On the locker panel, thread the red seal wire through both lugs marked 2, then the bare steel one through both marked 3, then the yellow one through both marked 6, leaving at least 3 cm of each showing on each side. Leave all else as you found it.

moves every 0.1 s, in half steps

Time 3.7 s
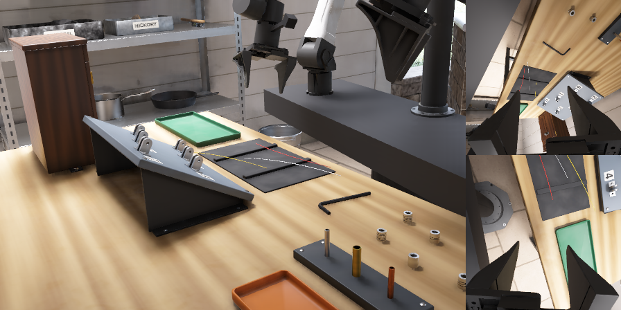C520 R514559519480592465407472478075 L556539437447585509459484410075

hold
R500500500501496503500 L493504508502502501500
R500498500500488507500 L484512519501508503486
R500496500501478514500 L470526536501514505500
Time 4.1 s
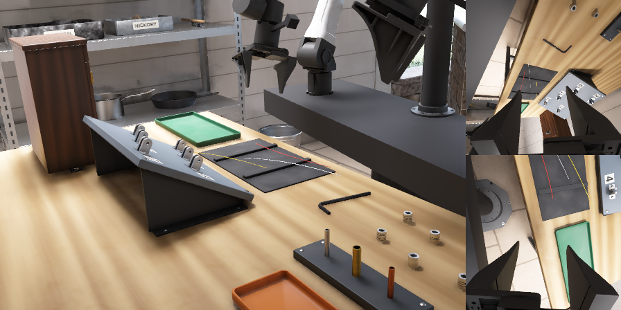C520 R514559519479591465409469473075 L554540439446584511457484411062

R501494498501468522500 L457540554505520508479
R500492500503458527500 L444548567507524509500
R502490501504452533500 L437554576507528511489
R502490501505450535500 L433554582507530511500
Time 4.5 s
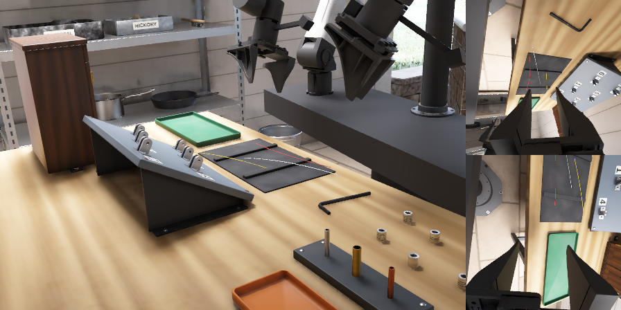C520 R514557518473588460427454449075 L543549452443579523444484419039

R502490501505450535500 L435556583507530511488
R500490500505450535500 L435556583507532511500
R503490499505448538500 L437560584507532511489
R503490499507450539500 L439562580506530510500
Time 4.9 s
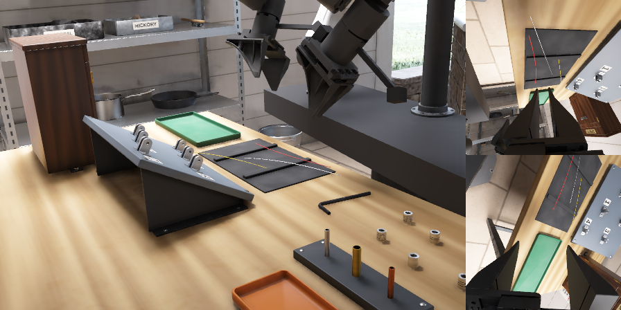C520 R514555518467582453460443428075 L529559467443573539430483430016

R503490499507452539500 L444564571504528509500
R503490499506450541500 L453564556503522506500
R504492500508452542500 L465564540502516504500
R504492500510452543500 L479556525
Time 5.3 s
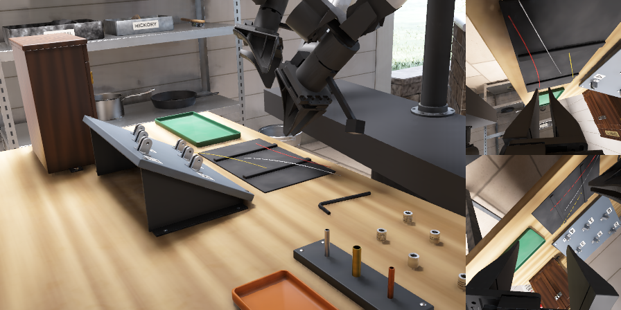C520 R515553519462575446501442418075 L520570477445569547423480439016

R504490498510454543500 L487546513500506500500
R501490498510456543500 L497530505
R503490499510456546500 L501516503
R503490499510456546500
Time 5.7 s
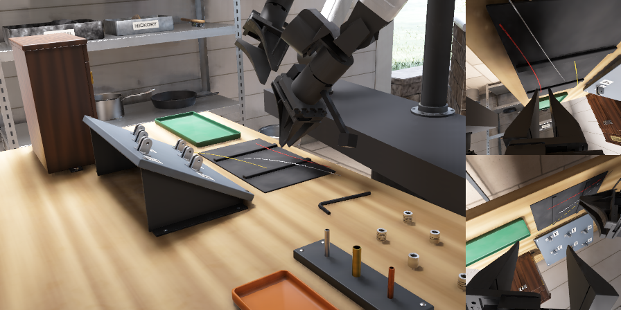C520 R515551518458567439540454421075 L519574478445568548423480440016

R503490499512458547500
R503490499511460548500 L503506502
R503490499511462548500
R503492499511464548500
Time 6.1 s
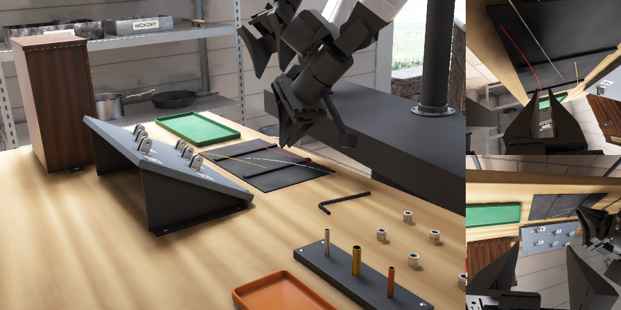C520 R516549518455559433571477433075 L519575478445569548422480440016

R503492499510466546500
R503492499508472537500
R500494500507480527500
R500496500504488516500
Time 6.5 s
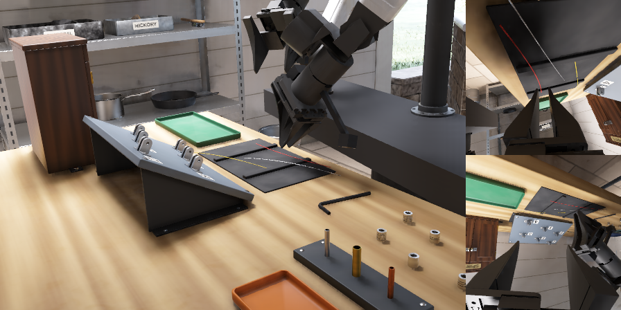C520 R516548518455552428584498446075 L519574478445569548422480440016

R500500500502494508500
hold
hold
L502504504
L503512511503500502500
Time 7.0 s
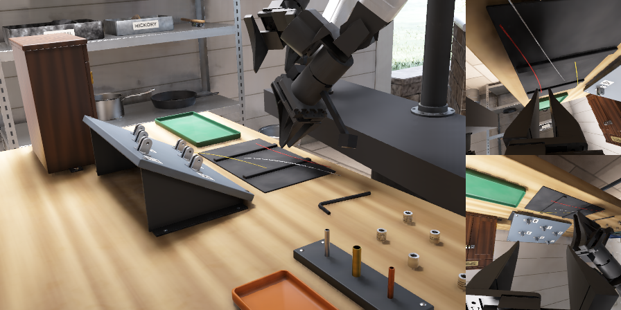C520 R516548518455552428585499447075 L519575478446569548422480440016

L502518517509498505500
L502522517
L498522511
L496518502502500501500
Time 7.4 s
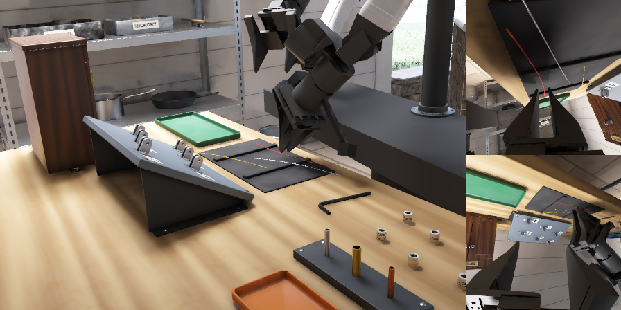C520 R516548518455552428585499447075 L519578481444565550423481439016

L495516497
L499514497
L499512497
hold
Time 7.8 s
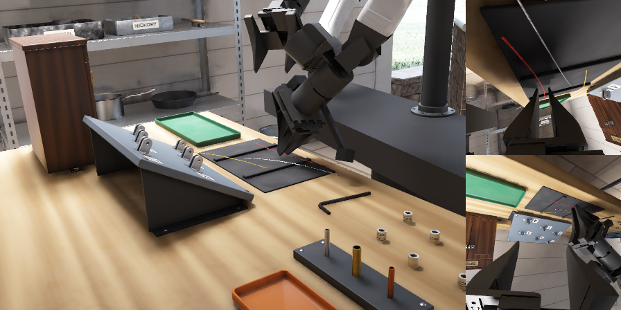C520 R516548518455552428585499447075 L518579481443565551423481439016

L499510497498498499484
hold
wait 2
L499508497
L499500497
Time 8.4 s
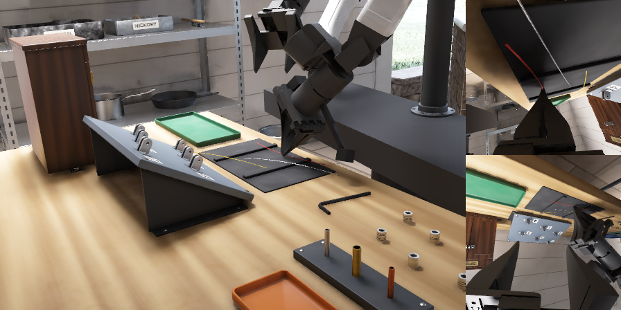C520 R516548518455552428585499447075 L518579481443565551424481438000

L499488497
L498466496
L492440498
L487430499
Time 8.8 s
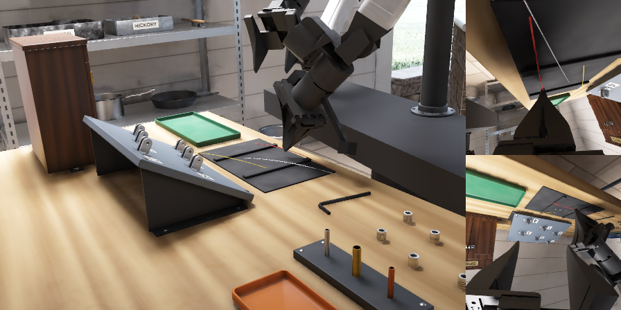C520 R516548518455552428585499447075 L519575480444566550423482439000

L485436498
L490460497
hold
hold
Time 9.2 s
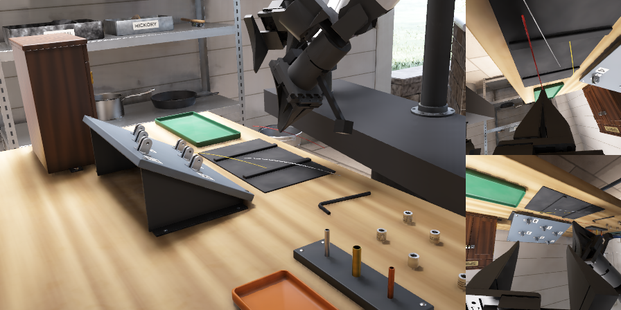C520 R516548518455552428585499447075 L517567480443566550424481438000

hold
hold
hold
hold
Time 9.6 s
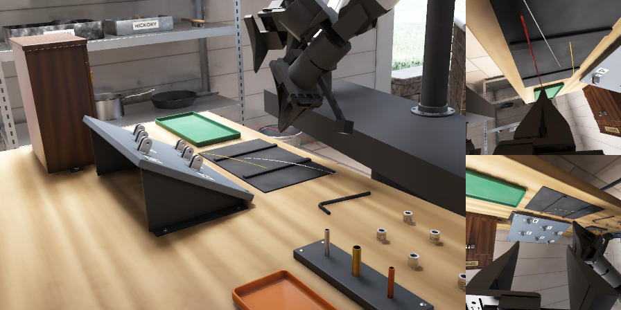C520 R516548518455552428585499447075 L517567480443566550424481438000

hold
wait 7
L492490486501502503500
L486486469500502504500
L478480447499500509500
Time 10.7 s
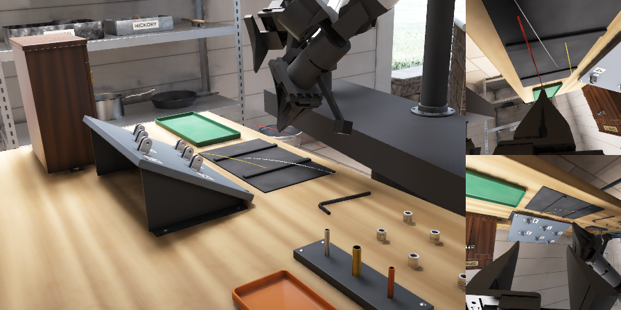C520 R516548518455552428585499447075 L516566477443565550424480439000

L471476432498502511500
L466474415496502511500
L463474404496502511500
L461468401495502513500
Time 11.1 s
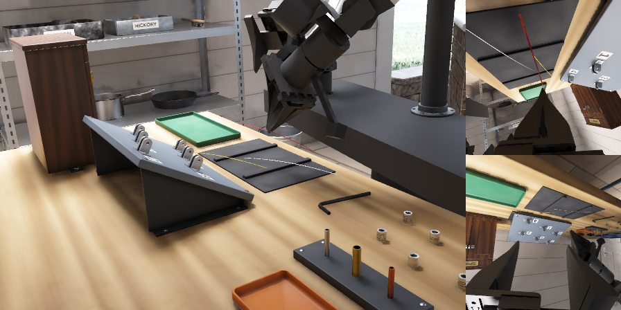C520 R516548518455552428585499447075 L509562462439562549425473440000

L458464398496502514500
L457462400496502514500
L456462397496502514500
L457466396495502513500
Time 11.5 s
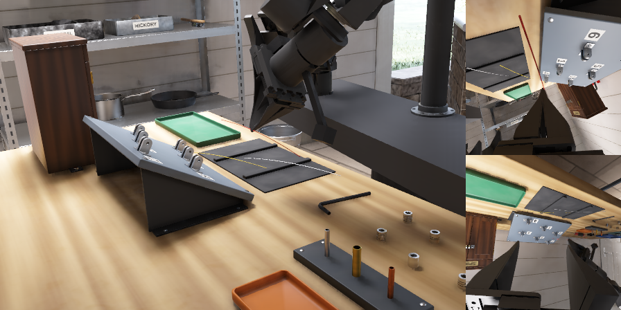C520 R516548518455552428585499447075 L501555443434557548427465442000

L458470394495502513500
L458470394495502513500
L457468396497502512500
L458468398497502512500
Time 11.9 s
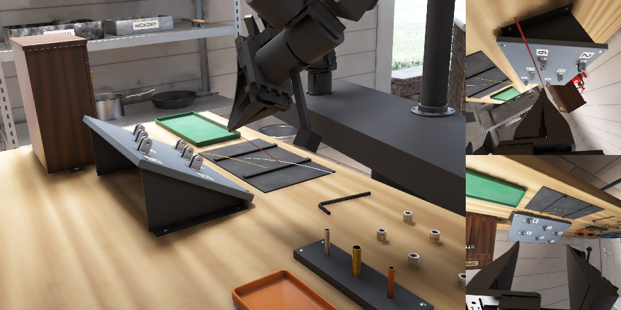C520 R516548518455552428585499447075 L493549423429553547430456444000

L459470400497502512500
L459480408496502511500
L459492420497500510500
L461510440499500506500
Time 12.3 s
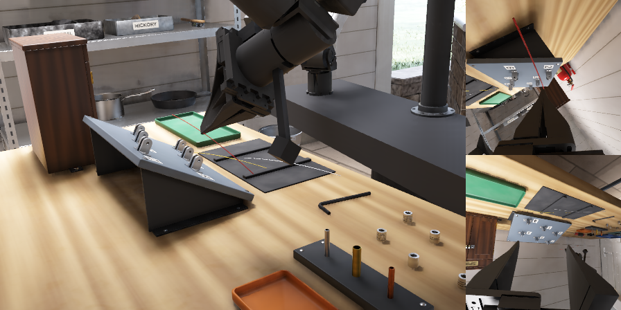C520 R516548518455552428585499447075 L485545405426548547433449446000

L466524459
L469532477499500502500
L474528489
L482520492499500502500
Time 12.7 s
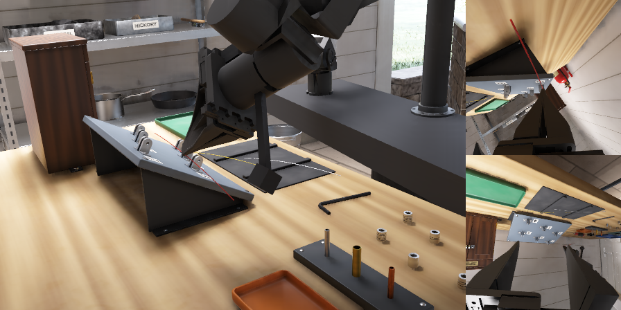C520 R516548518455552428585499447075 L479550401425547547433448446000

L487512495
L492506498
hold
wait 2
L495506504
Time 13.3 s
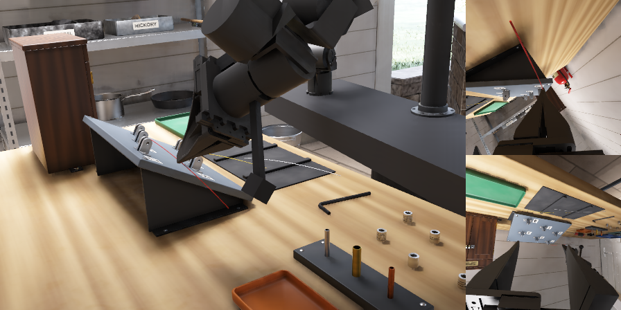C520 R516548518455552428585499447075 L478552400425547547434448446000

L494510506
L495516509
L497518510499500497500
L497518510
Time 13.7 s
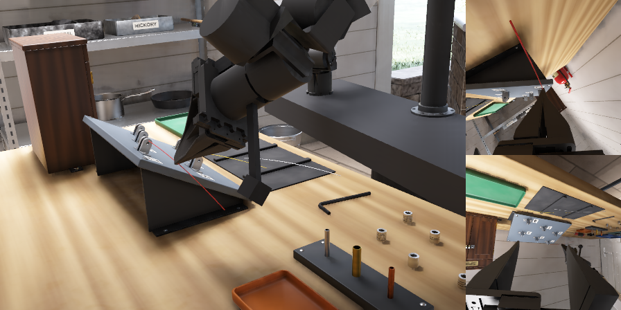C520 R516548518455552428585499447075 L477553401425547547434447447000

L498516508
L499512506501502498500
L500510504
hold
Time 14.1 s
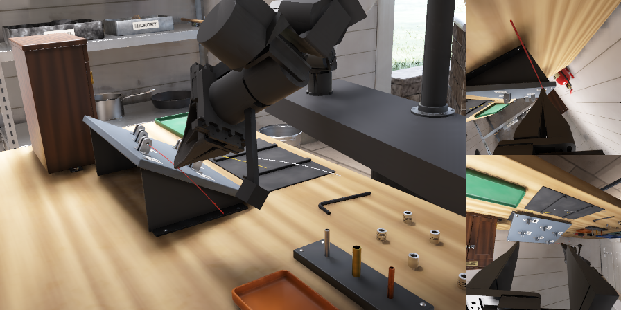C520 R516548518455552428585499447075 L477555402426548547433448447000

hold
hold
L498494508499500502500
L496486511
L497488510499500502500
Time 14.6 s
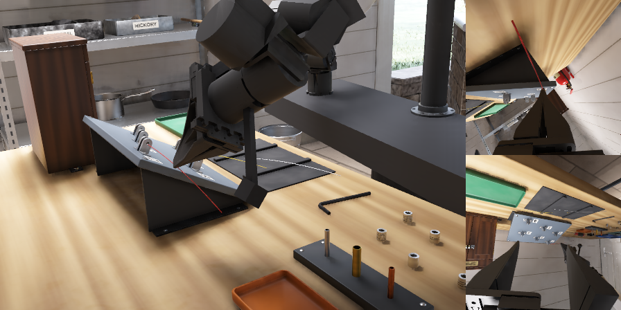C520 R516548518455552428585499447075 L476554403425547547433447447000

L498492508
L496500507500500500500
L495506509501500498500
L494506510
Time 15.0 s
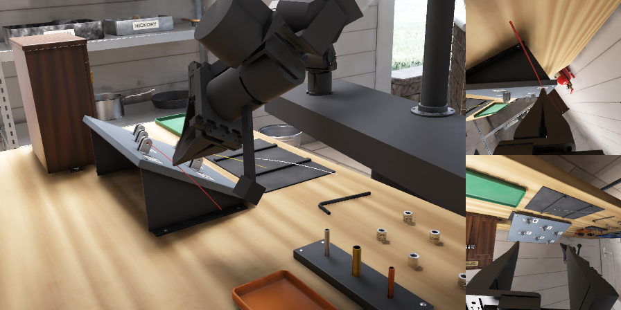C520 R516548518455552428585499447075 L476554404426548547433448447000

L492506509
hold
L498506503
hold
hold
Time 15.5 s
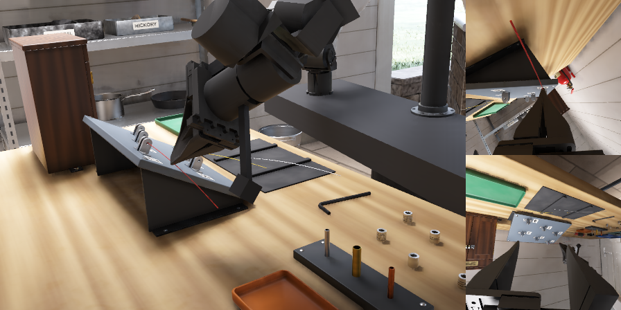C520 R516548518455552428585499447075 L475554406426547547433448447000

L495504504
L491502507
L488502512
L487500513499500502500
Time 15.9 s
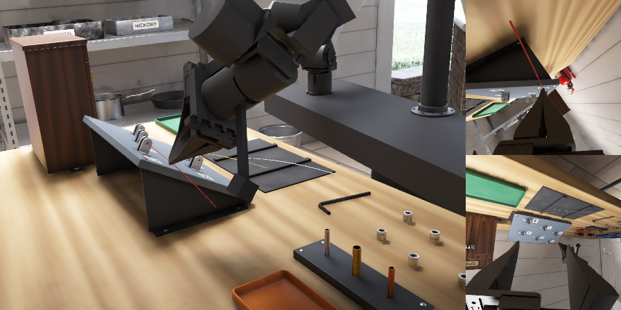C520 R516548518455552428585499447075 L474555407426548547433448447000

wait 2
L499504502
hold
L498504503
L494504510499500497500
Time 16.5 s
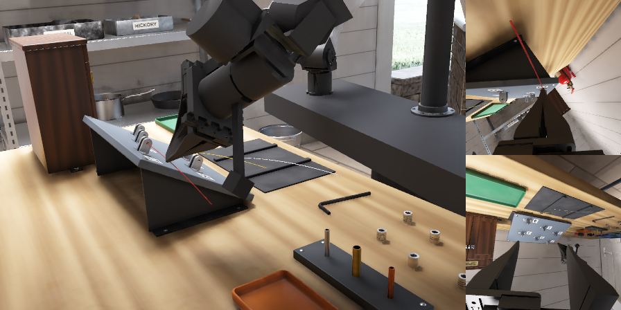C520 R516548518455552428585499447075 L473554408426547547433447448000

L489504519
L482500527498500496500
L477498531495502497500
L474496533493504496500
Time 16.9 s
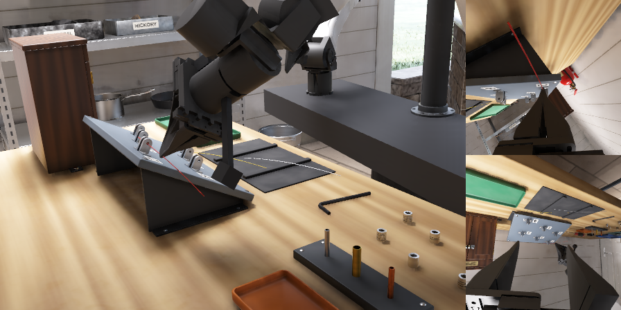C520 R516548518455552428585499447075 L470554414427550547432447450000

L476498532491504495500
L481500528491504495500
L486500524493504496500
L491502516495502497500
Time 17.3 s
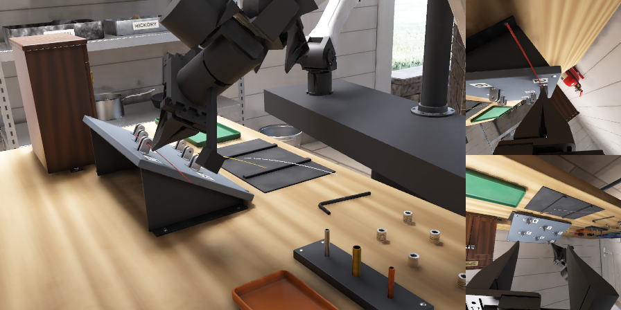C520 R516548518455552428585499447075 L467553419429554546429447454000

L495502509497500498515
hold
hold
L497504501
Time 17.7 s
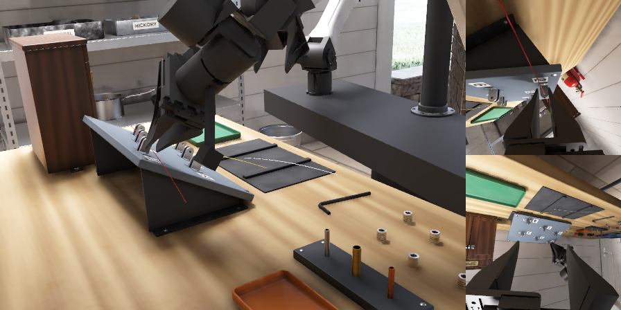C520 R516548518455552428585499447075 L467553419429554546429447454015

hold
hold
hold
hold
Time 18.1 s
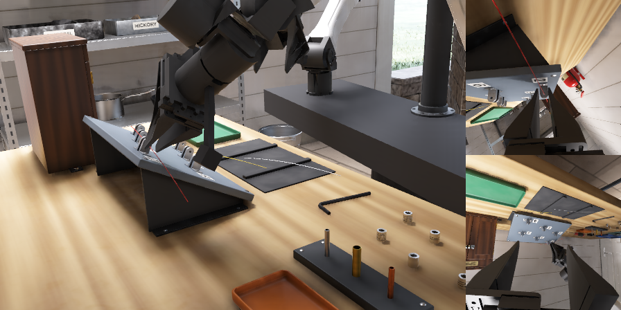C520 R516548518455552428585499447075 L466553419429554546429446454015

hold
hold
hold
L506496501
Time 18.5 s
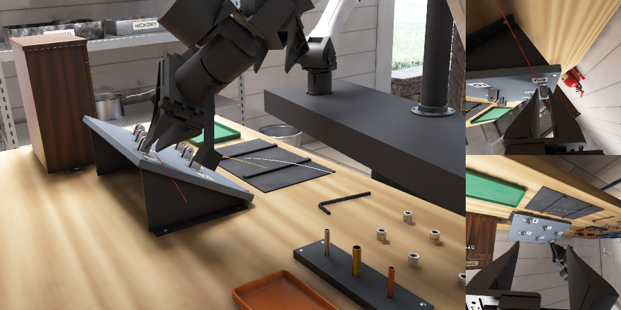C520 R516548518455552428585499447075 L467553419429554546429447454015

L514486499
L528470503501500498500
L543456506502496497500
L557450513506490494500
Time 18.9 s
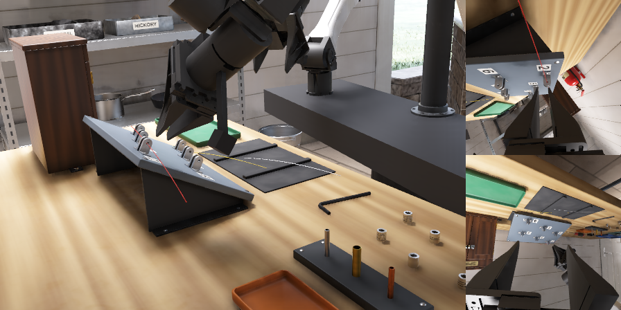C520 R516548518455552428585499447075 L472548420430555545429449452015

L567454521510484492500
L574472536512482488500
L579492558514482485500
L582510578512482484500
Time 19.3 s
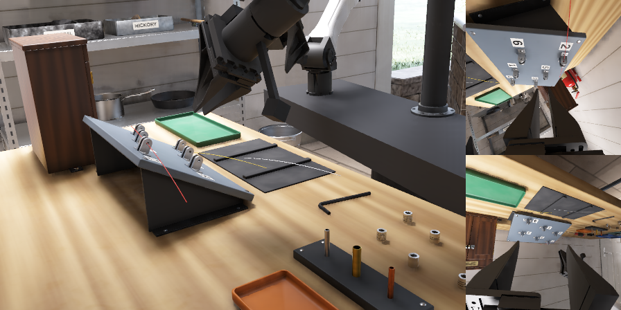C520 R516548518455552428585499447075 L486543428429557542431458441015

L580520584511482485500
L577524587511482490500
L575524586511482490500
L574526588511482490500
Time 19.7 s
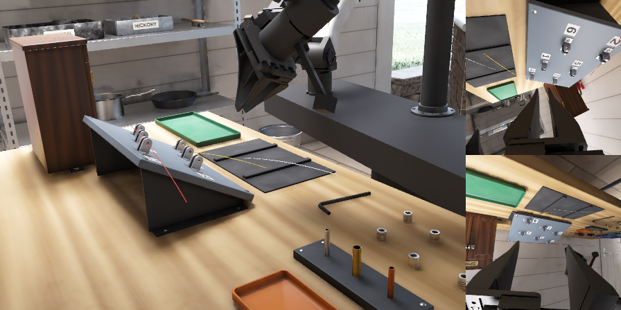C520 R516548518455552428585499447075 L500547445430561538436469430015

L576526589511482490500
L575530586510484492500
L573532585508484491500
L562536576508486491500
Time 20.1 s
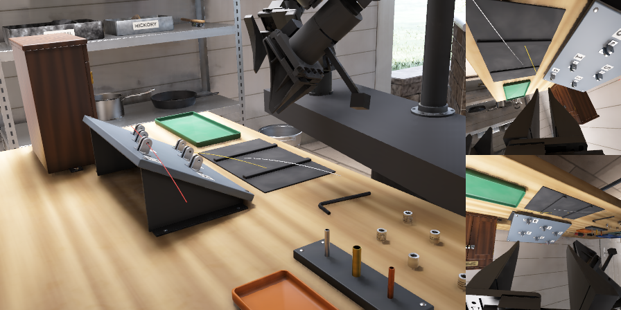C520 R516548518455552428585499447075 L514553462430563534442477422015

L551538567509486493500
L532548549508490495500
L514556531504494498500
L497562517
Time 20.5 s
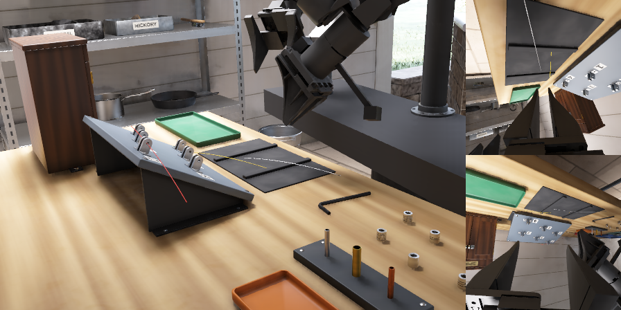C520 R516548518455552428585499447075 L519563470430564532446482418015

L490564506
L489554503501500498500
L492540502
L496522500
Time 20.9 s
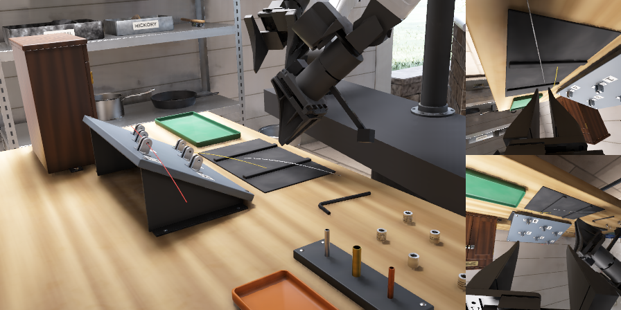C520 R516548518455552428585499447075 L517571471430564532446483418015

L499512497
hold
hold
L501518494
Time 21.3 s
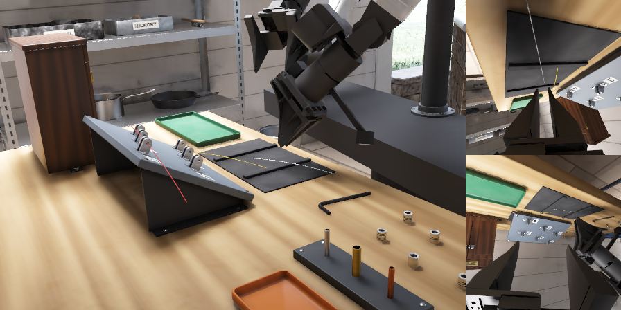C520 R516548518455552428585499447075 L517572471430564532446483418015

L501530491498498496500
L499536490
L496532495499500497500
L495528497
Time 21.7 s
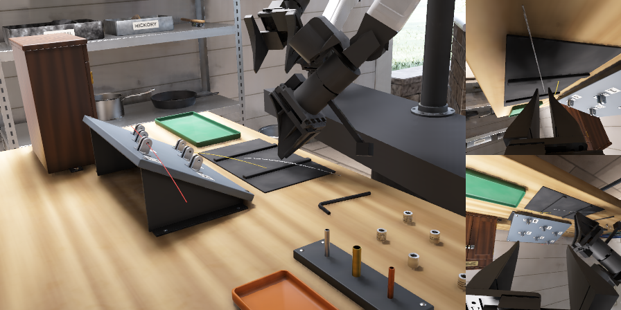C520 R516548518455552428585499447075 L517578470431566531446483417015

L494524499
L497518498
L499512497
hold
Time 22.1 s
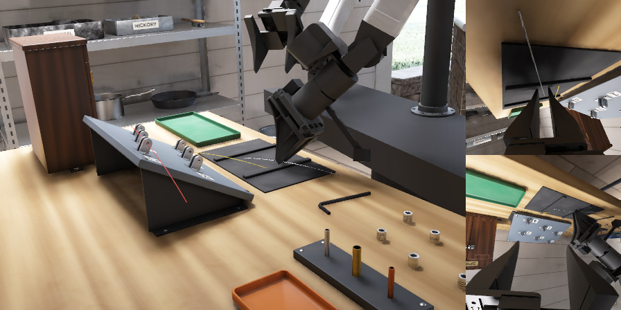C520 R516548518455552428585499447075 L516579470431565531446483417015

L502510497498500499485
hold
hold
hold
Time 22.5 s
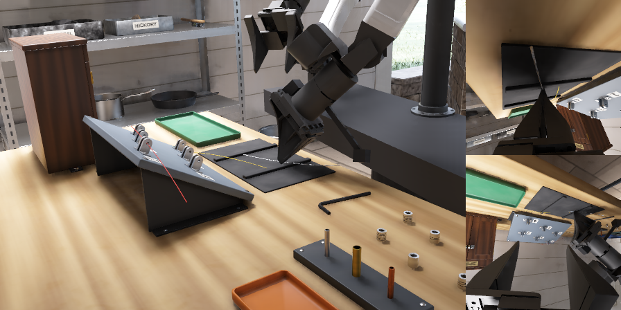C520 R516548518455552428585499447075 L516580470431565531446483417000

hold
L502500497
L502488497
L500466496
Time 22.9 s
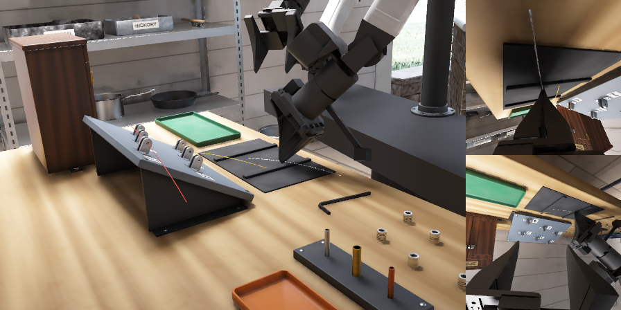C520 R516548518455552428585499447075 L516579470432566531446483417000

L496444495
L489432498
L488438497
L492460498
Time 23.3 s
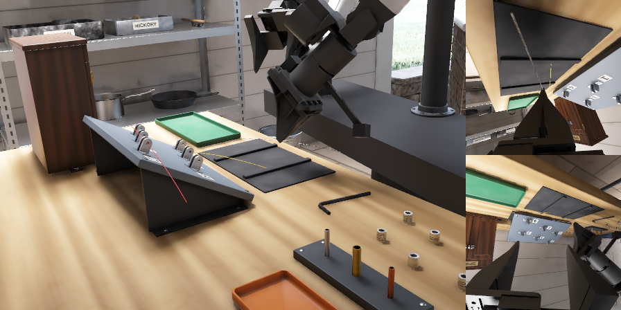C520 R516548518455552428585499447075 L515568469431566531446483417000

hold
hold
hold
hold
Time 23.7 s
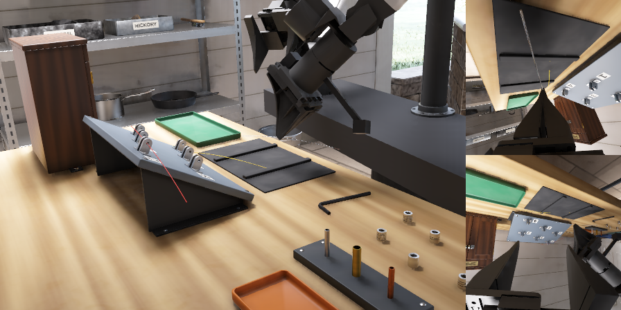C520 R516548518455552428585499447075 L515567469431566531446483417000

hold
L483488493498504503500
L465482484494510506500
L442472473491516511500
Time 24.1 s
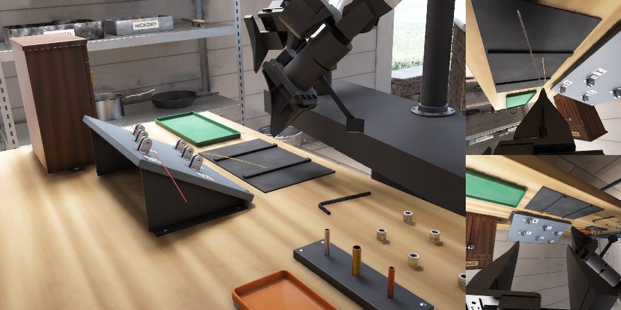C520 R516548518455552428585499447075 L511565467431565532444479420000

L426466464487522513500
L412460455484524516500
L406458451481526517500
L401458447481528517500
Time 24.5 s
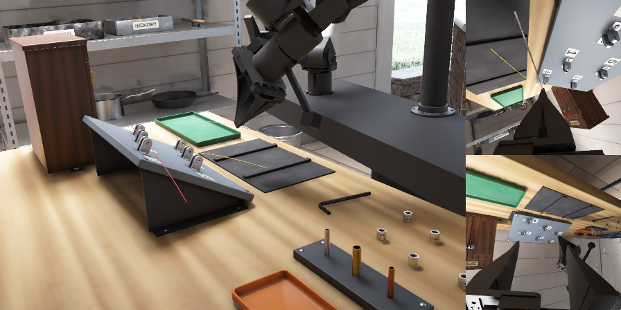C520 R516548518455552428585499447075 L494557459429560537435464433000

L401460447481528517500
L403466448481526517500
L410476456485524514500
L424498464488518509500
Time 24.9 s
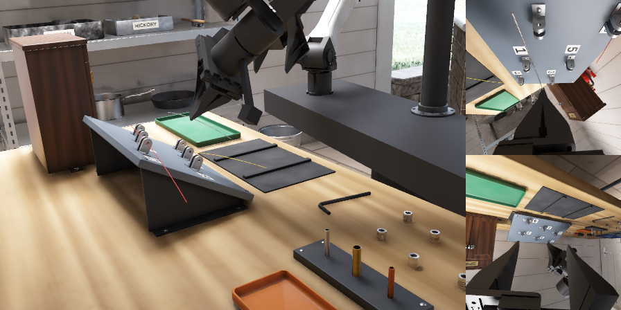C520 R516548518455552428585499447075 L476551450430557542429450450000

L436518474491512507500
L454532484
L466534491
L477526496500502500500
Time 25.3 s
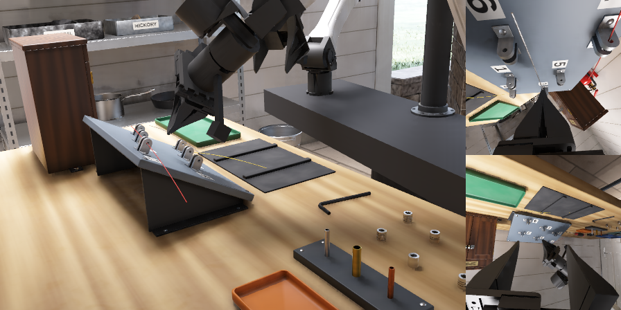C520 R516548518455552428585499447075 L468557447430557543428448454000

L482514499
L489506498
L492502498
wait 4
L496504507
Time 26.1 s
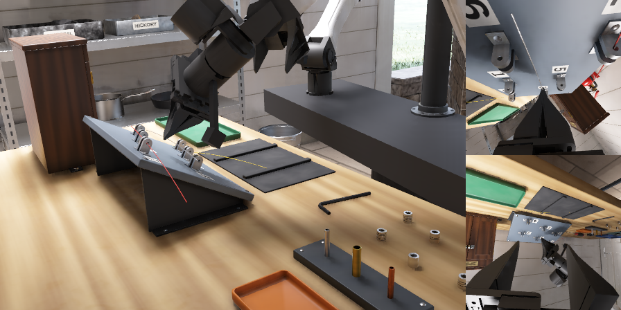C520 R516548518455552428585499447075 L467558447430557544428448454000

L495508513502502501500
L493508512503500502500
L493508512503500502500
L495508513503500502500
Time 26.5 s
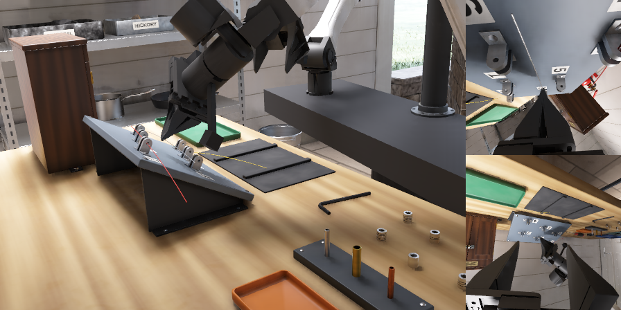C520 R516548518455552428585499447075 L466558449430555544429447453000

L497510510
L496508507503500499500
hold
L498504503
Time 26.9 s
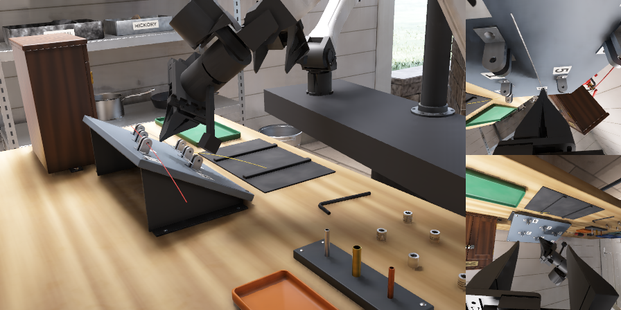C520 R516548518455552428585499447075 L465559450429555545429448452000

hold
hold
L496500507502502501500
L496500507
L495500509
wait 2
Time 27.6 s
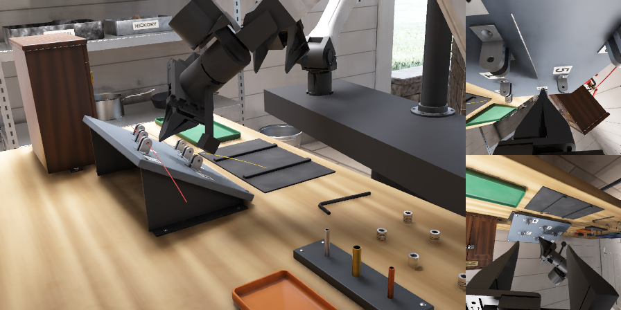C520 R516548518455552428585499447075 L465559451429554545429448453000

hold
L499502506
L499502506502502501500
L498502508
L497502510
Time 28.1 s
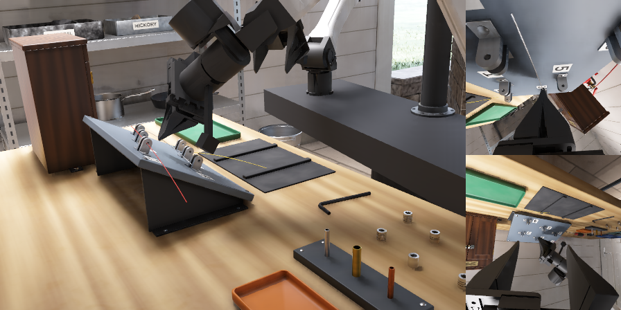C520 R516548518455552428585499447075 L465559451429554546429447453000

L495502509
L494502510
L495502513
L494502510
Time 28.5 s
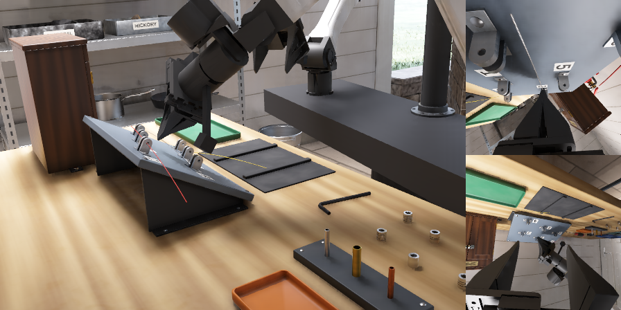C520 R516548518455552428585499447075 L464559453429554546429448453000

L495502509
hold
hold
L497500501
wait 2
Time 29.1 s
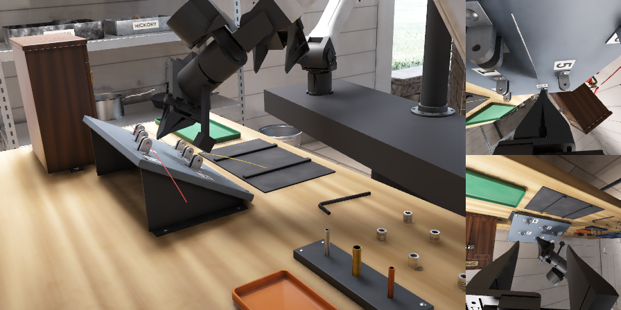C520 R516548518455552428585499447075 L463559453429553547429447453000

L496502507
L493502508
L490502513
L490502517
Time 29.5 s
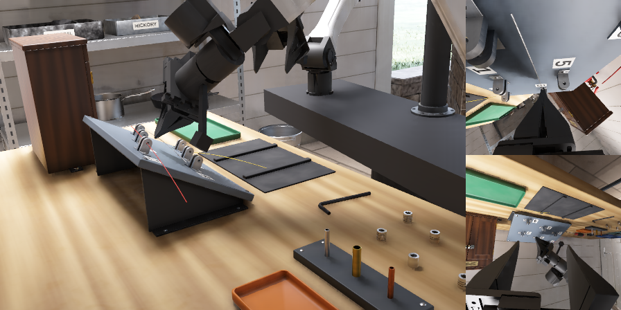C520 R516548518455552428585499447075 L462559455429553547429447453000

L492502514
hold
hold
hold
L493506512
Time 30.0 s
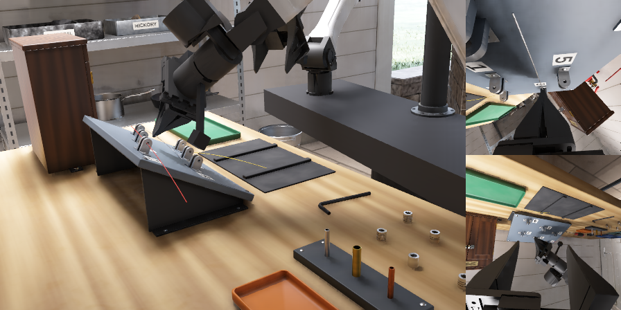C520 R516548518455552428585499447075 L461559456429553547429447453000

L486510524502500501500
L480508534
L478506538501502498500
L476502537
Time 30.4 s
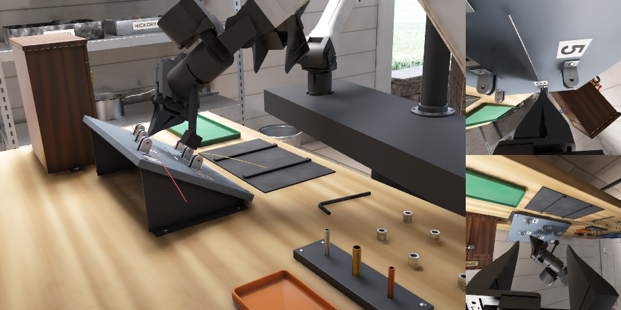C520 R516548518455552428585499447075 L458560462430553548429448453000

L481502533498502499500
L489504523
L495504513499500497515
L497504505
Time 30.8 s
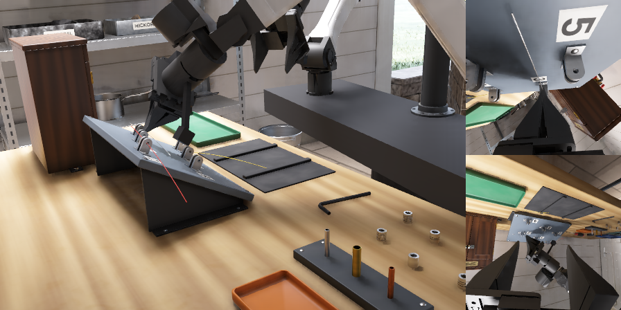C520 R516548518455552428585499447075 L456560466430553548428447454009

hold
L499504502500500500500
hold
hold
L501508503
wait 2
L509498501
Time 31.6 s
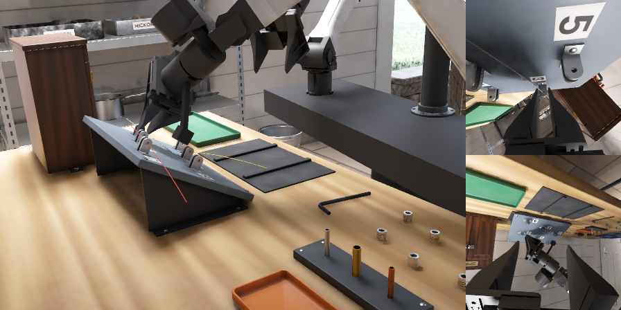C520 R516548518455552428585499447075 L455559466430553548429447454015

L516488500
L532474500502498497500
L546458504503494495500
L563448511507488492500
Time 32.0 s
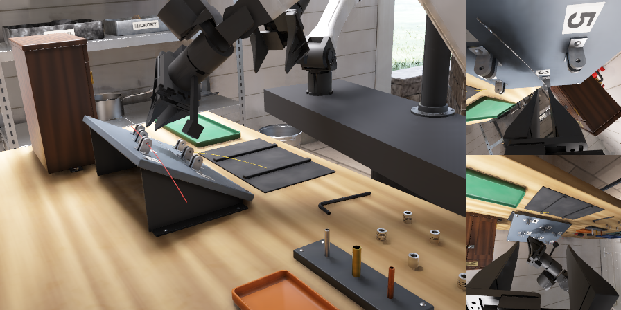C520 R516548518455552428585499447075 L461556466431554547428449453015

L574450520511482490500
L587470530515478483500
L595492535515474479500
L600514535516472477500
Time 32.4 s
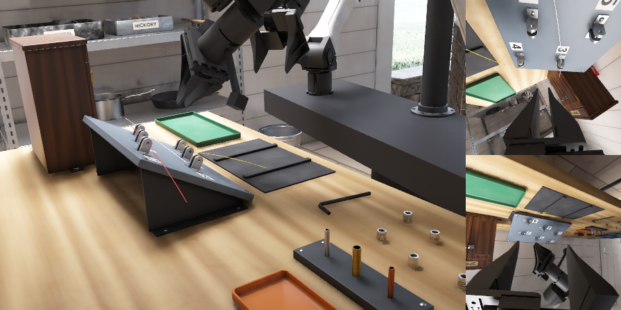C520 R516548518455552428585499447075 L475549471430557543431461439015

L600526535516470477500
L588534531517472480500
L573538529515476483500
L550546522512482488500
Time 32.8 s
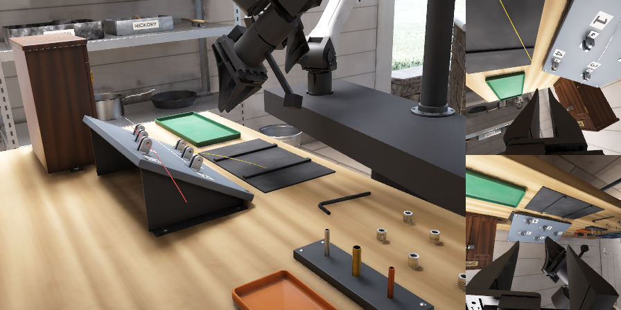C520 R516548518455552428585499447075 L493556478432563536439477424015

L524554514507488492500
L503558506
L491564504
L491558504
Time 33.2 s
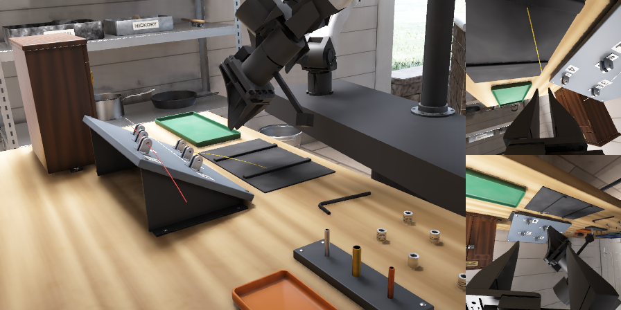C520 R516548518455552428585499447075 L494566479432564535442481420015

L495546501
L498526499
hold
hold
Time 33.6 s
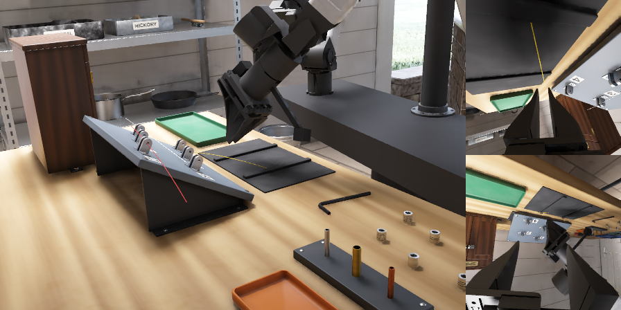C520 R516548518455552428585499447075 L493571480432564535442481421015

L499518497501498498500
L498530496500498496500
L496538495
L493536496
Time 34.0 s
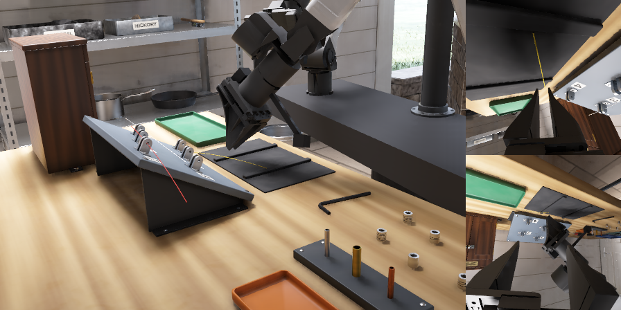C520 R516548518455552428585499447075 L493575479433566534442482420015

L490528497
L492524498
L496518500
hold
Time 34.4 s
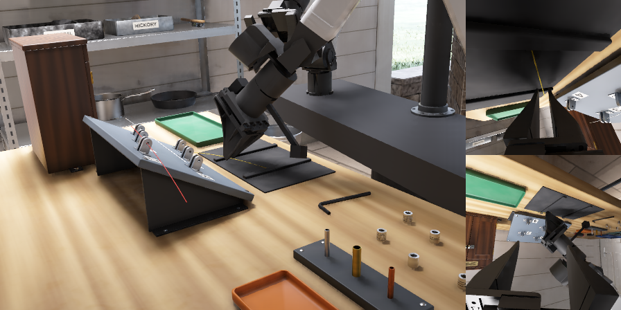C520 R516548518455552428585499447075 L492579479432565534443483420015

L499510497
L501510498499500497485
hold
L500510496
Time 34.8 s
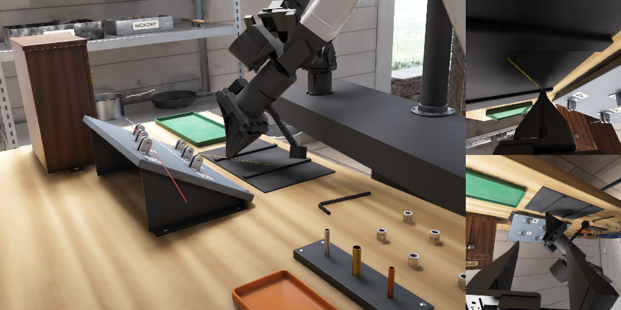C520 R516548518455552428585499447075 L492579479432565534443483420000

hold
L500506500
L500498500
L499488495
L498466496500500500500
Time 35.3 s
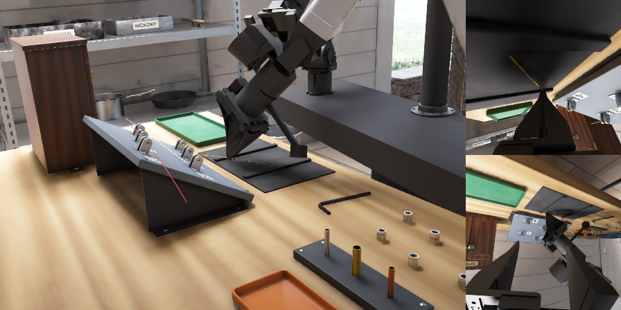C520 R516548518455552428585499447075 L492579479433566534443483420000

L496442500
L489430498
L485434498
L490458497
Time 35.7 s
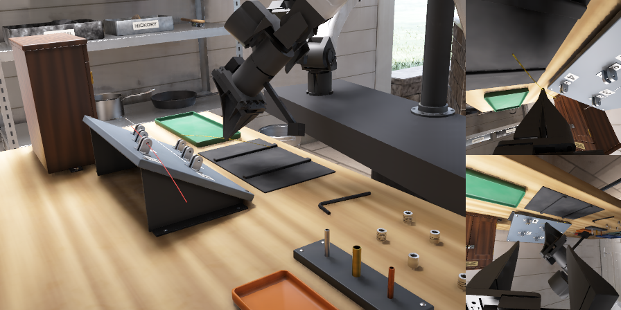C520 R516548518455552428585499447075 L490568478433566534443483420000

L497480498
hold
hold
L499490486498504503500
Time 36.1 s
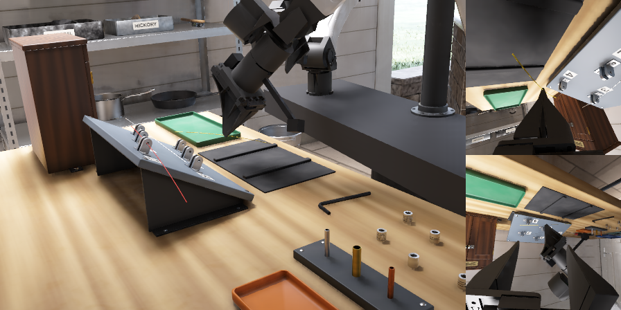C520 R516548518455552428585499447075 L490567478433566534443483420000

L501488466494508506500
L507486441488514509500
L513486422484520511500
L518484406483524513500
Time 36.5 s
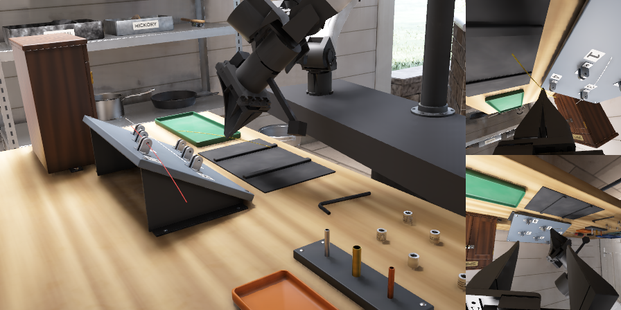C520 R516548518455552428585499447075 L492565466432565535436473428000

L519484397482528515500
L518480390479528516500
L519480388478530517500
L520480391478530517500
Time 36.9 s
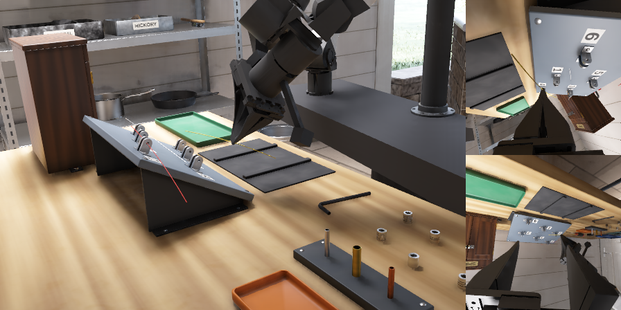C520 R516548518455552428585499447075 L495561445432563539428457445000

L522482392479530516500
L523484390479528516500
L523484390479528516500
L523486390479528516500
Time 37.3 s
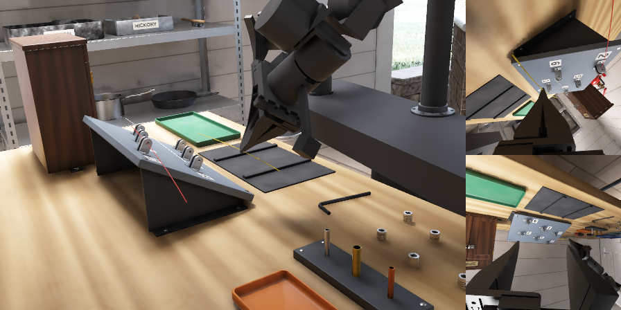C520 R516548518455552428585499447075 L499559424434562543425443467000

L520484396480528514500
L510486404482524515500
L500496417485520514500
L493514438489516510500
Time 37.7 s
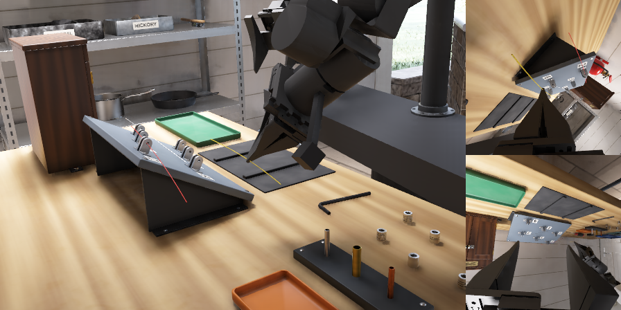C520 R516548518455552428585499447075 L500557407435561546427433486000

L485528459494510506500
L480532479
L480530491
L483522493
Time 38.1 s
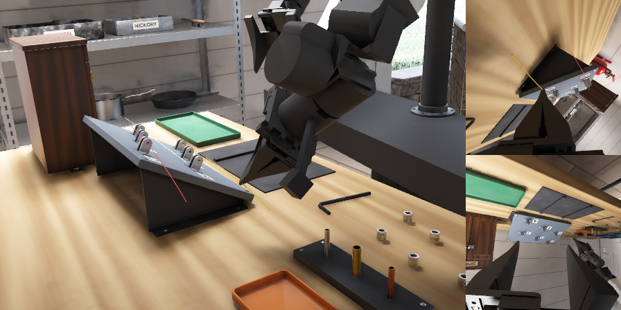C520 R516548518455552428585499447075 L497563403436561547428432489000

L486512496
L489504498
hold
hold
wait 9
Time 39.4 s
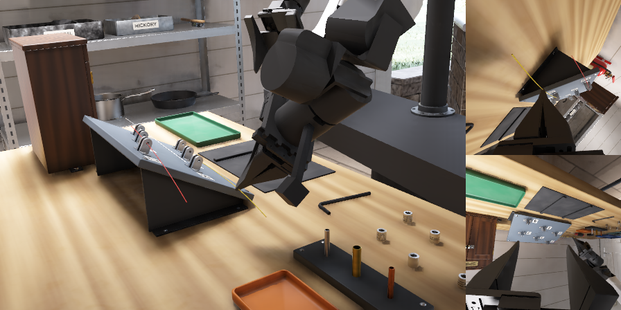C520 R516548518455552428585499447075 L496565403435561547428432489000

hold
hold
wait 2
L495496504497502501500
L494492510
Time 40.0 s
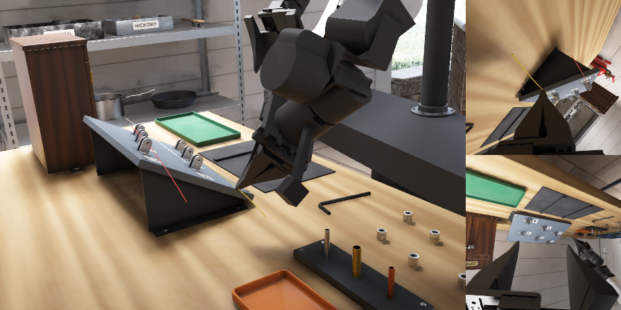C520 R516548518455552428585499447075 L496564403436561547428432489000

L495494513
L495494513496500502500
L494496510
L497498510
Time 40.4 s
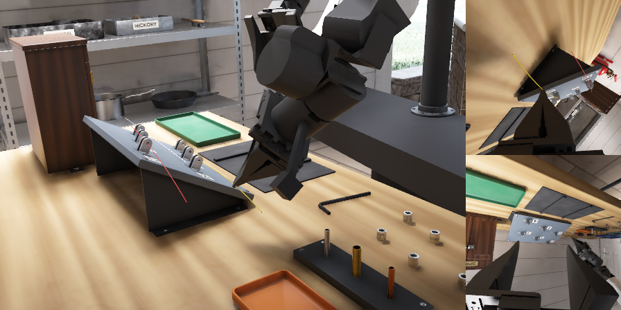C520 R516548518455552428585499447075 L495564405436561546428431491000

L498498508
hold
L500498504
hold
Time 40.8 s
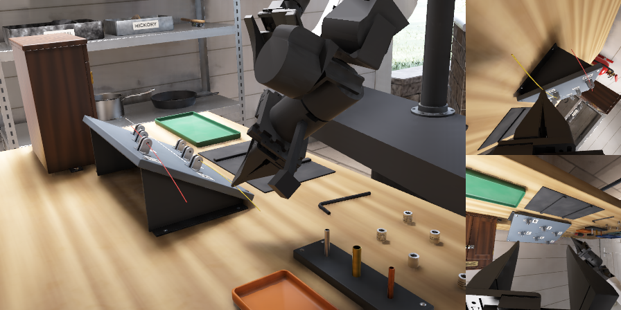C520 R516548518455552428585499447075 L495564406436561546428431491000

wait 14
L500506504501500498500
L499512506502500497500
L498512508
L496508507
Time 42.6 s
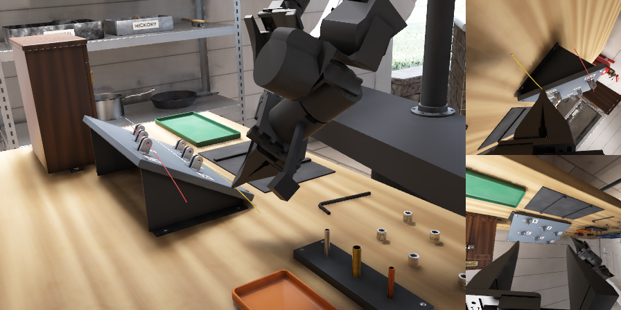C520 R516548518455552428585499447075 L495566407436561547427432490000

L496504507
L496506507
L495506509
L497506510
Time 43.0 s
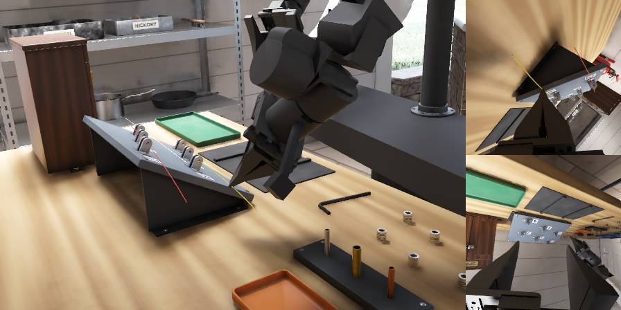C520 R516548518455552428585499447075 L494566409436561547427432490000

hold
L500506504
hold
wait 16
L498502503
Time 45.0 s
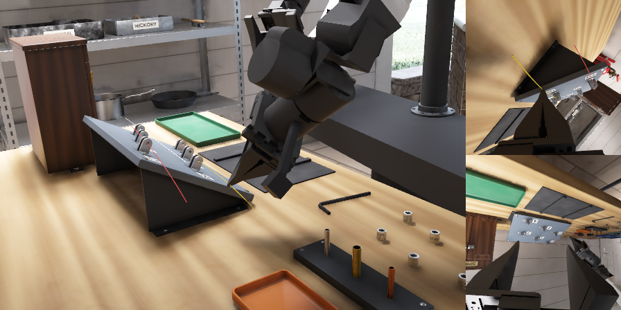C520 R516548518455552428585499447075 L493566409436561547427432490000

L494500506498500499500
L491502511
L489502515
L491502511
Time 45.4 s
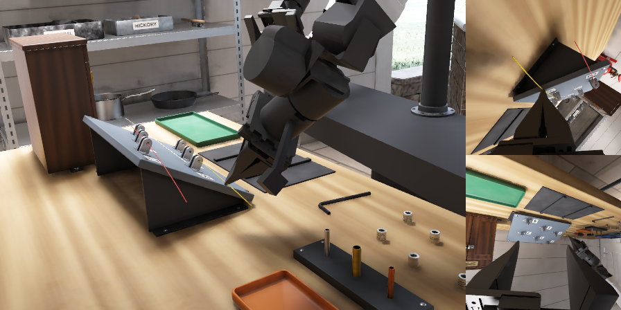C520 R516548518455552428585499447075 L492566412437562546427432491000

hold
hold
L502504501
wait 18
L494494510500498500500
L486488520499498502500
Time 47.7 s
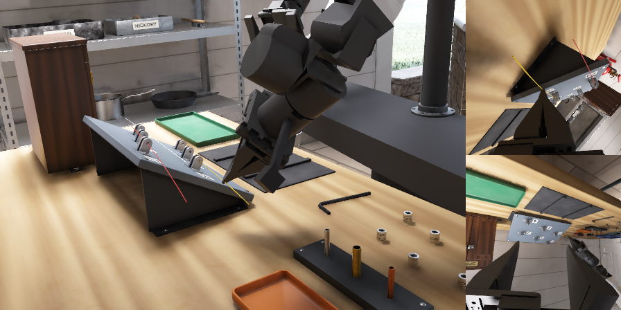C520 R516548518455552428585499447075 L491565413436561546428432490000

L482494531498498499500
L481504535499498497500
L479504539498496499500
L478502538
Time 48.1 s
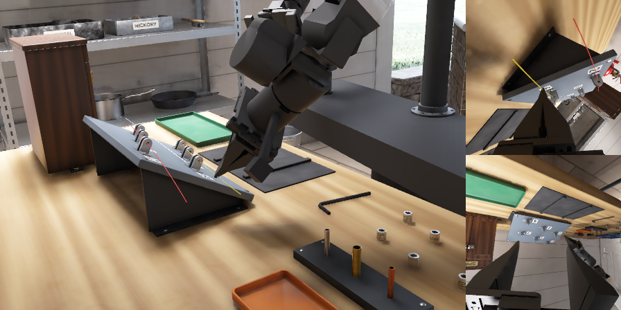C520 R516548518455552428585499447075 L488565420436562544427432490000

L481502533500496500500
L489506526501496498500
L493506517
L496504511498498499515
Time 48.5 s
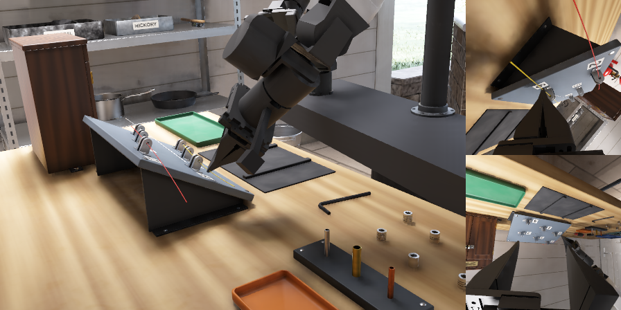C520 R516548518455552428585499447075 L486565424435562543427432488000

hold
hold
L499504502501500498500
hold
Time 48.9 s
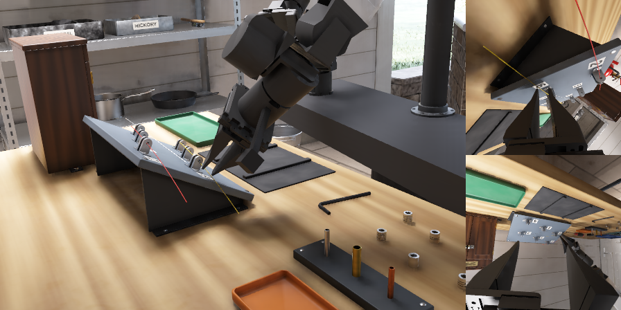C520 R516548518455552428585499447075 L486565424435563543427432488015

L500504504
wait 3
L506494501
L513484501
L526470504
L538458506500500500511
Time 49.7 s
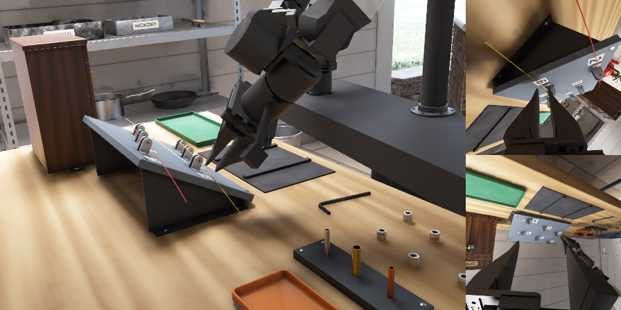C520 R516548518455552428585499447075 L488563424435563543427433488015

L552450510502498501500
L562450513504496500518
L568460514508492498500
L570468516513486494508
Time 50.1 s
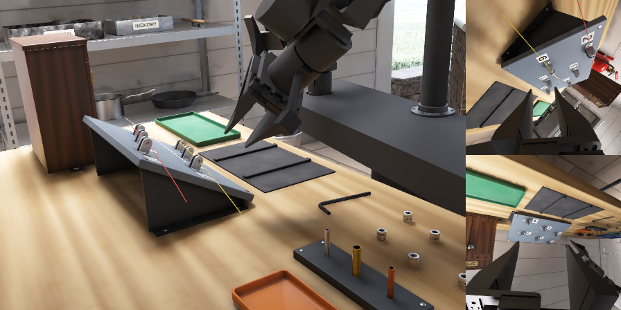C520 R516548518455552428585499447075 L498553427434562543427433485035

L571478514517480491500
L569484513521476492508
L569492513524474491500
L569494513525472489507
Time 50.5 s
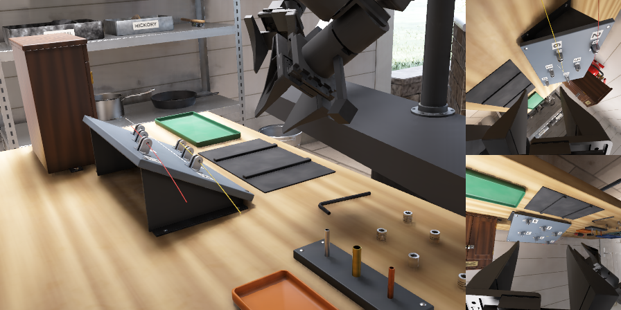C520 R516548518455552428585499447075 L511549429431560541428440466051

L566496511525472489500
L564494510524470491508
L565496512524472491500
L565494508524472491508
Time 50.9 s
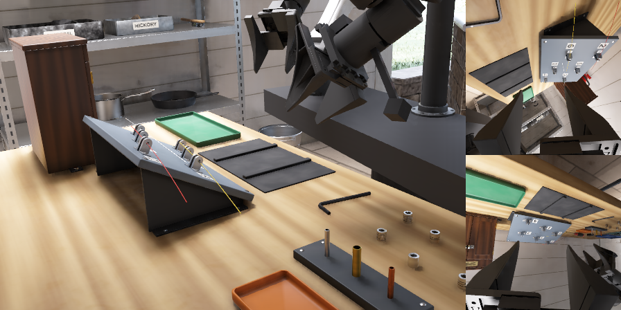C520 R516548518455552428585499447075 L523548431427558537433451444066

L559496507524474491500
L553496508521476492500
L542500504517480491500
L532500500512484495500
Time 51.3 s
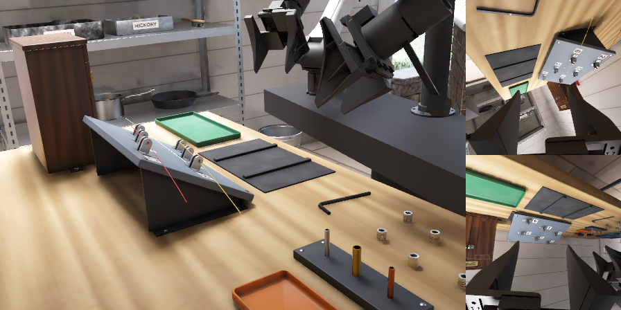C520 R516548518455552428585499447075 L533546432425557533441464428074

L518502501506492497500
hold
L504504498
hold
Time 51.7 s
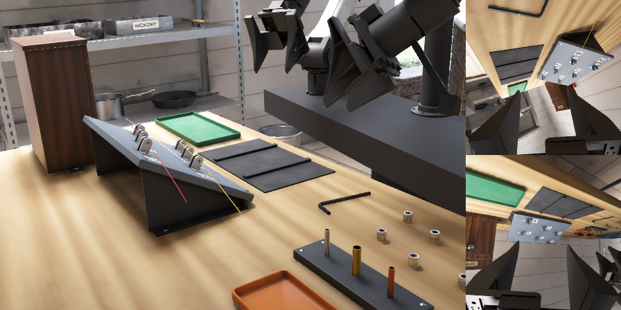C520 R516548518455552428585499447075 L535546433424556533443466425074

hold
hold
hold
hold
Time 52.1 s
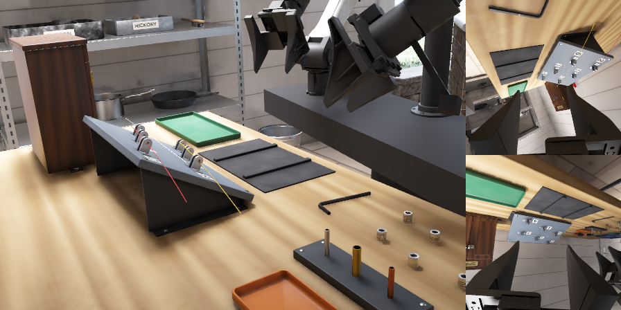C520 R516548518455552428585499447075 L535546432424556532443466425074

hold
hold
hold
hold
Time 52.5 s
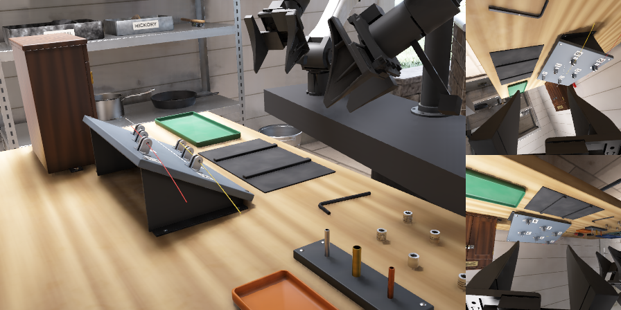C520 R516548518455552428585499447075 L535546432424556532443466425074

done
